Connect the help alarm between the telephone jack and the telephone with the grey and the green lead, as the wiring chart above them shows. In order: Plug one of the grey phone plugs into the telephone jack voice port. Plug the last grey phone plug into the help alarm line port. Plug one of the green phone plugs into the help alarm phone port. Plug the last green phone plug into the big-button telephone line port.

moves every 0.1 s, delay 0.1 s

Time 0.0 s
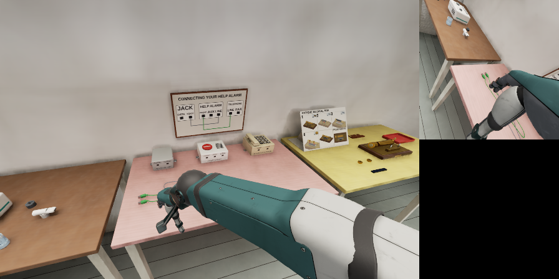C532 R467625330499600500432500573096t515488623i521606624m504606625e547546251 E491531

hold
R500497500
R500491500e500491500
R500482500e500482500
R500476500e500477500
R500474500e501478499
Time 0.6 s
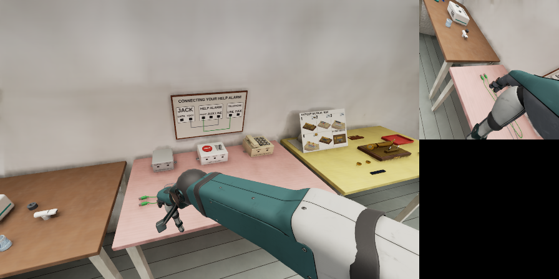C532 R467625330499600499432500573096t515488623i521606624m504606625e548547251 E491531

R500475500e501479499
R500478500e500479500
R500483500e499479501
R500491500e498483502
hold
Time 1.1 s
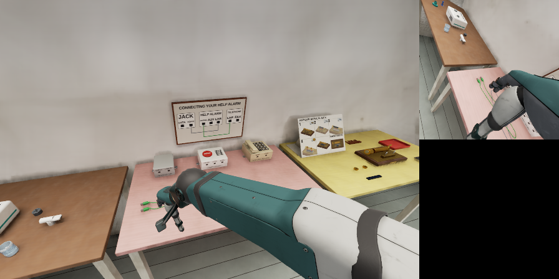C532 R467625330499600499432500573096t515488623i521606624m504606625e548547250 E491531

hold
hold
hold
hold
B501500502
B502500508
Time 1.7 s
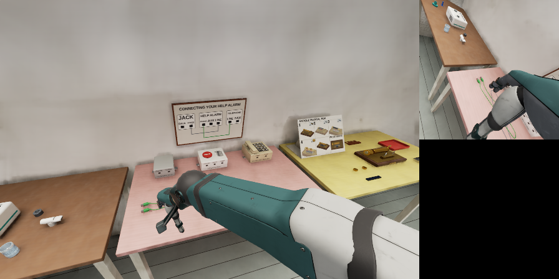C532 R467626330499600499432500573096t515488623i521606624m504606625e547546251 E491531

B503500515
B504500523
B506500529
B508500536
R500500500 B509500541
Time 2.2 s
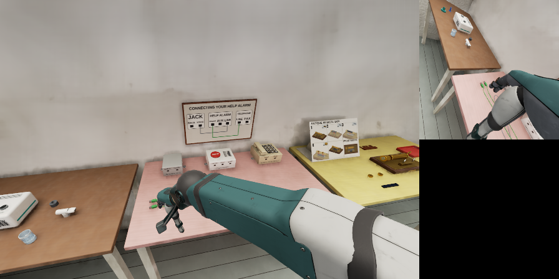C532 R467625330499600500432500573096t515488623i521606624m504606625e547546250 E491531

B510500548
B512501554
B513501559
B514501563
B515501568
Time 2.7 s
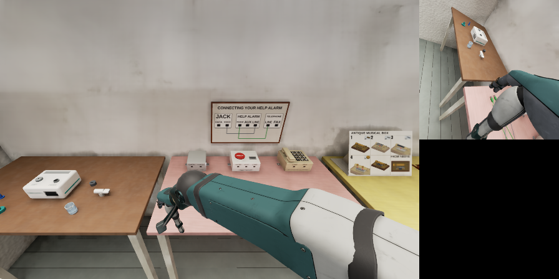C532 R467626330499600499432500573096t515488623i521606624m504606625e548546250 E491531

R499500499 B516501573
R499500500 B517501576
B517501579
B518501582
B518502585
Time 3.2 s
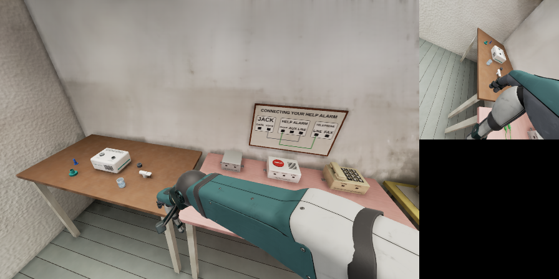C532 R466626330499600499432500573096t515488623i521606624m504606625e548546250 E491531

B519502587
B519502587
B519502587
B519502588
B519502586
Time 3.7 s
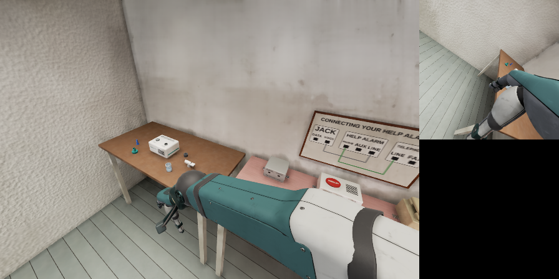C532 R466626330499600499432500573096t515488623i521606624m504606625e548546249 E491531

B519502586
B519502585
B518502582
B517502579
B516501575
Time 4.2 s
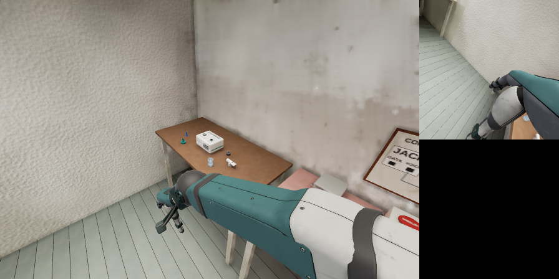C532 R466626330499600499432500573096t515488623i521606624m504606625e548546250 E491531

B516501572
B515501569
B514501566
B513501560
B512501554
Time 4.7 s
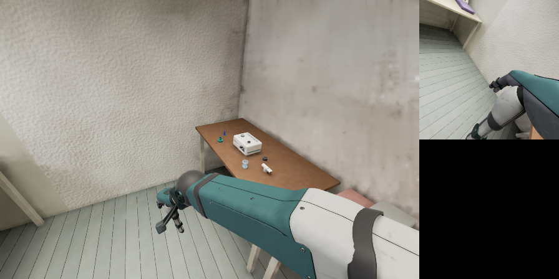C532 R466626330499600499432500573096t515488623i521606624m504606625e548546250 E491531

B510501548
B509501543
B508501536
B507501530
R501500501 B505501523
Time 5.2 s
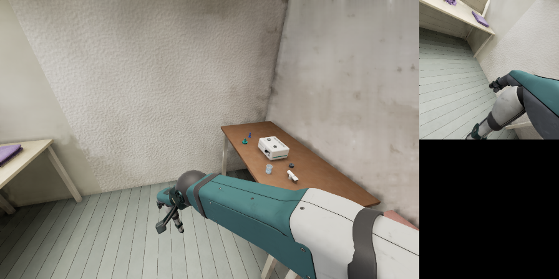C532 R466626330499600499432500573096t515488623i521606624m504606625e547546250 E491531

B503501517
B501501510
B499501504
B493501501
B483501500
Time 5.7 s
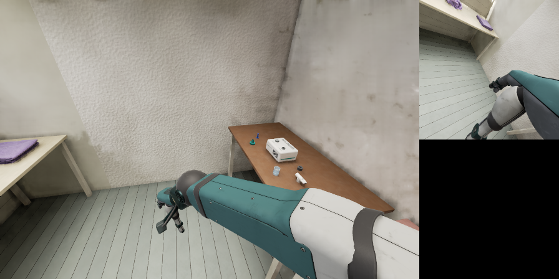C532 R467626330499600499432500573096t515488623i521606624m504606625e547546251 E491531

B472500503
B462500506
B453500506
B446500504
B440500505
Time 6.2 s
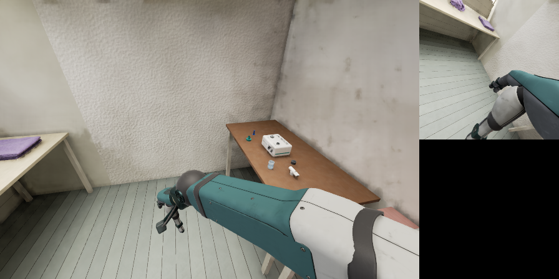C532 R467626330499600499432500573096t515488623i521606624m504606625e547546253 E491531

B434499505
B431499504
B430499503
B429499501
B431499502
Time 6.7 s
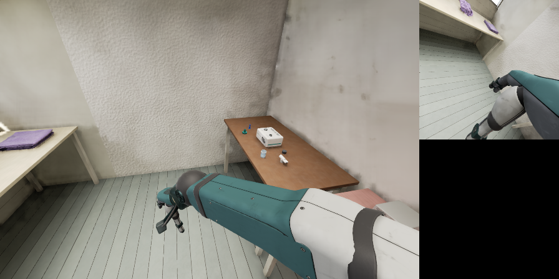C532 R467626330499600499432500573096t515488623i521606624m504606625e547546254 E491531

B435499501
B440499500
B446499499
B453499499
B462499498
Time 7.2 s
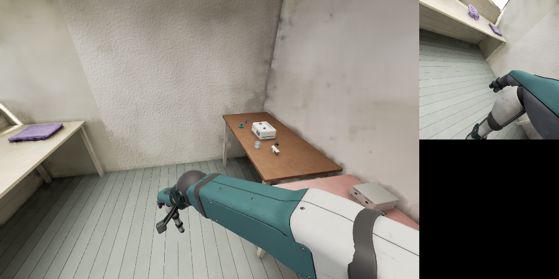C532 R467625330499600500432500573096t515488623i521606624m504606625e547546254 E491531

B472500498
B482500498
hold
hold
hold
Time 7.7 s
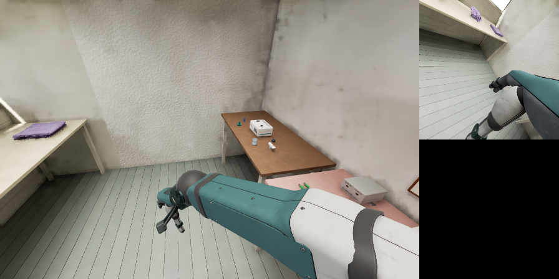C532 R467625330499600500432500573096t515488623i521606624m504606625e547546251 E491531

hold
hold
hold
hold
E493502
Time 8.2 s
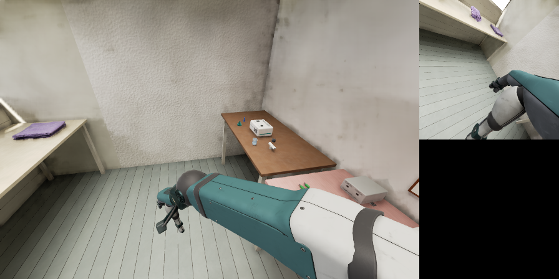C532 R467626330499600499432500573096t515488623i521606624m504606625e547546251 E491531

E472507
E440514
E405522
E376529
E358534
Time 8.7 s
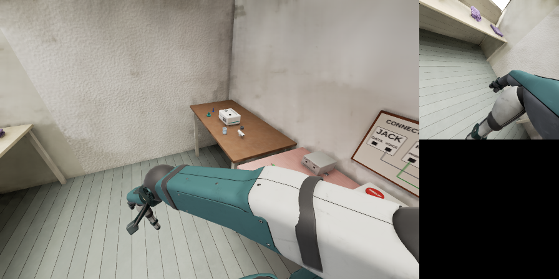C535 R441624319500600499415500553096t515488623i521606624m504606625e540544263 E476534

E353535
E361533
E382528
E414521
hold
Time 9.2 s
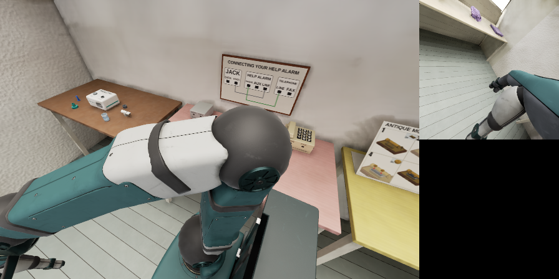C545 R395620260500600499401500485096t515488623i521606624m504606625e506541282 E435544

hold
hold
hold
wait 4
Ri499500500m500490500
Ri497500500m500466493
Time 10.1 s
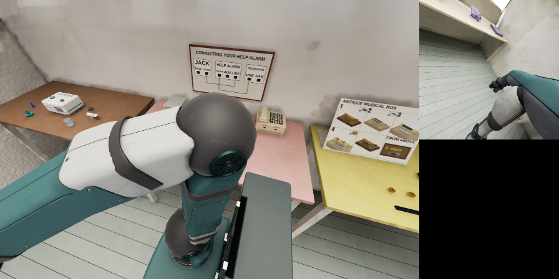C547 R392620247500600499404500473096t515488623i521606624m504606625e499540283 E429546

Ri495500500m501445471
Ri495500500m502449457
Rm502471460
hold
Rm500498491
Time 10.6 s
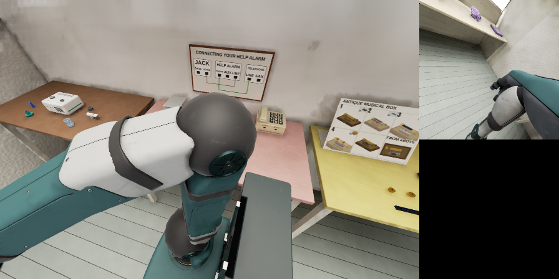C547 R392620247500600499404500473072t515488623i516605624m506545586e499540283 E429546

Rm500500494
Rm500500496
Rt500503501i500494501
R498500507502500499500t500512502i500483502
R496500515504500498500t500511501i500483501
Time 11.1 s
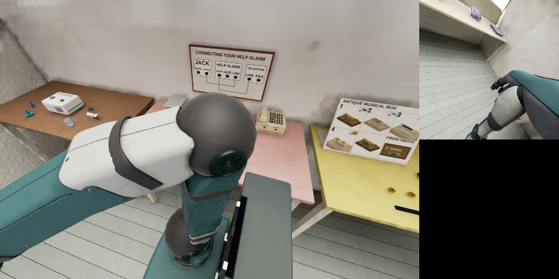C547 R392620247500600499404500473071t515488623i515604624m506544574e499540283 E429546

R493501529508499496500t500513500i500487500
R490502544511498493500t500509500i500489500
R489503559513498490500t500511500i500487500
R490504571514497487500t500513500i500487500
R495505578513495486500t500511500i500488500
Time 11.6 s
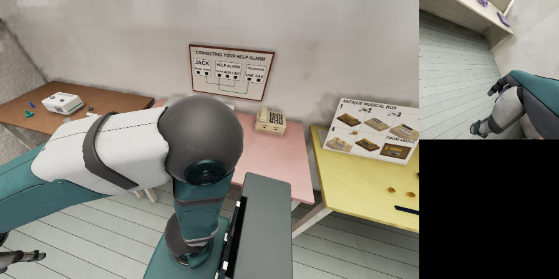C547 R389620265510599514405514472042t515505625i515581625m506544574e494539280 E429546

R501507581511494485500t500510500i500490500
R509509582508494484500t500509500i500495500
R515510581505494483500t500509500i500496500
R522511580503493483500t500500499
R529513578500492484500t501508498i501488497m500500499
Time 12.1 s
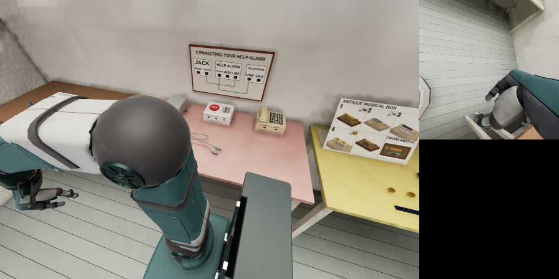C547 R391624304534589532416544468020t515521625i516568625m506544574e478538280 E429546

R535514574497493485500t500505500i500499500m500500501
R541515570495493486500t500504500m500500501
R546517565492493487500t499502501i499505501m500500501
R550518559490493489500t500506498i500494498m500500499
R553519553488494491500t500501500i500501500m500500499
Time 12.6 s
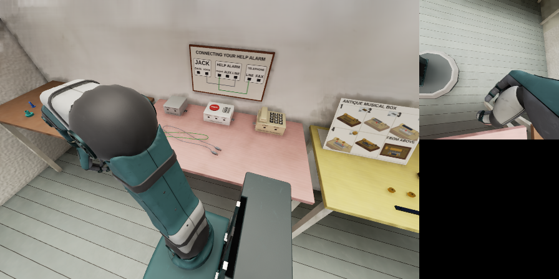C547 R411631340552579532435561454013t515526624i516566625m506544575e467541290 E429546

R556519547487494493500
R559521541486495495500i499504501
R561522536484496497500
R563524531483496499500
R563524527483496502500
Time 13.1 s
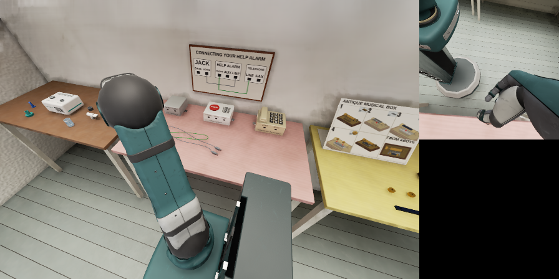C547 R443642365558579518447554434012t515528624i515566625m506544574e465546309 E429546

R561525528484497505500
R558527533484497507500
R552528541483496509500
R547529547484495511500
R540531549487494511500
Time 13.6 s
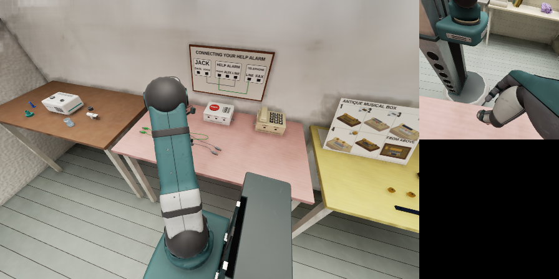C547 R476655382549587496449525418012t515528624i515566625m506544574e474559334 E429546

R533533548489495511500
R523532540492496508500
R515529530495497506500
R507522519
R501515511
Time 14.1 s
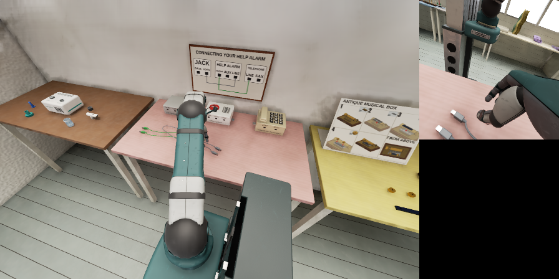C547 R493671402534592482453500412012t515528624i515566625m506544574e484590356 E429546

R498509506
hold
hold
hold
R503502498500501500500
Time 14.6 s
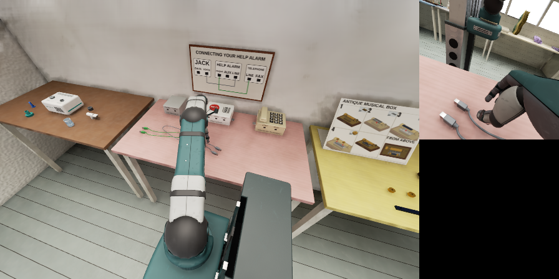C547 R493675406534592482453500412012t515528624i515566625m506544574e484596359 E429546

R508506495500502500500
R515511492500503500500
R519515489500504500500
R519517489500505500500
R516517490500504500500
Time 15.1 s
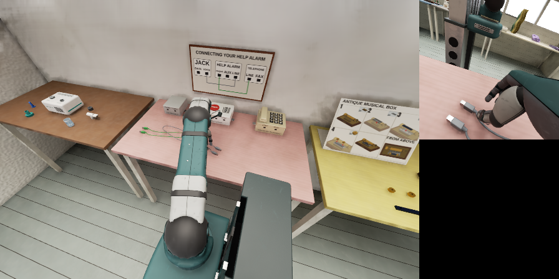C547 R498680403533592480449500414012t515528624i515566625m506544574e488595359 E429546

R511514493500503500500
R506512496
R503509498
R501506499
hold
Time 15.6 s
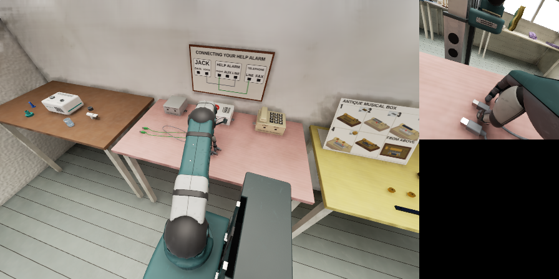C547 R504687399532592479446500416012t515528624i515566625m506544574e491597359 E429546

hold
hold
Rt500505500i500496500
hold
hold
Rt500504500i501496500
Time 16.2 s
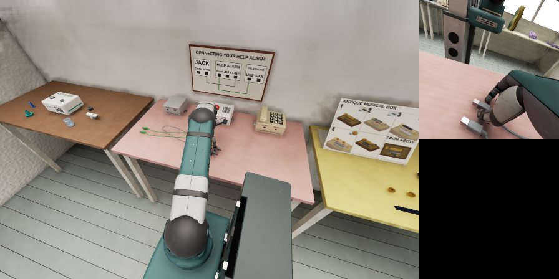C547 R504688399532592479446500416008t515531624i515563625m506544574e492597359 E429546

Rt500503500i501496500
Rt500503500i501496500
Rt500504500i500496500
Rt500501500i500499500
Rt500504498i500495498m500500499
Rt500508497i501492497m500500497
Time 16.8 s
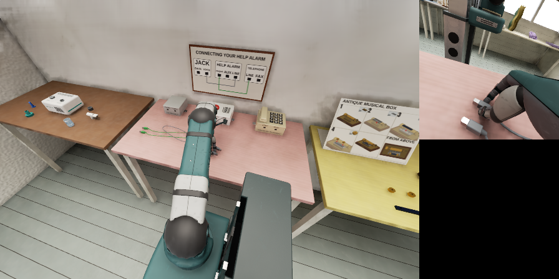C547 R504687399532592479446500416002t516535625i516559626m506544574e492597359 E429546

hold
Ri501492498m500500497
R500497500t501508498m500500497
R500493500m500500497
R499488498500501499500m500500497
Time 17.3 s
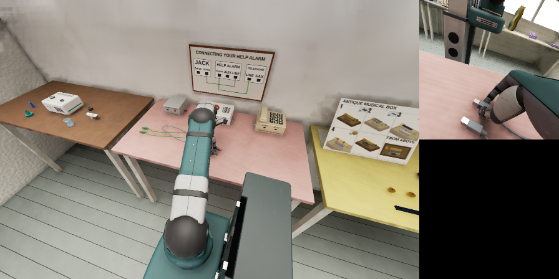C547 R504687399532592479446500416001t515535624i516557625m506544570e492597359 E429546

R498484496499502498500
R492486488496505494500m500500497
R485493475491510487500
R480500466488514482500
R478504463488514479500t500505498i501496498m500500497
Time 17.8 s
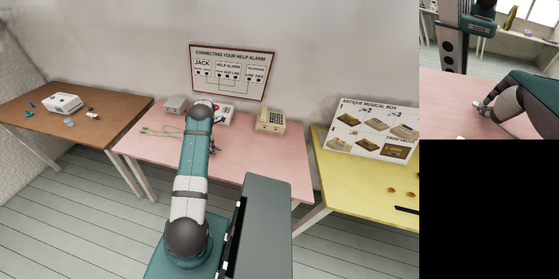C547 R501681394539587471439500421000t516539623i517553624m506544566e489592357 E429546

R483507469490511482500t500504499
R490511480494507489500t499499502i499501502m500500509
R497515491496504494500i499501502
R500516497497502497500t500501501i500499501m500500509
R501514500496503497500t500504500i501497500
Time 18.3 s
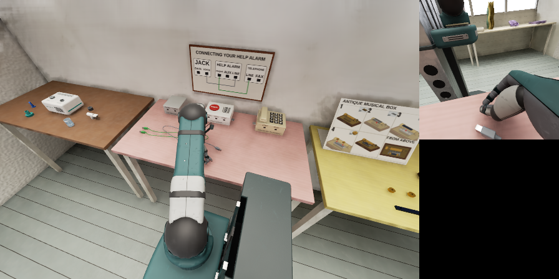C547 R493685380553569451428507431000t515539624i516554626m506543571e484593358 E429546

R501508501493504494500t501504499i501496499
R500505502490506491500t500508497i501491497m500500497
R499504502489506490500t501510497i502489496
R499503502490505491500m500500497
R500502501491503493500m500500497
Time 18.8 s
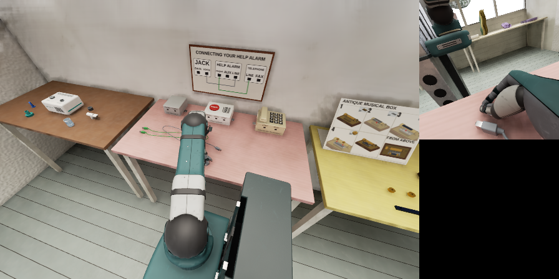C547 R494689380556555438423507436000t516541624i517552625m506544572e484606362 E429546

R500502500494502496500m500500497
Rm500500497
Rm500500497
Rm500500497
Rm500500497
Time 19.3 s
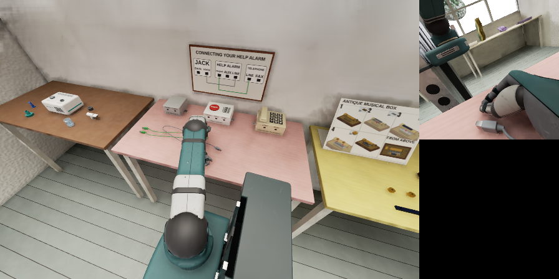C547 R494689380557545432421507438000t516542625i518552626m506544567e484613363 E429546

R500497500501500500500t500507497i500492497m500500499
R500493500502500500500t499498499i499501499m500500503
R500487501505500500500t500489500i498514501m500499507
R501482504508499502500t500486500i498516501m500499508
R502483512510498505500i498512500m500500506
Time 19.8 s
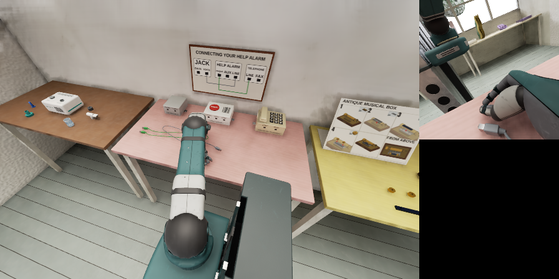C547 R493685380557549434422510439000t515537624i516558626m507543570e484609362 E429546

R504490521511496509500i499505499m500500502
R505498524511495510500m500501501
R504503520509495508500
R503507511506497505500
R503511503
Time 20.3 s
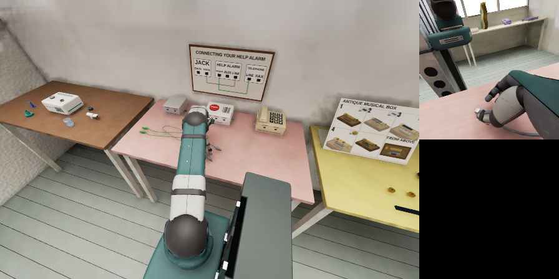C547 R496684391553568449425510435013t515527624i515566625m507544574e485603361 E429546

R502512499
R501510498
R501506498
hold
hold
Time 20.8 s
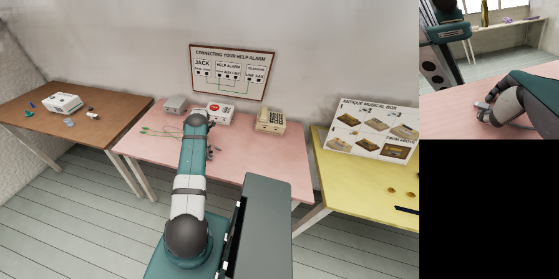C547 R496688390553568450425510435013t515527624i515566625m507544574e486605362 E429546

hold
Rt500505500i500497500
hold
Rt500505500i500496500
Rt500504500i500496500
Rt500504500i500496500
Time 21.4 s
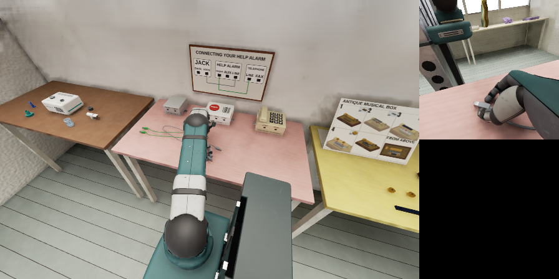C547 R497688390553568450425510435006t516532624i516563625m507544574e486605362 E429546

Ri500496500
Rt499504500i500496500
Rt499502500i500496500
Rt500502499i500498499
Rt501506498i501494498m500500498
Rt501511496i501490496m500500497
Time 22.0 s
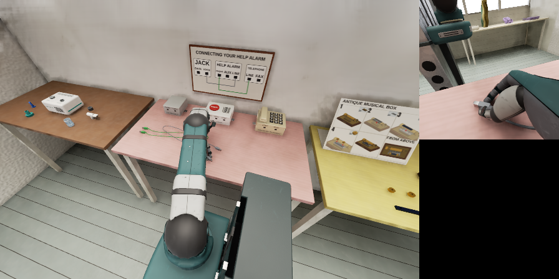C547 R496688390553568450425510435001t515535624i516559625m507544574e486605362 E429546

R500500500500500500500t501509497i501492497
Rt501505499i501495499m500500497
Rt500504499i500496499m500500497
Rm500500497
Rm500500497
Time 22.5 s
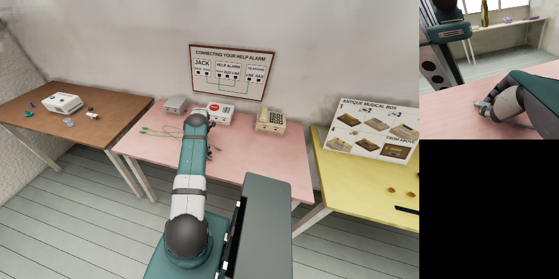C547 R496688390553568450425510435001t515535624i516559625m507544569e486605362 E429546

Rm500500497
hold
R500496500
R500492500
R501486498
R502484494498502499500
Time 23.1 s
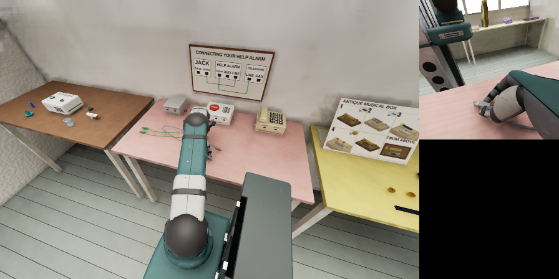C547 R496686390553568450425510435001t515536624i516559625m507544566e486604361 E429546

R507489483494504497500
R511497474491507496500
R511505476492506496500
R507510484494504497500
R503514492496502498500
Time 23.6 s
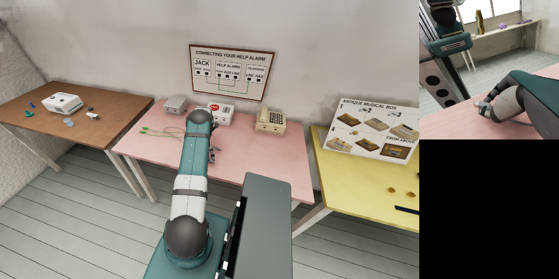C547 R500683380552560439420508440001t515536624i516559625m507544566e489599360 E429546

R501515498497501498500
R500512500495502497500
R500508501493503495500
R500505501493503494500
R500503501494502495500t501505498i501495498
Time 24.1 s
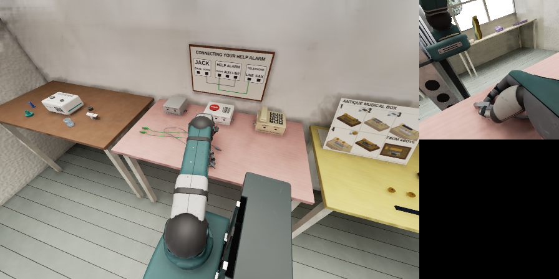C547 R501689379552550431418507443001t515536624i516559625m507544566e490608362 E429546

R499502500496501497500t501506498i501494498m500500499
Rt501507498i501494498m500500498
Rt500502500i500499500
hold
Rm500500501
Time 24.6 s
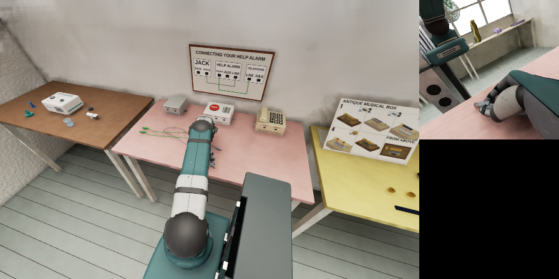C547 R501689379552545428417507444000t516538623i516556624m507544565e490614363 E429546

Rt500502500i500498500
Rt500503499
R501497500501500500500t500504499i500496499
R501494500502500500500t501506498i501495498m500500499
R499486501506500500500t500504499i500496499
R497479502512499500500
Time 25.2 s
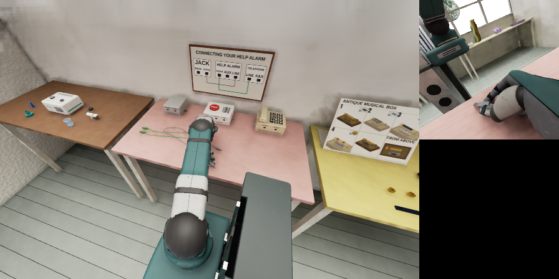C547 R501687379552547429417508444000t516537624i516557625m507544565e490609362 E429546

R490476507519495502500
R482479515524491505500t501506498i501493497
R472484525526486507500t501508498i502492497m500500499
R465490533527481509500t501507498i501493498
R461494537527479511500t501508497i501492497m500501499
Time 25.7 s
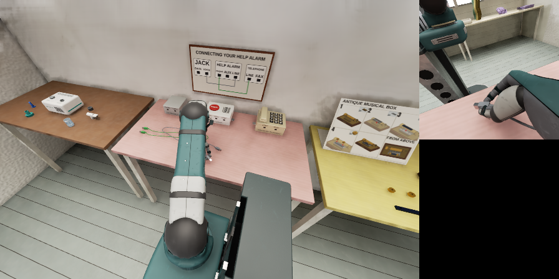C547 R491679388557572461425525438000t516536624i516558625m507544565e481585354 E429546

R461495537527478511500t501510497i501491497m500501499
R462496537527478510500t501511496i502489496
R463496537526478510500t501512496i502488496
R463497537526478509500t501513496
R463498537526478508500t501512496m500500499
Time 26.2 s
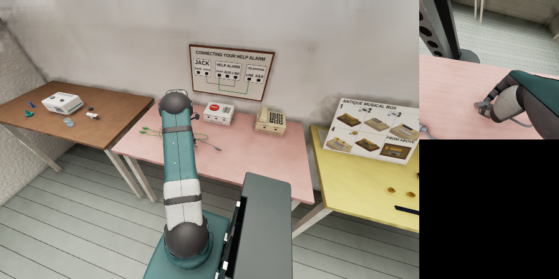C547 R472677408548586515444543429000t516536624i516558625m507545563e472575348 E429546

R463499538527478507500
R463499539527478506500
R463500538527479505500
R462500538528480504500
R462501539528481503500
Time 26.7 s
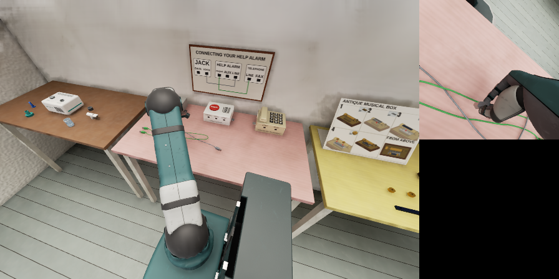C547 R451676430521571568464570438000t516537624i516558625m507545563e466570343 E429546

R461502539528482502500
R461503539528482501500
R462503539528483500500
R469505536525484498500
R477508531521486495500
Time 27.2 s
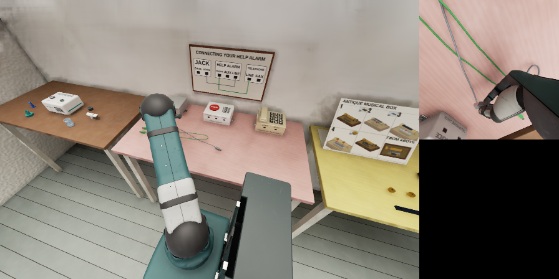C547 R431675453492529595478593470000t516537624i516558625m507545563e460577346 E429546

R488509522515489493500
R496509513508492493500
R500506505504496496500t501510497i502489496
Rt500506498i501493497
R501502500t500504499i501494498m500500501
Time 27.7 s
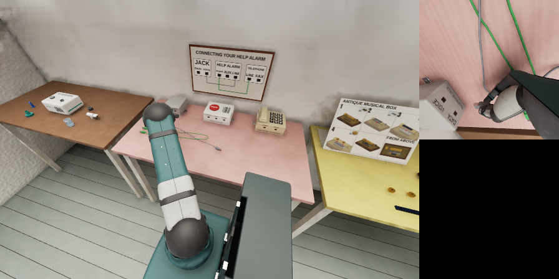C547 R424677463476509597491599489000t516537624i516558625m507545563e457587351 E429546

hold
Rm499499502
Rt500506498
R501500501
R503500505
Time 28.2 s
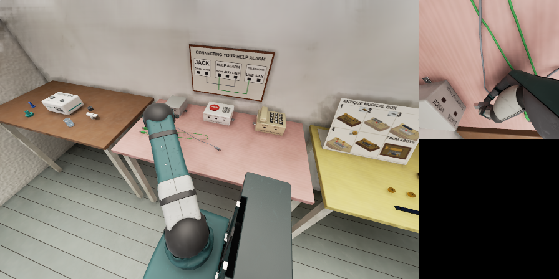C547 R424678463476508597491599489001t516536624i516559625m506544564e458587351 E429546

R506501510499501500500
R510502516499502500500
R513502521500503500500
R515503523500503500500
R514502521500503500500
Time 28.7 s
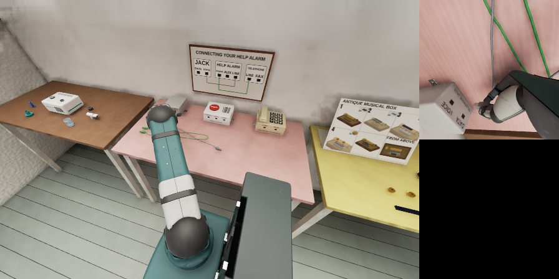C547 R428678469479509597491599489001t515536624i516559625m506544564e459592354 E429546

R510502515
R507501509500501500500
R504500504
hold
hold
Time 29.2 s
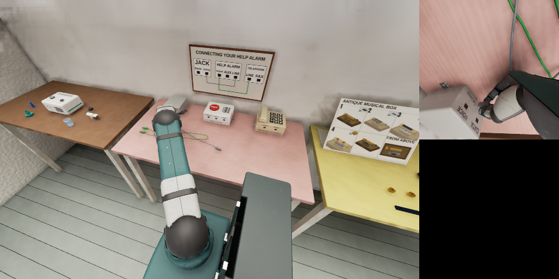C547 R433679477482509598490599489001t515536624i516559625m506544565e461597356 E429546

hold
R501500504
R503500509499501500500
R504501511
R503500510500501500500
R502500508
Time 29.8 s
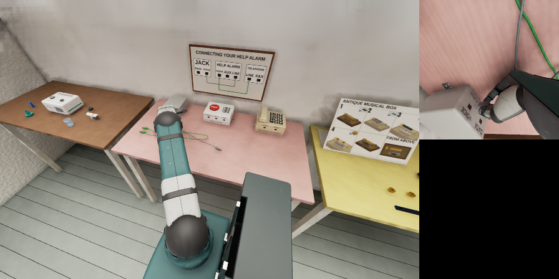C547 R434679479483510598490599488001t515536624i516559625m506544565e461600357 E429546

R501500507
R501501505
R500501505
R499501504
R498501503
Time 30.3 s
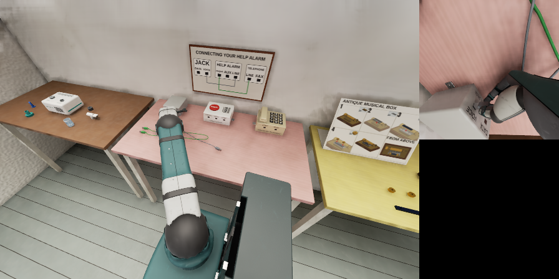C547 R434680483484510598491599488001t515536624i516559625m506544565e462604359 E429546

R499501502502500501500t502505499
R501501503505500501500
R503501503506500501500
R503501503505501501500t502507498i501493498
R502499503503501501500t502508498i501492498m500500499
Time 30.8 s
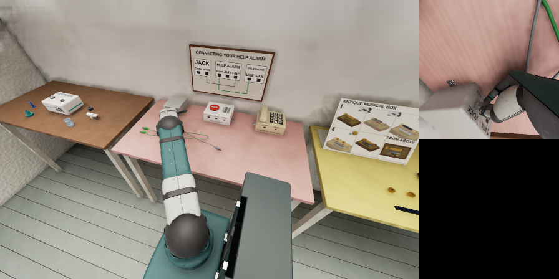C547 R434680484484505599489599494001t515536624i516559625m506544565e462606359 E429546

Rt502510497i501491497m500501499
Rt502511497i501489497
Ri502488496m500501499
Rt503515495i503484494
R501499502t504524490i505476489
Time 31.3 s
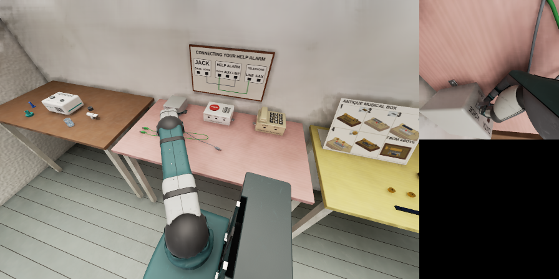C547 R435680485484502599488599496000t515537624i516559625m506545563e462606359 E429546

R501499504t504527487i505473486
R501498506t505528487i506472486
R502497507
R503497509
R503496510
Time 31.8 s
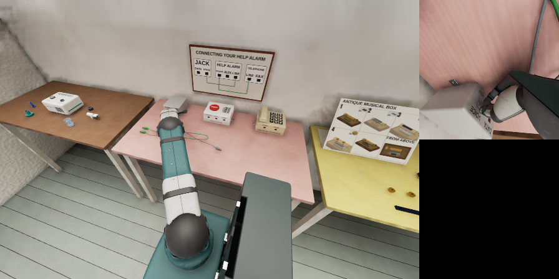C547 R435680486484502599489599496000t515538624i516558625m506545563e462608360 E429546

R502496510
R502496509
R502496509
R502496508t504527488
R501498505
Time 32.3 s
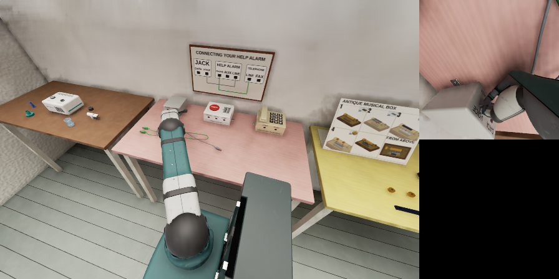C547 R436680487484503599489599495000t515538623i516558625m506545563e463609361 E429546

R500500502
R499501500
R499502498
hold
R500502499t504525489i505475489
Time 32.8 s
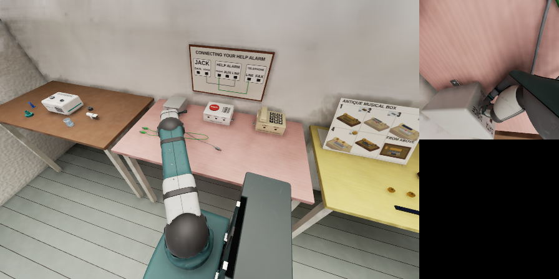C547 R435680486484502599488599496000t515537624i516558625m506545563e462608360 E429546

R499502499t504527488i505474488
Rt503529487i505473487
hold
Rt502522491i503479491
Rt501508498i501493498
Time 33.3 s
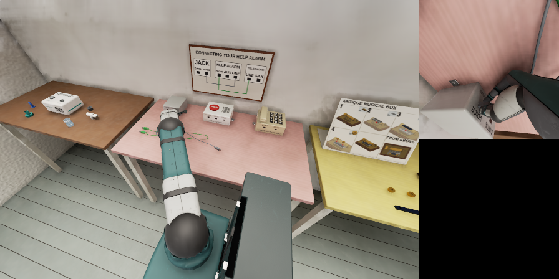C547 R435680486484502599488599496000t515537624i517557625m506545563e462608360 E429546

Rt500499500i497501500
R502501500t499497500i491504500
Rt499496500i497505500
Rt500492499i498509499m500498503
Rt500492499i499507500m500499504
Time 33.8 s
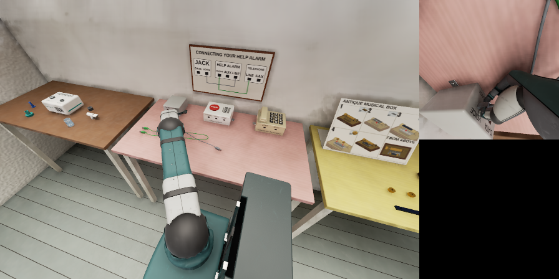C547 R435681486484502599488599496006t515532625i516561625m506545563e462608360 E429546

Rt501495500i499504500m500500506
Rt500499500m500500504
R501499498m500498505
R503499495t500501500m500498504
R506498489500501500500m500499504
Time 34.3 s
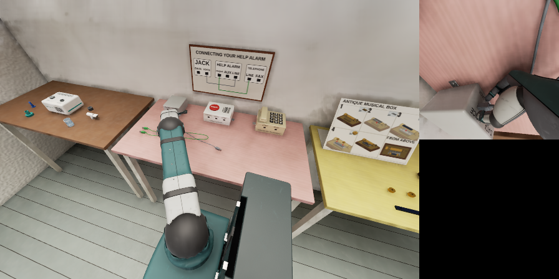C547 R435681485484502599489599496013t515527624i516567625m506543570e462608359 E429546

R509496484499501501500
R510490477496503502500
R511483471493504502500m500501501
R513479467488505502500m500501501
R517481467484506501500m500501501
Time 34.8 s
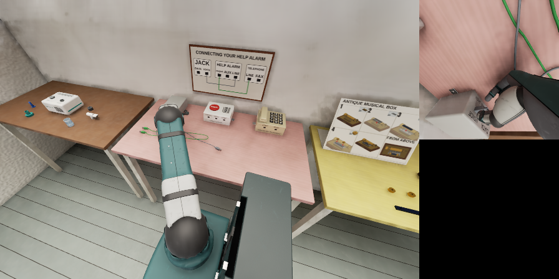C547 R441676474488508599486598490013t515527624i516567625m506543573e464593356 E429546

R523487468479507500500
R529493469477508498500
R532496470475508498500
R533498471475508497500
R533499471475509497500
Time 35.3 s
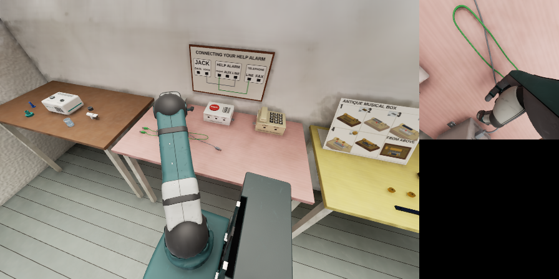C547 R454672457501545590483588456013t515527624i516566625m506543574e469578349 E429546

R533499471475509497500
R533499472474509497500
R534499472474510497500
R534500472475510497500
R534501472475510497500
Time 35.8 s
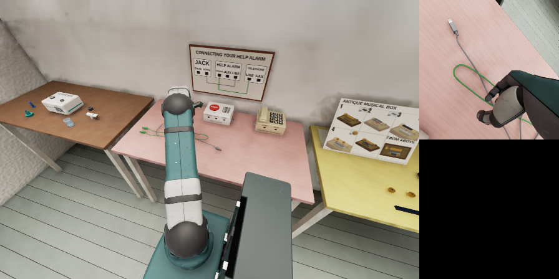C547 R472673440517578560477563425013t515527624i516566625m506543574e474578350 E429546

R533501473475510497500
R533501473475511497500
R532501473475511498500
R532502472475510498500
R531503473475510498500
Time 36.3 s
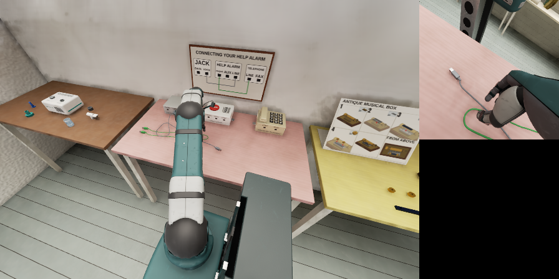C547 R490674424527595518464527411013t515527624i516566625m506543574e482589356 E429546

R528503476477510498500
R521502482483508498500
R513501488489505499500
R506501493494502500500
R501501497497501500500
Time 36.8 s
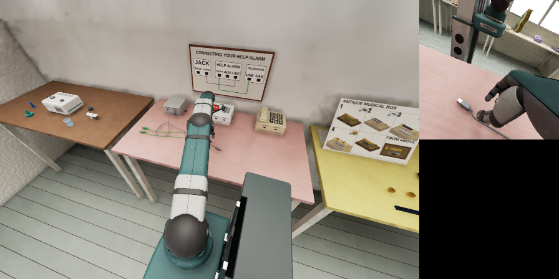C547 R502675413529595486453501412013t515527624i516566625m506543574e489604361 E429546

hold
hold
hold
hold
R504504498500501500500
R509510495500502500500
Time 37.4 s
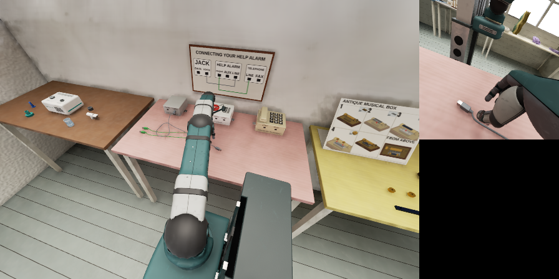C547 R502675413529594484452500412013t515527624i516566625m506543574e490606362 E429546

R514517491500503500500
R517521489500504500500
R514520491
R509517495500502500500
R505512498
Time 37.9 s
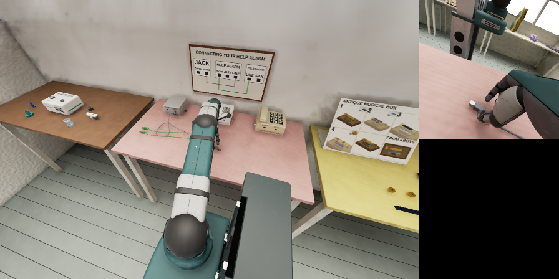C547 R508685408528594482448500415013t515527624i516566625m506543574e494606361 E429546

R502508499
hold
R500501499
hold
hold
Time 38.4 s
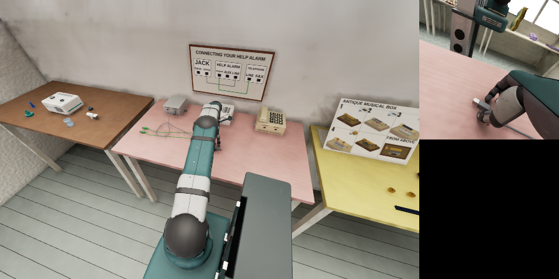C547 R509688408528594482447500415013t515527624i516566625m506543574e495607361 E429546

Rt500504500i500495500
hold
Rt500504500i500495500
Rt500504500i500495500
Ri500495500
Rt500503500i501495500
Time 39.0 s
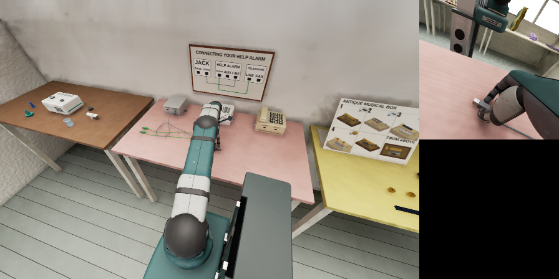C547 R509687408528594482447500415006t515531624i516561626m506543574e495607361 E429546

Rt500504500i501494500
Rt500501500i500498500
Rt500504499i500495498m500500499
R500500500t500508497i501491496m500500497
Rt501511496i502489495
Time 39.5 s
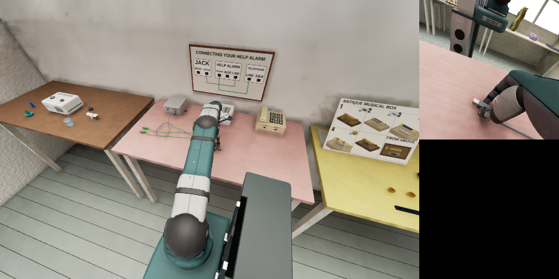C547 R509687408528594482447500415002t515533625i516557626m506543574e495607361 E429546

Ri502490496m500500497
R500499500t501512497i502490497m500500497
R500495500t501511497m500500497
R500491499m500500497
R499486497500501499500
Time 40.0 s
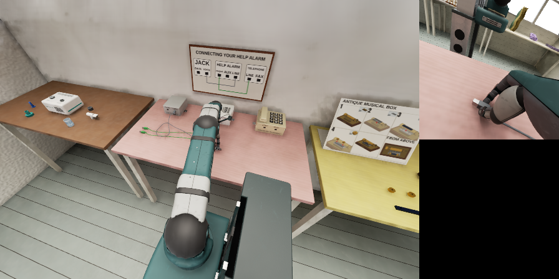C547 R509687408528594482447500415001t515535624i517557626m506544569e495607361 E429546

R497483493498503497500i501489496m500500497
R492488480495507493500
R488495467492511488500
R485500459489514485500t502510497m500500497
R485502456488514483500
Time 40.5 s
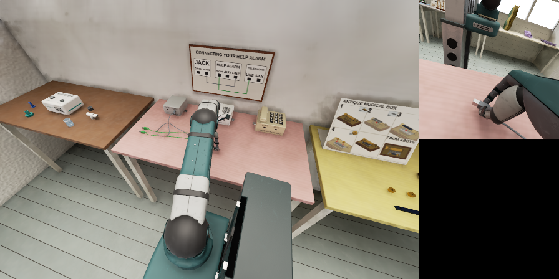C547 R506681400535590473439500421001t515535624i516556626m506544566e493597359 E429546

R486504457489513483500
R488505461490512484500m500501499
R493510473493508489500
R497514486496504494500
R500516495497502497500
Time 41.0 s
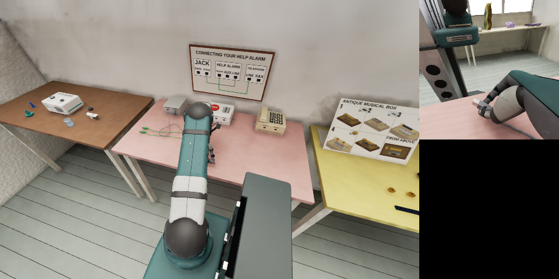C547 R500683379549571450425507435001t515535624i516556626m507545563e489590357 E429546

R501514499497502497500
R501510501494504495500
R500506502491505493500
R499505502488506492500
R499505502488506491500
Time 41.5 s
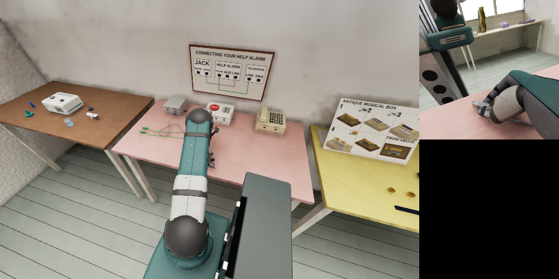C547 R500688378551562441421507439001t516534624i516556625m507545563e489600360 E429546

R500503501490505492500
R500502501493503495500
R499501500496501497500
hold
R499501500500500500500
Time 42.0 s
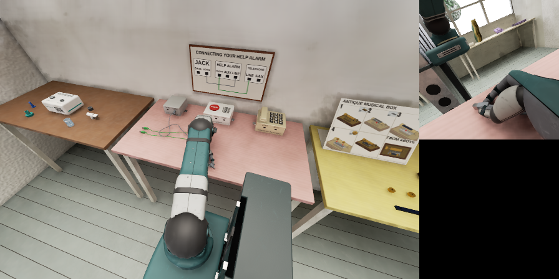C547 R500689378553546429418507443000t516536624i516554625m507545563e489612363 E429546

R500501500
R500500500t500512496
R500497500501500500500t500513496i502490496
R500492500503500500500i502489496
R499483501508500500500
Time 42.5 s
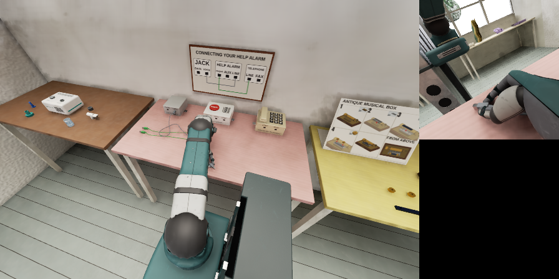C547 R500689378553546429418507443001t516534624i516556625m507545563e489611362 E429546

R498477503514499501500
R496476510521496504500
R493480518526492507500
R490486527528488509500
R488491533528484510500
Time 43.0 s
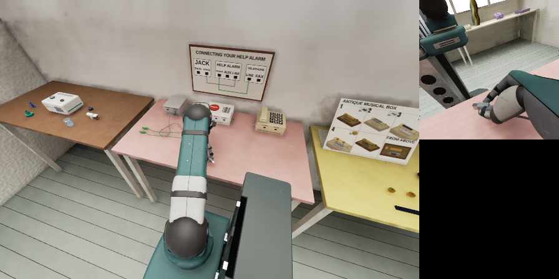C547 R498680383554566448421520442001t515535624i516556625m507545563e487590356 E429546

R488494536528482510500
R488495536528481509500
R488495535528481508500
R488496535527480507500
R489497536527480505500
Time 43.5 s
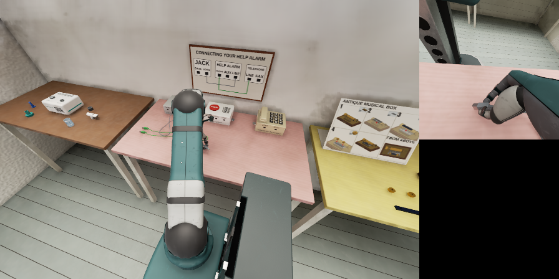C547 R491677403549587505436540434001t515535624i516556626m507545563e482573347 E429546

R489498536528480504500
R489498535528480502500
R488499535528480500500
R488500537528480499500
R488501537528480497500
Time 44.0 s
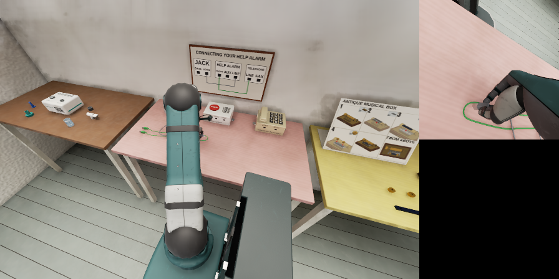C547 R484676424532573561456568441001t515535624i516556626m507545563e480565340 E429546

R488501537528481495500
R488502537528483494500
R488503536527484493500
R489503533526486492500i502486495
R491502525520490494500
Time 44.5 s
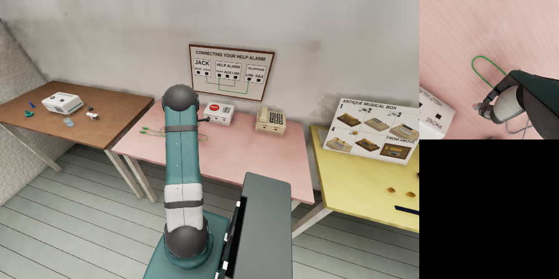C547 R478674446511531594479594471001t515535624i516556626m507545563e478568343 E429546

R494502517513494496500
R497502508507497498500
R499501503
hold
hold
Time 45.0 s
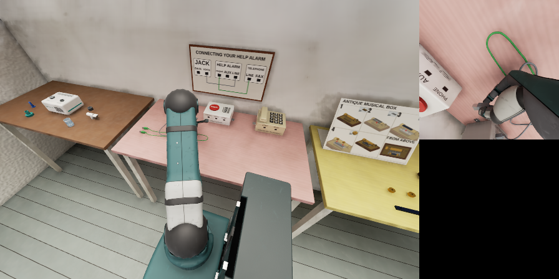C547 R475674454502510600488599491001t515535624i516556626m507545563e478573347 E429546

hold
hold
B497500500
B490500501
B480500501
B469500501
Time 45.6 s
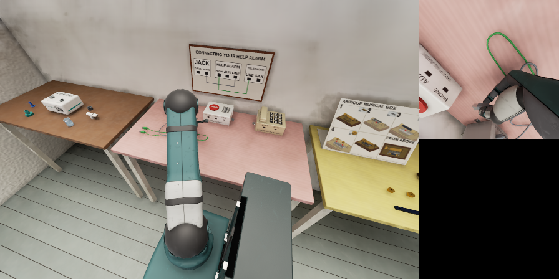C547 R475674454502510599488599490001t515535624i516556626m507545563e478573347 E429546

B459500501
B450500502
B442500502
B436500502
B433500503
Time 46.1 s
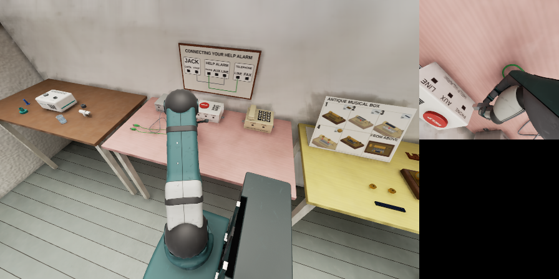C547 R475674454502510599488599490001t515535624i516556626m507545563e478573347 E429546

B431500503
B430500503
B431500503
B435500503
B441500503
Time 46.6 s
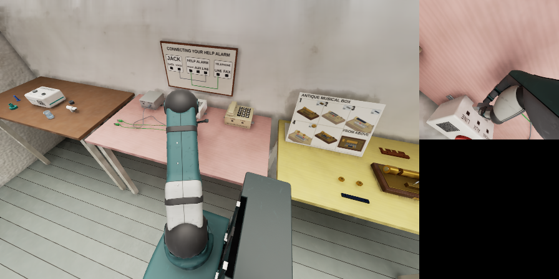C547 R474674454502510600488599491001t515535624i516556626m507545563e477573347 E429546

B448500503
B456500502
B465500502
B475500501
B487500501
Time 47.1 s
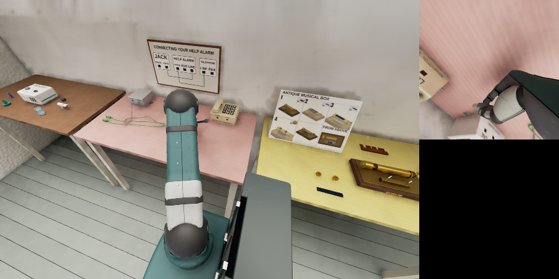C547 R474674454502510600488599491001t515535624i516556626m507545563e477573347 E429546

hold
hold
hold
hold
hold
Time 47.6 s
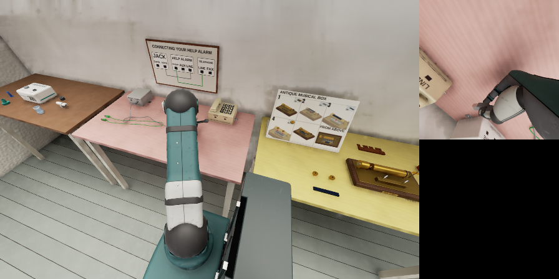C547 R475674454502510599488599490001t515535624i516556626m507545563e478573347 E429546

hold
R493501502500499500500
R484501504500497500500
R470503508500495500500
R459503512500494500500
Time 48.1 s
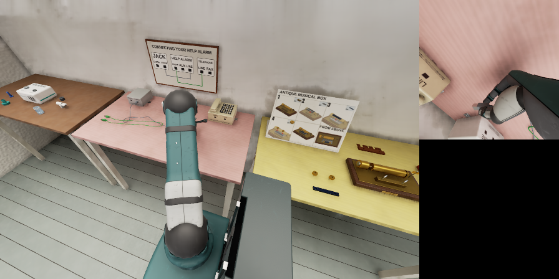C547 R471674455500510600488599490001t515535624i516556626m507545563e476574348 E429546

R451504514500493500500
R448505514500492500500
R448504514500492500500
R452503513500493500500
R463503509500495500500
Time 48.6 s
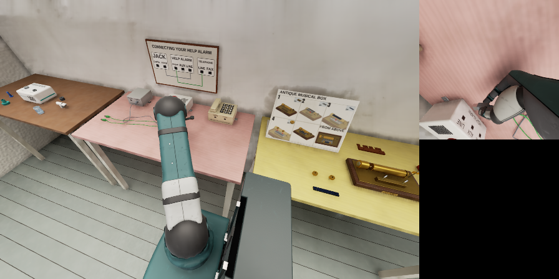C547 R447677462488510599490599489001t515535624i516556626m507545563e467582351 E429546

R475502505500496500500
R487501502
hold
hold
hold
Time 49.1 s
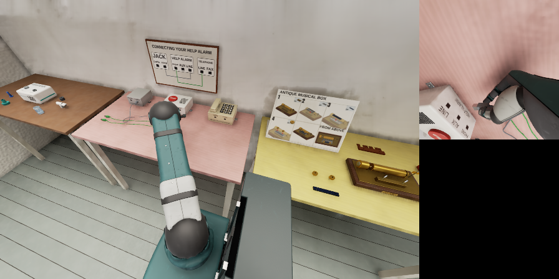C547 R436678465482510598491599488001t515535624i516556626m507545563e462586352 E429546

R502500506
R504502514501501500500
R508504524501502501500
R510505529501503501500
R509504525
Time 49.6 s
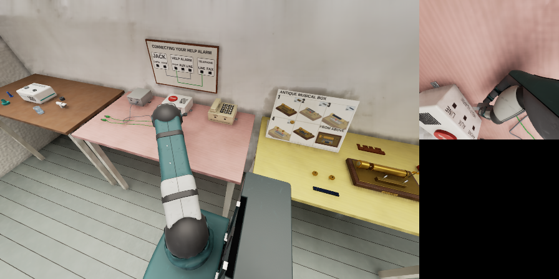C547 R438679472484509598490599489001t515535624i516556626m507545563e463590354 E429546

R507503518500501500500
R504501509500501500500
hold
R500500500
R500500500
R500500501
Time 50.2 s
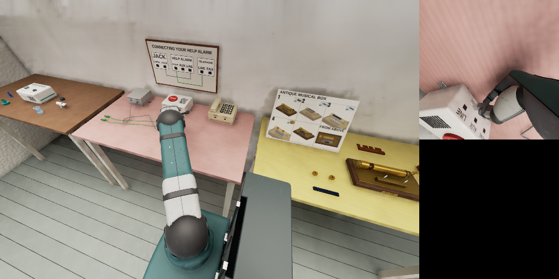C547 R440680479486509599490599490001t515535624i516556626m507545563e464598358 E429546

R502500504
R503500508501501500500
R504500510
R503501510
R503501509
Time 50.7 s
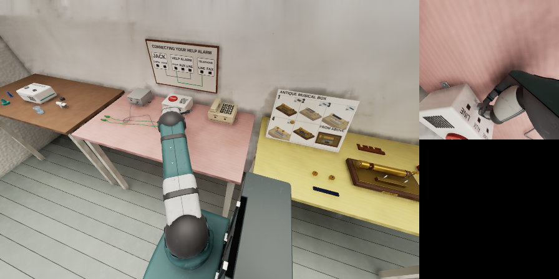C547 R441680482487508599489599490001t515535624i516556626m507545563e464601358 E429546

R502501507
R501501506
R500500505
R499502504
R499501503501500501500
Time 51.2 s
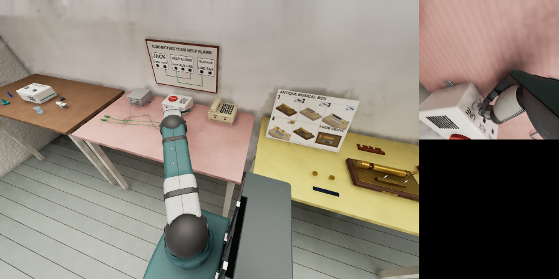C547 R442680485487508599490599491001t515535624i516556626m507545563e465606360 E429546

R500500503502500501500
R502500502503500501500
R504500503503501501500
R504499503503501501500
R503499503
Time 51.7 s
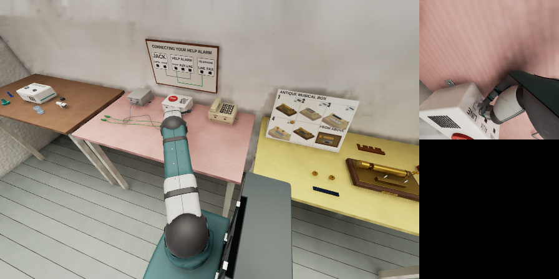C547 R443681487488505599488599494001t514535624i516556626m507545563e465607360 E429546

hold
hold
R501499502t503516495i503483493
R501498504t504525490i505475488
R502498506t505528488i506471486
R503497507i506471485
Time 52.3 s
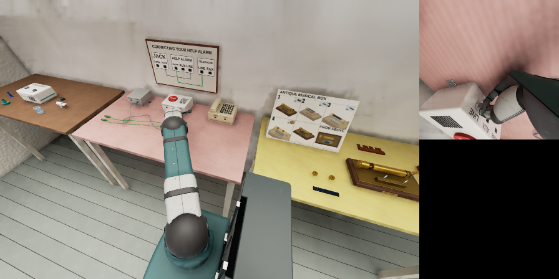C547 R443680487488503599488599495000t514535624i516556626m507545563e465607360 E429546

R503496509
R503496510
R503496509501501500500
R503495509
hold
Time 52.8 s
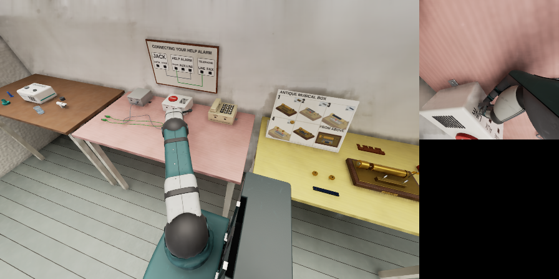C547 R444680489489504599488599495000t514536623i516556626m507545563e466610361 E429546

hold
R501497506
R500499502501500500500
R499501500
R499502499501500500500t504527488
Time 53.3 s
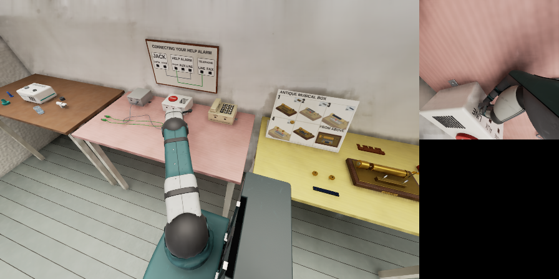C547 R444681488489503599488599495000t514536624i516556626m507545563e466609361 E429546

R500502499
hold
R499501499
hold
Rt503521492i504478490
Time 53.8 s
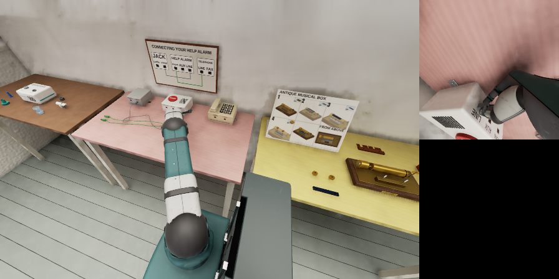C547 R443681488489503599488599496000t514536624i516556626m507545563e465609361 E429546

Rt501508498i501492498
Rt500499500i500501500
Rt500497500i499503500
Rt499496499i499505499
R501500500t500492499i499511499m500498503
Rt500492500i499509500m500497505
Rt501496500i500506500m500500506
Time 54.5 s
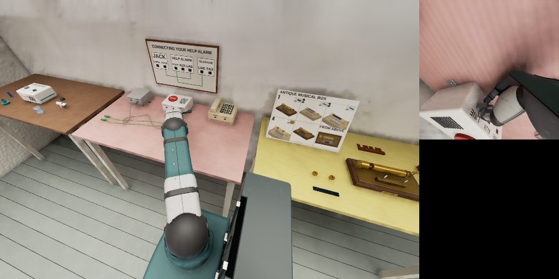C547 R443681488489503599488599496008t514530624i516561625m507544563e465609361 E429546

Rt501500501m500500504
R501500498m500500503
R502500496m500500502
R505499490t500501500i499500500m500500502
R508497483499501500500m500500502
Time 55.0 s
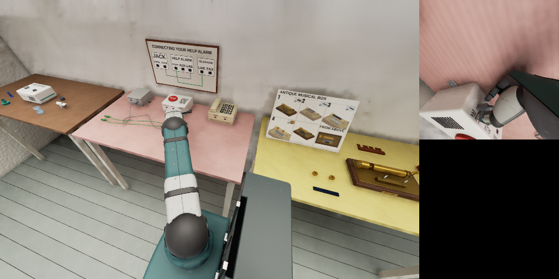C547 R444681487489503599488599496013t515526625i516567625m507543570e466608360 E429546

R509491476496503502500m500500502
R507484473494505505500m500500502
R500480473492509510500m500500502
R492480476492514517500
R482485482492521526500m499501502
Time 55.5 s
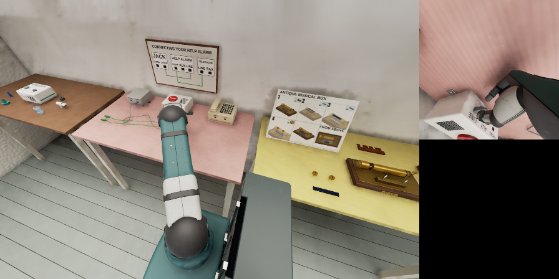C547 R447676475496509599480597490013t515527624i515567625m507543573e466591355 E429546

R475490489493526533500
R471494493493528537500
R470495494493529538500
R469495494492529539500
R470495494492529540500
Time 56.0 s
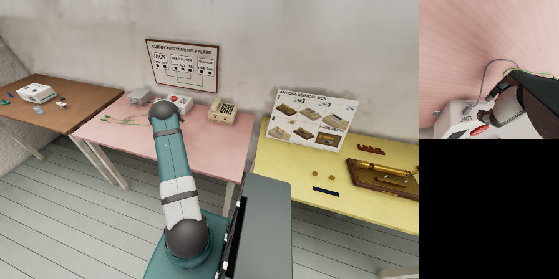C547 R437671469528530591427568501013t515527624i515567625m506543574e461585351 E429546

R470495494491529540500
R471494495490529541500
R472494495490529541500
R473495495490529542500
R474495494489528542500
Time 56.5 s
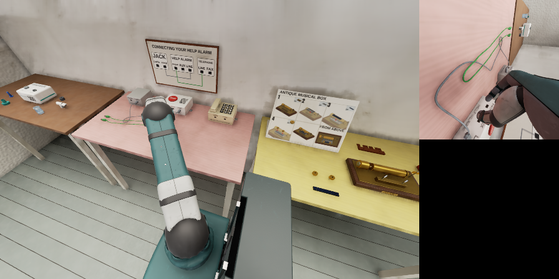C547 R423670465535568564409507541013t515527624i515567625m506543574e457585350 E429546

R474496494489527542500
R475496494488527542500
R476498494488526542500
R477498494487526543500
R477499494487525544500
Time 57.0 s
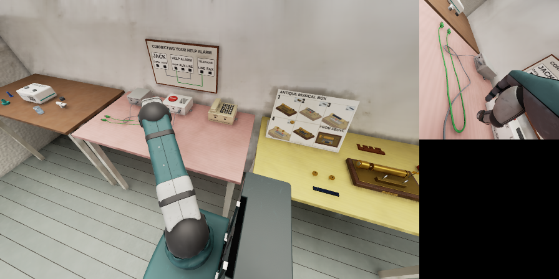C547 R408669461496592538453465581013t515527624i515567625m506543574e455585349 E429546

R478500494487523543500
R480503494487521540500
R484510497489517532500
R490516501492512524500
R495518503496507513500
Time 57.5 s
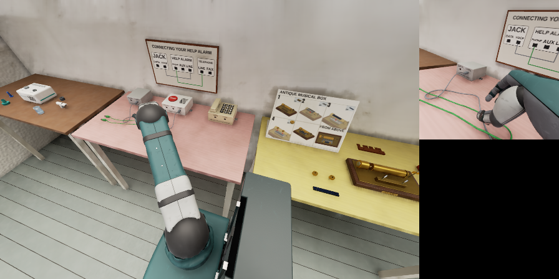C547 R396670459445578530514474595013t515527624i515567625m506543574e452588349 E429546

R499514504
R501508502
R501503501
hold
hold
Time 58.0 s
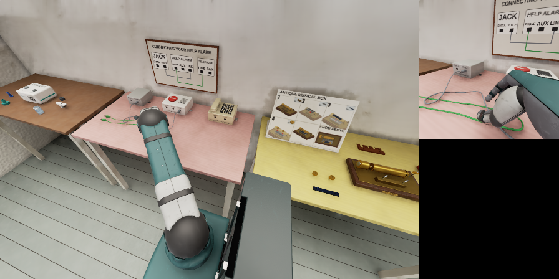C547 R394675460438573530523479595013t515527624i515567625m506543574e451593351 E429546

hold
B506500500
B517500500
R499501500500500500500 B529500500
B540500500
B550500500
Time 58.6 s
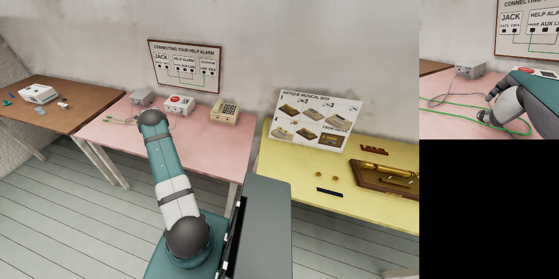C547 R394675460438573531523479595013t515527624i515567625m506543574e451593351 E429546

B558500500
B564500500
B566500500
B568500500
B567500500
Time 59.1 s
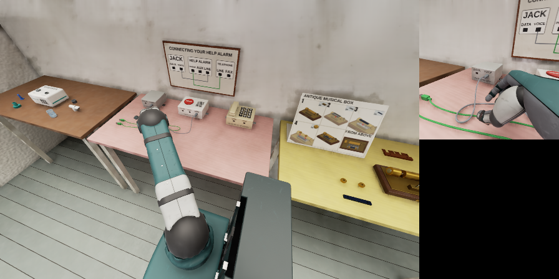C547 R394675460438573531523479595013t515527624i515567625m506543574e451593351 E429546

B563500500
B556500500
B548500500
R500499500 B538500500
B527500500
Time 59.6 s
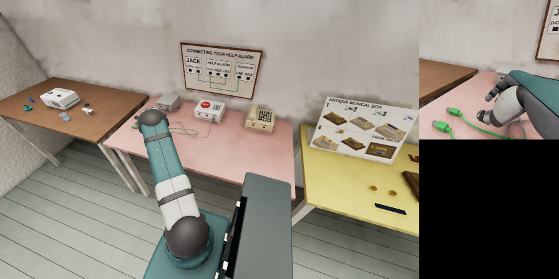C547 R395676460439573531523479595013t515527624i515567625m506543574e452593351 E429546

B515500500
hold
hold
hold
hold
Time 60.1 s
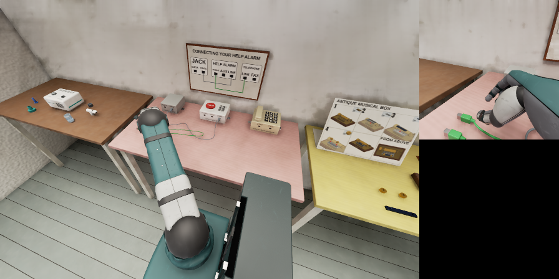C547 R394675460438573531523479595013t515527624i515567625m506543574e451593351 E429546

hold
hold
R497503501
R492507502500499500500
R486513503500498500500
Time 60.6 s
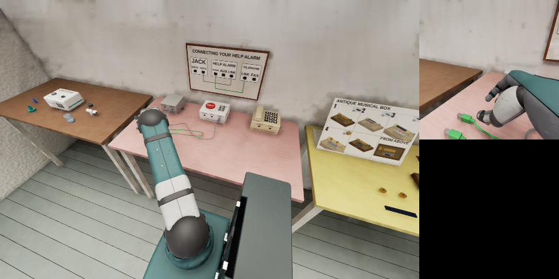C547 R394676460438573530523479595013t515527624i515567625m506543574e451594352 E429546

R482518503500498500500
R481519503500498500500
R484517503500498500500
R489514503
R493511501
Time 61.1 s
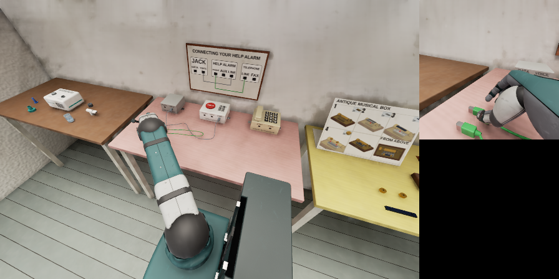C547 R386684462438573528519480596013t515527624i515567625m506543574e447604353 E429546

R495508500
R497505500
R499503500500500500500
hold
hold
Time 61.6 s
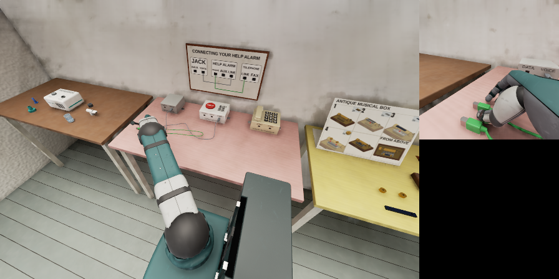C547 R383687462437573528519480596012t516528624i515567625m506543574e446609354 E429546

Rt499504500i500496500
hold
Ri500496500
Rt499503500i501496500
Rt499503500i501496500
Rt499503500i501496500
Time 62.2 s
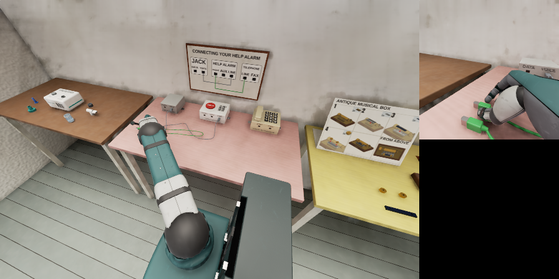C547 R383687462437573528519480596006t516532624i515563625m506543574e446609354 E429546

Rt499503500i500496500
Rt499504500i500496500
Rt499501499i500498499
Rt499505498i501495498m500500498
R501499501501500501500t499509497i501491497m501500497
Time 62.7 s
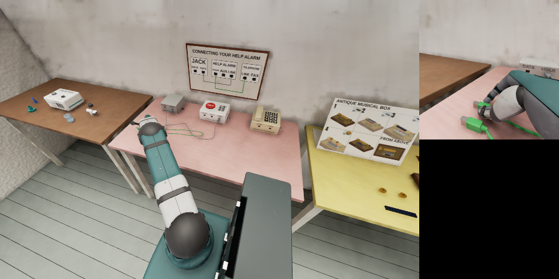C547 R383688462437573528519480596002t517535625i516559626m506544574e446609354 E429546

R503495501501501502500t499506498i501494498
R507494501501503505500t499503499i500498499m500500497
R511499502502505508500t500503499m500500497
R511505502503505510500m500500497
R507508501503505512500m500500497
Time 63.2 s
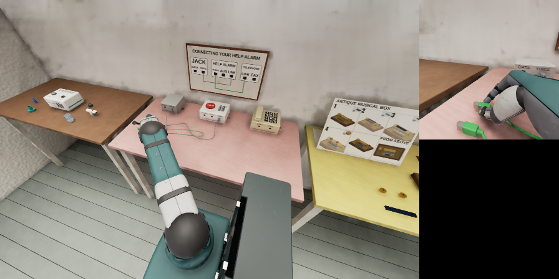C547 R386686463433568532524479595001t515535624i516559625m506544571e447608354 E429546

R503506499504504513500
R501505498505504515500
R501504499505503514500t501504499i501496499m500500499
R501503499504502511500t501505499i501495499m500500498
R501502500503501507500i501494499
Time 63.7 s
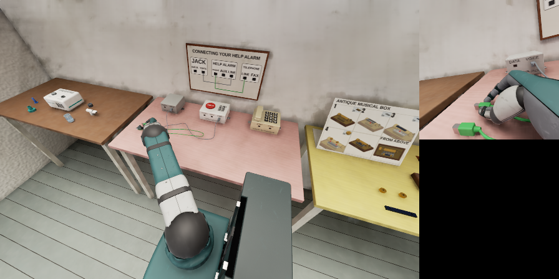C547 R387688463422548541536479591001t516535624i516559625m506544568e447613355 E429546

Rt501506498i501493498m500500497
R500501500t500505499i500494498
R500501500500500501500t500503499i500497499
Rm500500501
hold
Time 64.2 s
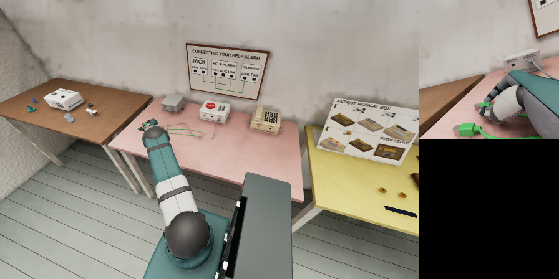C547 R387688463420541543538479590001t516536624i516559625m507544564e447616356 E429546

R500498500i501495499
R500495500t500504499
R502488500
R505480499498501502500t500505499
R515477497495504506500
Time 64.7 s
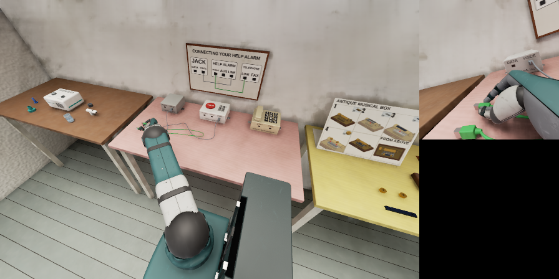C547 R388686463420541543538480590001t516535624i516559625m507544566e447614355 E429546

R529481495490507512500
R543488493485511517500
R553494491482514522500t501507498i501493498m500500499
R558498489481516525500t501508498i501492497m500501498
R560499489482518525500t501509497i501490497
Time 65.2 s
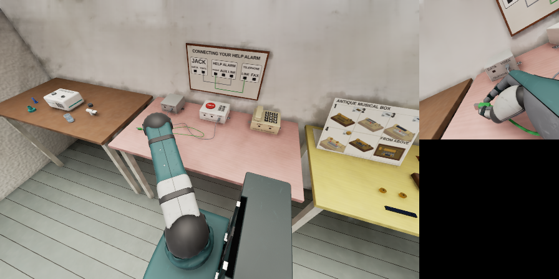C547 R405678460418530548553508585001t516535624i516559625m507544566e454597354 E429546

R560499489482519525500t501511497
R560500489483520526500t502512496i502489496m500500499
R560500489483521526500t501512496i502488496
R559499489484522526500
R559498488485523526500
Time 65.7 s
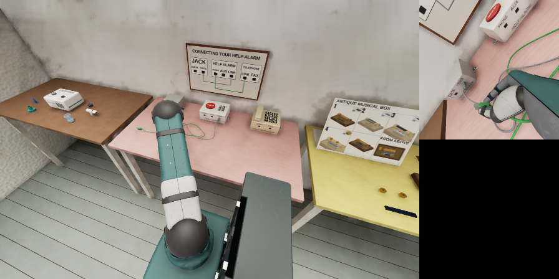C547 R436677455429512569561558553000t516536624i516558625m507545563e466584352 E429546

R560498488486524525500
R559499489487525525500
R558499490488526525500
R551500493489526524500
R542503498491524523500
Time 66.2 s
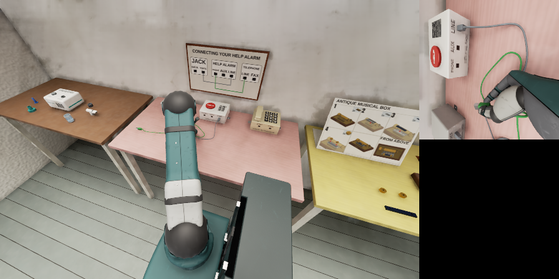C547 R467676449461505592540591512000t516536624i516558625m507545563e477575348 E429546

R529506502494519519500
R516506504497513513500
R507504504499507507500
R503502502t501508498i501492497m500500499
Rt501504499i501495498
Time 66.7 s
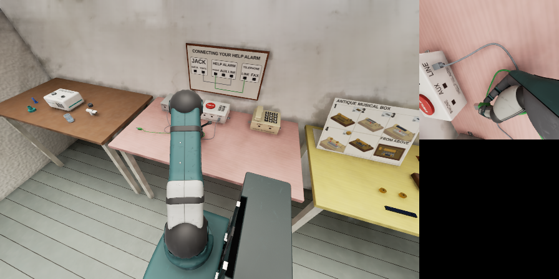C547 R481678450488506599512599496000t516536624i516558625m507545563e481574348 E429546

Rm500500501
hold
Rm500500502
R501500504
R503501511500501500500
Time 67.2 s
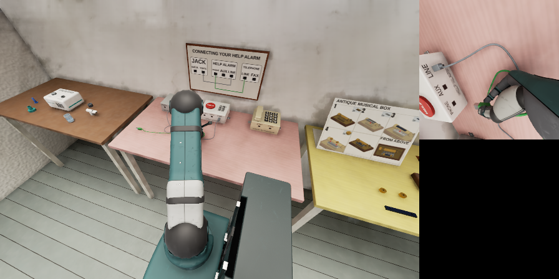C547 R481678450488506599512599496001t517535624i516558625m507545564e481575348 E429546

R506503520
R509505527500502500500
R509505528
R507504522500501500500t500506498
R504502513t500507498i501493498
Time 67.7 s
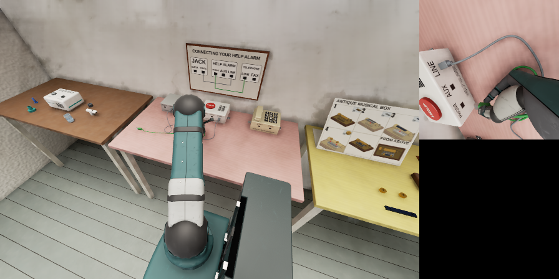C547 R484680461491506599512599495001t517535624i516558625m507545564e482581352 E429546

Rt500506498i500494498m500500499
Rt500505499i500495499m500499500
hold
hold
R502499502i501494498m500500501
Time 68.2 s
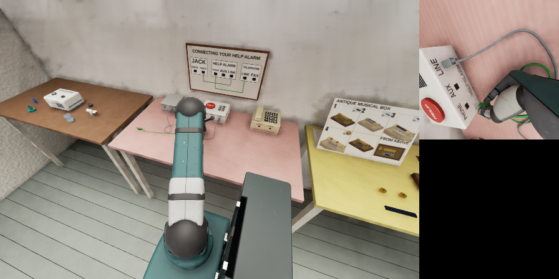C547 R485680464491506599512599495001t516536624i516559626m507544564e483583354 E429546

R503499506500501500500
R504500510501501500500
R505500511
R504500509
R503499506
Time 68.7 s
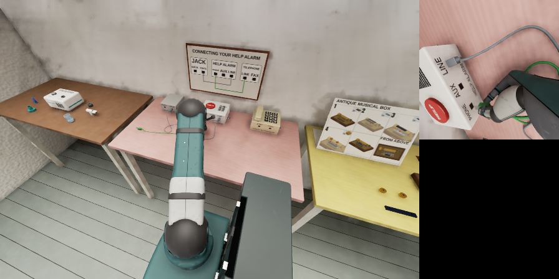C547 R487680467492505600512599496001t516535625i516558625m507544565e484586355 E429546

R501500505
R500501505
R499502505501500500500
R498502503
R498501502502500500500
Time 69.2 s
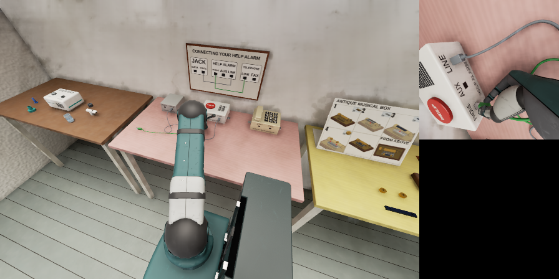C547 R488680470492505600512599496001t516535625i516558625m507544565e484588356 E429546

R498501503502500500500
R498500504502500500500
R499500504t501506498
R501499503t501508497i501493498m500500499
R503499503t501509497i501492498
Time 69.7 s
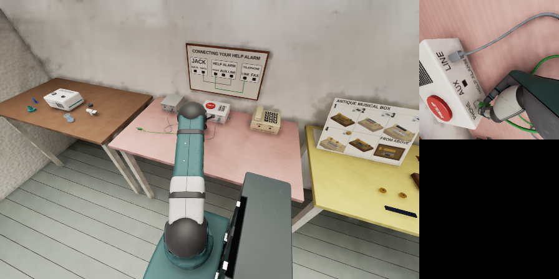C547 R487681472492502600512599499001t516535624i516558625m507544565e483590357 E429546

R504499503t501510497i501491497m500501498
R504499503500501500500t502511497i502489496
R504499503t502512496i502487495
Ri502488496
hold
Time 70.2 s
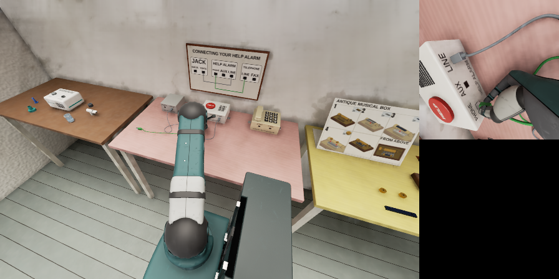C547 R488680472492502600512599499000t516536624i516558625m507545563e484590357 E429546

hold
R502498502t502514495i503485494
R503496503498500500500t503523490i504476489
R503496505497500500500t504526488i506472487
R503496507497501500500t504527488i505472486
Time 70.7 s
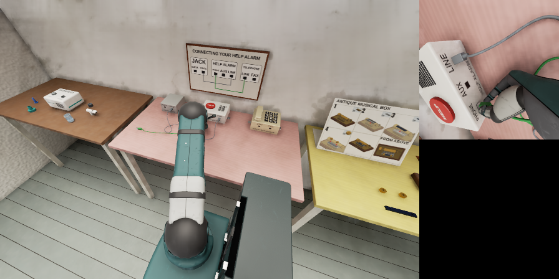C547 R488680472493503600512599498000t516537624i517558625m507545563e484589357 E429546

R504495509498501500500t503526488
R504496510498501500500
R504496510
R503496509
R503496508
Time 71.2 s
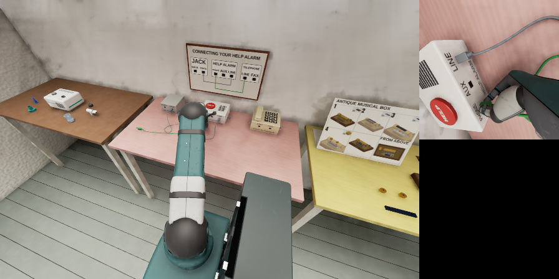C547 R489680474493508599511599493000t516538623i516559625m507545563e485590357 E429546

hold
R501498505
R501500501
R500501499
R500502497
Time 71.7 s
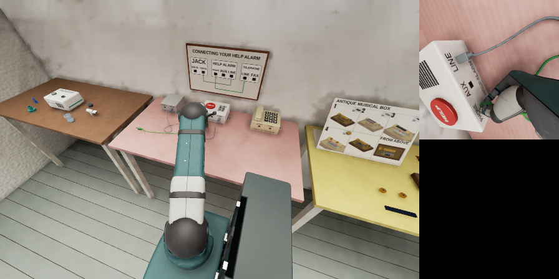C547 R489680474493508599511599493000t516539623i516559625m507545563e484590357 E429546

R500502497
R501502498500500500500t502523490i505475489
Rt502526488i505472487
hold
Rt502520492i504479491
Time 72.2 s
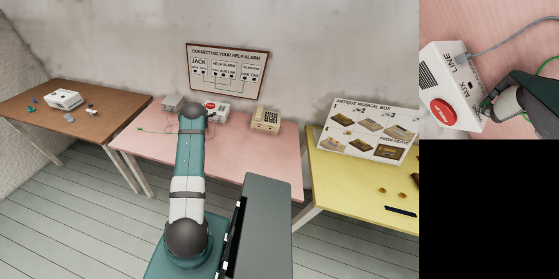C547 R489680473493507600512599494000t516538623i516558625m507545563e484590357 E429546

Rt500507498i500493498
Rt500499500i499501500
R501501498t500497500i499503500
Rt500496499i499505499
Rt499492500i499508500m500498503
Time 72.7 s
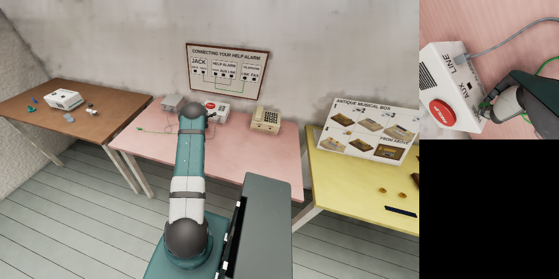C547 R489680473493507600512599494004t516534624i516560626m507545563e484590357 E429546

Rt499492500i499506500m500499503
Rt499495500i500503500m500499507
Rt500498501
R501500498
R502500495m499500502
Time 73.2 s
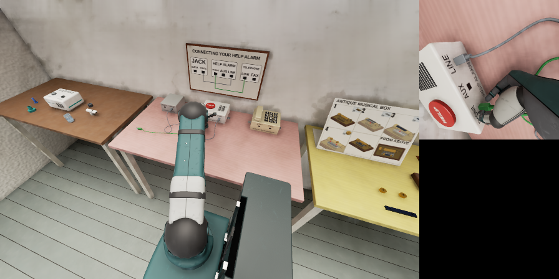C547 R489681472493507600512599493013t515527624i515566625m507544570e484589356 E429546

R506498489m499500502
R508495482499500499500
R509488475497499497500m500500502
R505482471495496494500m500500502
R492479473495489489500m500500502
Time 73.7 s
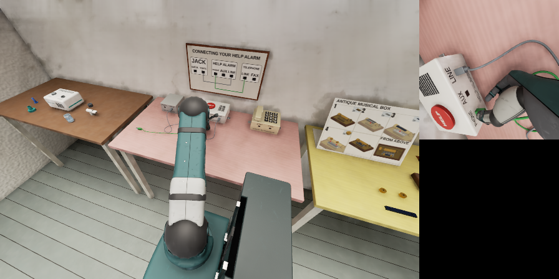C547 R492677464493510599515598491013t515527625i515567625m506543572e486583353 E429546

R476481478497481483500m500500502
R457487486501473478500
R443493491505467474500
R435497494508465472500
R432496496510465471500
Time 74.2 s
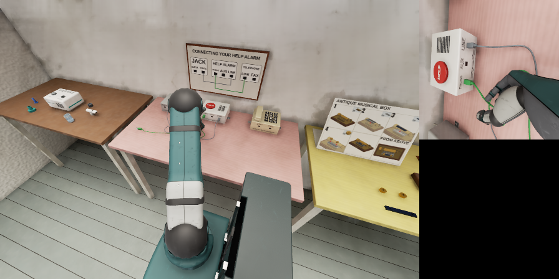C547 R472671455457519588551586506013t515527625i515567625m506543574e481572346 E429546

R431496496511465470500
R429496496512465470500
R429496496513466470500
R428495496514467470500
R428495495516468470500
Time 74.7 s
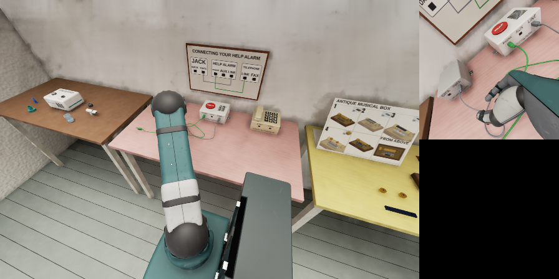C547 R435669452426538556567544560013t515527625i515567625m506543574e469574346 E429546

R427495495517469470500
R428496495518470471500
R431498495518472472500
R444505497515478478500
R460512501512485484500
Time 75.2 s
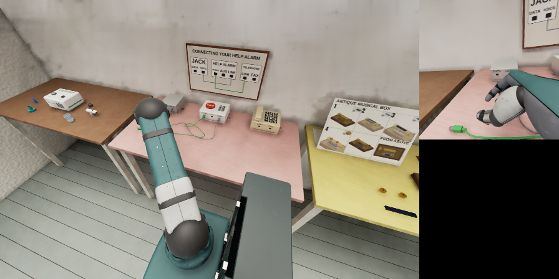C547 R400669449430564532534490593013t515527625i515567625m506543574e455579346 E429546

R478516503507492492500
R491515503503497497500
R499509502
hold
hold
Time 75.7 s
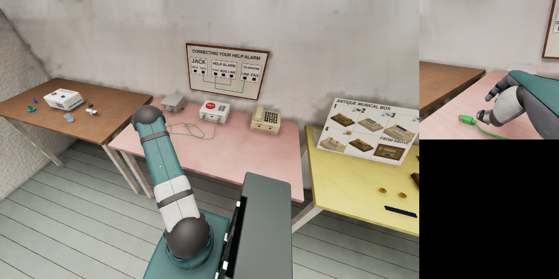C547 R392675450435569531523479595013t515527625i515567625m506543574e450587348 E429546

hold
R496503501
R492507502500499500500
R486514502500498499500
R482517503500497498500
R482519503499497498500
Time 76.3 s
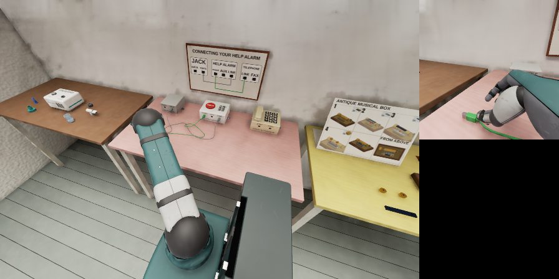C547 R388679451435570529520479596013t515527625i515567625m506543574e448591349 E429546

R485517503
R489514502500499500500
R492511501501499500500
R495508501
R498505501
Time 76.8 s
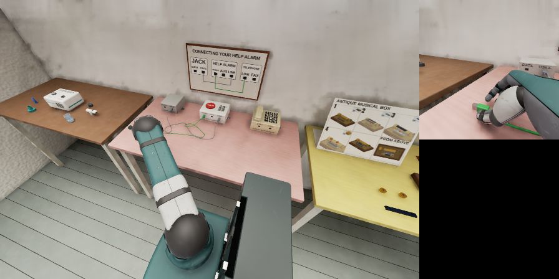C547 R381687452435571527517479596013t515527625i515567625m506543574e445600351 E429546

R499503500
hold
Rt498499499
hold
Rt498504500i500496500
Rt498502500
Ri500496500
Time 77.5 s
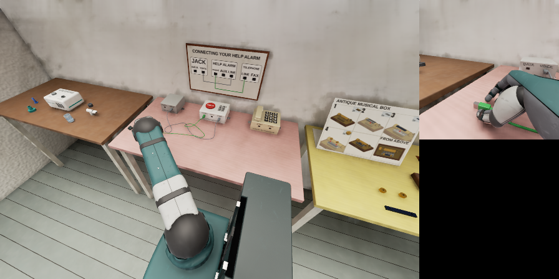C547 R381687452435571527517479596008t517530624i516564625m506543574e444602351 E429546

Rt498503500i500496500
Ri500496500
Ri500496500
Rt498503500i500495500
Rt498504500i500495500
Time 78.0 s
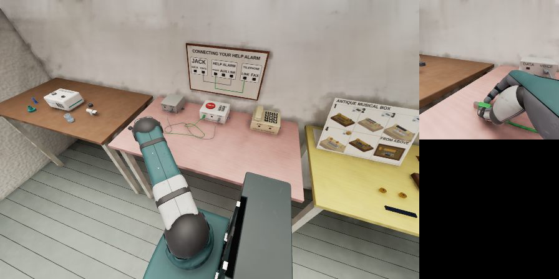C547 R381688452435571527517479596003t517533624i516559625m506543574e444602351 E429546

Ri500499500
Rt499502499i501497499
Rt499506498i501493497m500500498
R500501500500501501500t499509497i502489496m500500497
R500501500500501503500
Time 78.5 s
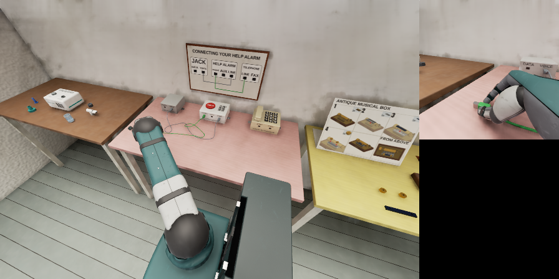C547 R381688452434571527517479596001t517534624i516557625m506543574e444602351 E429546

R500501499501502506500t499510497m500500497
R500502499502503508500t500510497m500500497
R501502499503503511500m500500497
R501503499504504513500
R501503499504504514500m500500497
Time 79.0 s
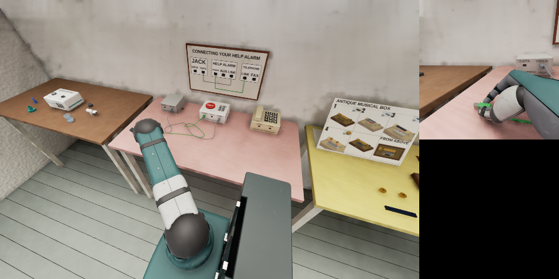C547 R381688452427560532525479595001t516535624i516557625m506544569e444603352 E429546

R501504499504503514500
R501503499504503512500
R500503500503502509500t501509497m500500497
R500502500501501505500
hold
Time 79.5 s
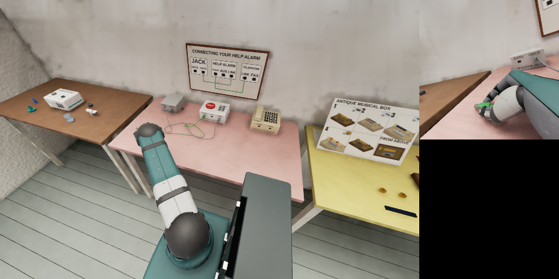C547 R381688452418542539533479592000t516536624i516556625m506544566e444610353 E429546

Rt501506498i501494498m500501498
Rt501502500i500498500
Ri500499500m500501500
R500497500i500497499m500500501
R500492500t500504499i500495498m500500502
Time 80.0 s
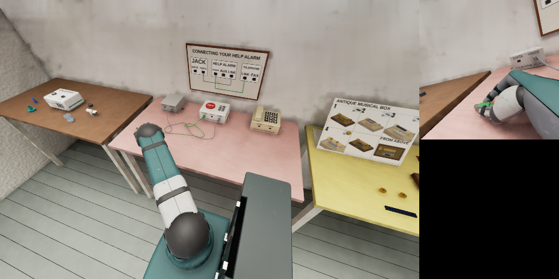C547 R381688452418541539533480592000t517536624i516556625m506545564e444610353 E429546

R502483500499501501500
R506476500498502503500
R518476500493505508500
R531480500487508514500
R544486500482512521500t501507498i501493498
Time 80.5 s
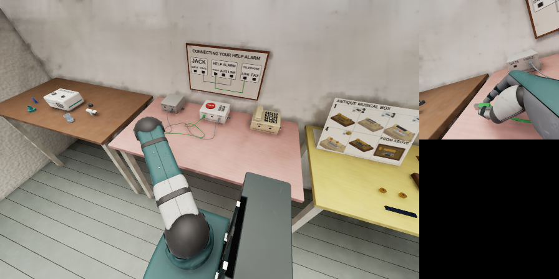C547 R386679452416537540539489591001t517534624i516557625m506545565e446601352 E429546

R553492499479516525500t501508498i501492498m500500499
R558496499478518528500t501510497i501491497
R559496499478520529500t501511497i502489497m500500498
R559497499478521529500t501512496i502488496
R560496499479523529500t501513496i502487495
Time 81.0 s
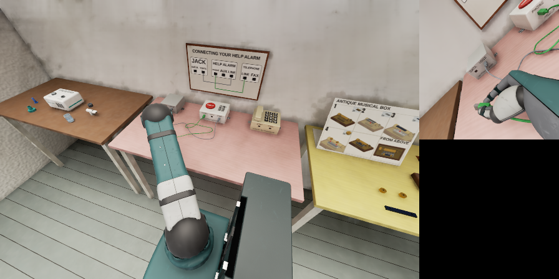C547 R414674452419515557557544570001t517535624i516557626m506545564e456587351 E429546

R559496498481524529500
R559495498482525529500
R558495499482526529500t502513496
R557495499483527528500
R555495499485527527500
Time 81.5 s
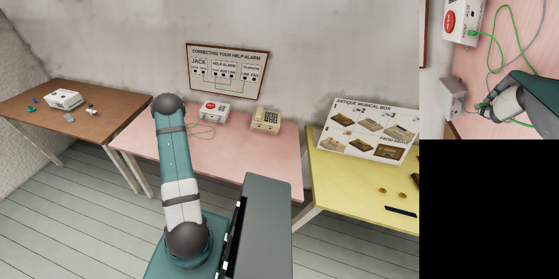C547 R448671451452502588538591519001t517535624i516556625m507545563e470575347 E429546

R549495500487526524500
R538496500490520518500
R526496501494513511500
R513499500497507506500
R505499501t500509497i501492497
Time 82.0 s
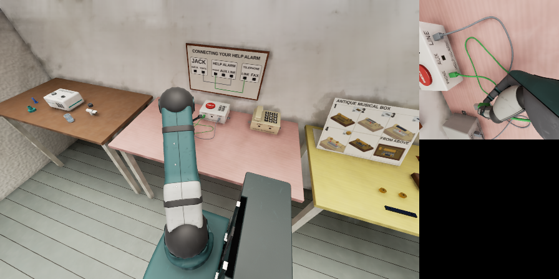C547 R466669452479505598513599497001t517535624i516556625m507545563e475570345 E429546

Rt500506498i501495498
Rm500500501
hold
hold
B496500500
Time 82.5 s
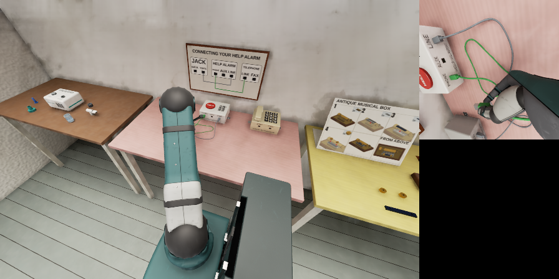C547 R466669452480506598512599497001t517535624i516557625m507545564e476570344 E429546

B488500500
B478500500
B469500500
B461500500
B454500499
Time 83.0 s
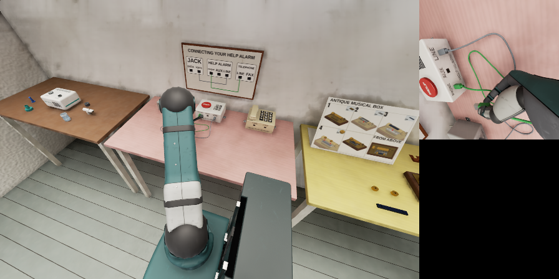C547 R467669452480506598512599497001t517535624i516557625m507545564e474570345 E429546

B447500499
B442500500
B436500500
B432500500
B429500499
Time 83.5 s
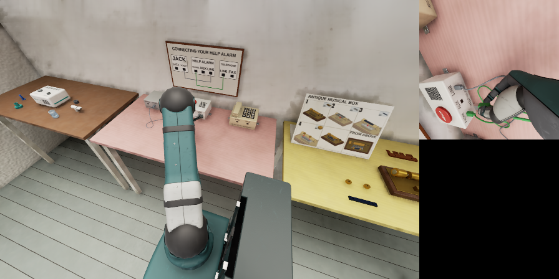C547 R467669452480506598512599497001t517535624i516558625m507545564e472570346 E429546

B428500499
B428500499
B428500500
B429500500
B433500500
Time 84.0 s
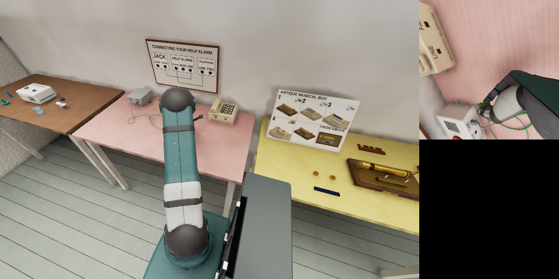C547 R466669452480505598512599497001t517535624i516558625m507545564e472570346 E429546

B437500500
B442500500
B448500500
B455500499
B463500499
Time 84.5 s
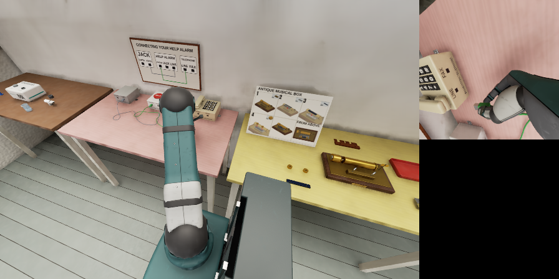C547 R466669452480505598512599497001t517535624i516558625m507545564e475570345 E429546

B471500500
B480500500
B490500500
hold
hold
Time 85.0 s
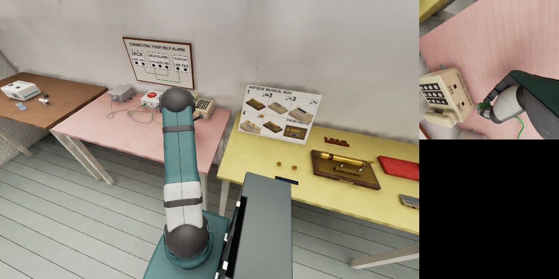C547 R466669452480505598512599497001t517535624i516558625m507545564e475570345 E429546

hold
hold
hold
hold
hold
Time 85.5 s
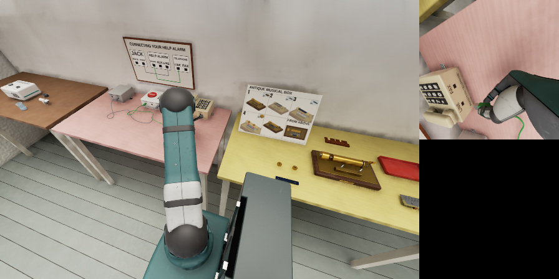C547 R466669452480506598512599497001t517535624i516558625m507545564e476570344 E429546

R499502504
R498505509
R497509516
R496512521
R496513525
R495514526t501507498i501492498
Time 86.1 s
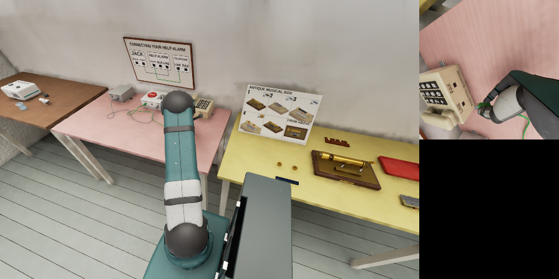C547 R465673458480506598512599497001t517535624i516558625m507545564e475576348 E429546

R495513526t501508498i501491498
R496513523t501510497i501490497m500500499
R497510518t501511497i502488496
R498506512t501510497i502490496
R499503505t501509497i501492497
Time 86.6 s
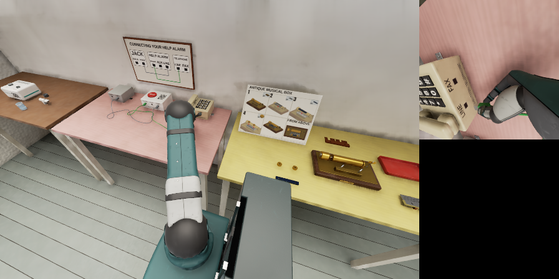C547 R463680471480506598512599497001t517535624i516557626m507545563e474589356 E429546

Rt501506498i501495498
R500500500m500500501
Ri501494498
R500500501
R501500504
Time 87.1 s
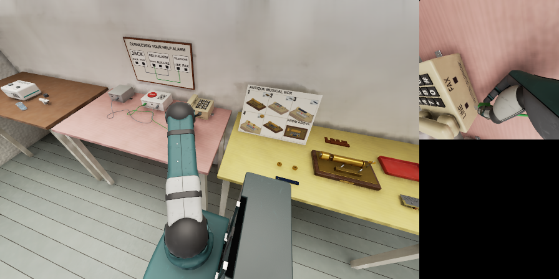C547 R463680472480506598512599497001t518535624i516558626m507545564e474589356 E429546

R503500508
R504500510
R504499510
R503499508
R502500507500500500500
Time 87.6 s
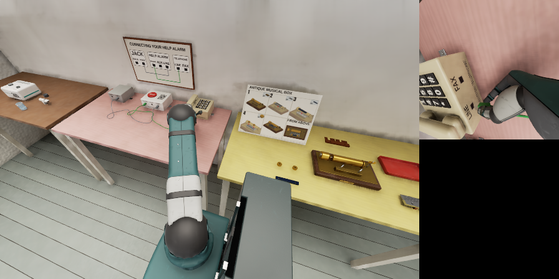C547 R464680476481506598512599497001t518535624i516558625m507545564e474592357 E429546

R501500506
R500501505
R499501503501500500500
R498502502502500501500
R498502503503500501500
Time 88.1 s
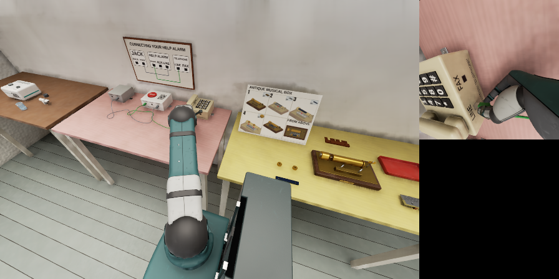C547 R465681479481505598512599498001t518535624i516558625m507545564e475595358 E429546

R498501503503500500500t499505498m500500501
R499500503
R499499503501500500500t500506498i501493498
R500499503t500508498i501492497m500500499
R501499503t501509498i502490497
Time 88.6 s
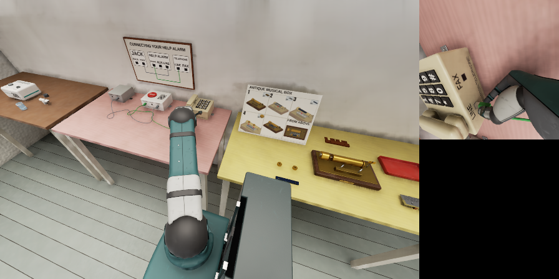C547 R464681480481501598512599501001t517535624i516557625m507545565e474597359 E429546

R502499503t501510498i502489497m500500498
R503499503t501512497i502488496
R502499502t501512496i502486495
hold
hold
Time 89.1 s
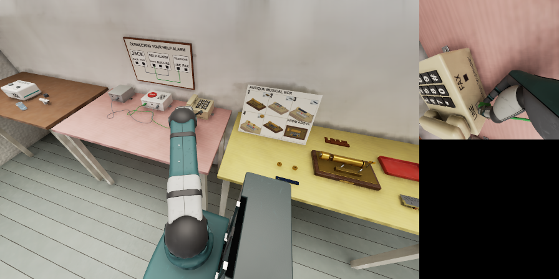C547 R465681480481501598512599501000t517535624i516557626m507545563e475597359 E429546

R501497502499500500500t502520492i504479491
R501496502498500500500t503527488i506472486
R502495504497500500500t503528488
R503495507497501500500i506471486
R503495509497501500500
R503495510t503526488
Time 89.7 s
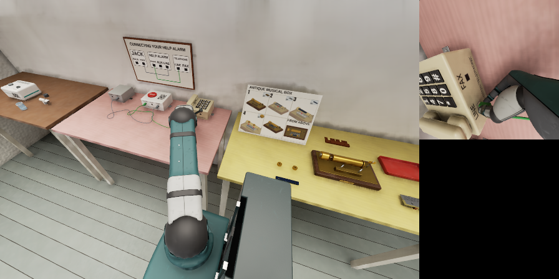C547 R465680481481506598512599496000t517537624i516557626m507545563e475597359 E429546

R503495510499500500500
R503495509
R502495508501500500500
R502496508t502525488i506469484
R501498505
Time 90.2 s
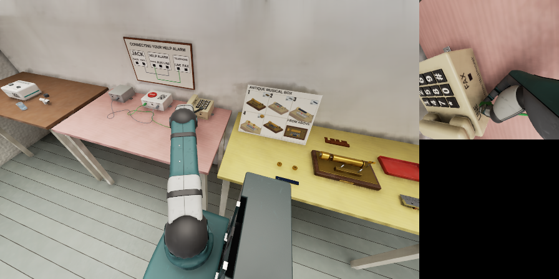C547 R466680483482509598512599493000t517539623i516559626m507545563e475598360 E429546

R501499501
R500501499
R500502498
R501502498
Rt500520492i504477490m500500499
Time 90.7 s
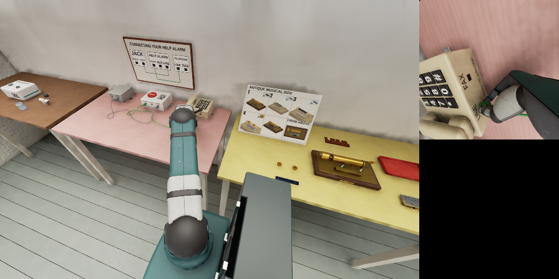C547 R465680482482508598512599494000t517537623i516558626m507545563e475597359 E429546

R501501498t500521491i504476489
Rt501524489i505473487
Rt501520492i504478491
Rt500507498i501492498
Rt500499500i500501500
Rt500497500i500503500
Rt500495500i500505500
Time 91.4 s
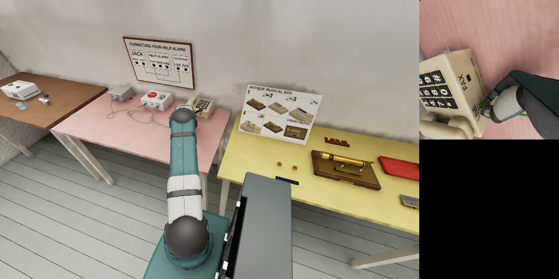C547 R465680481482508598512599495001t517536624i516558626m507545562e475597359 E429546

Rt499492500i499509499m500498504
Rt498492500i499507499m500499507
Rt499496500m500499505
Rt499499500i500501500m499500507
R501500498
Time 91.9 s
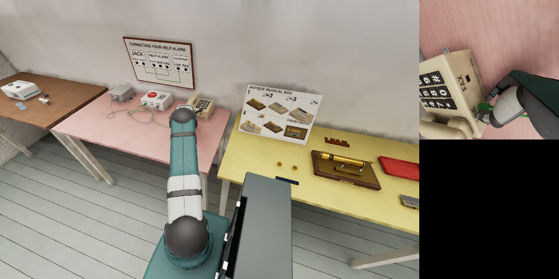C547 R466681481482508598512599494014t516526624i515567625m507543568e475597359 E429546

R503500494m500500505
R507498487499500499500i500499500
R509494480498500498500
R510485473496498497500m500501501
R508476467494496495500
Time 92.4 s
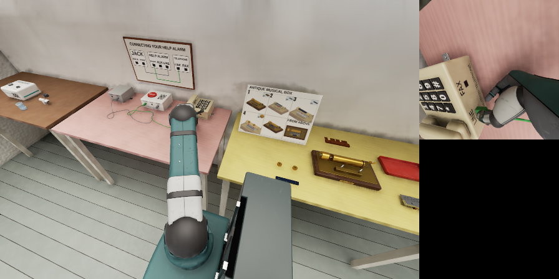C547 R468680476482509598513599493013t515527624i515567625m507543573e476592357 E429546

R503467464492493492500
R498461462490491491500
R493458462490489491500
R491460464490489491500
R492469473492490493500
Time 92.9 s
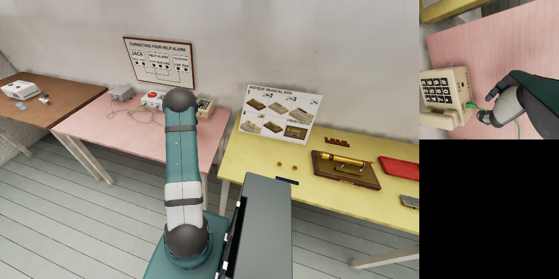C547 R468664457472525593528594482013t515527624i515567625m507544574e477569344 E429546

R494479482495493495500
R496490492
hold
R499499500499500500500
hold
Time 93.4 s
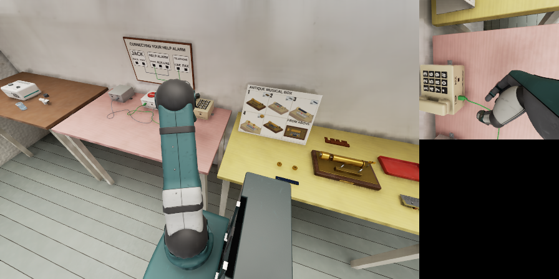C547 R466654448465535587537590479013t515527624i515567625m507544574e477560335 E429546

hold
hold
hold
hold
hold
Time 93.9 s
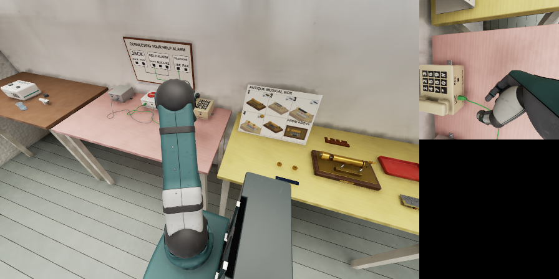C547 R466654448465535587537590478013t515527624i515567625m507544574e477560335 E429546

hold
hold
hold
hold
hold
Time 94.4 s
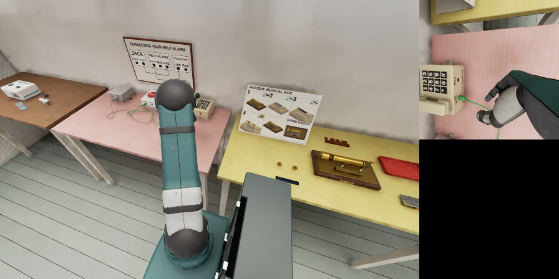C547 R466654448465535587537590478013t515527624i515567625m507544574e477560335 E429546

done
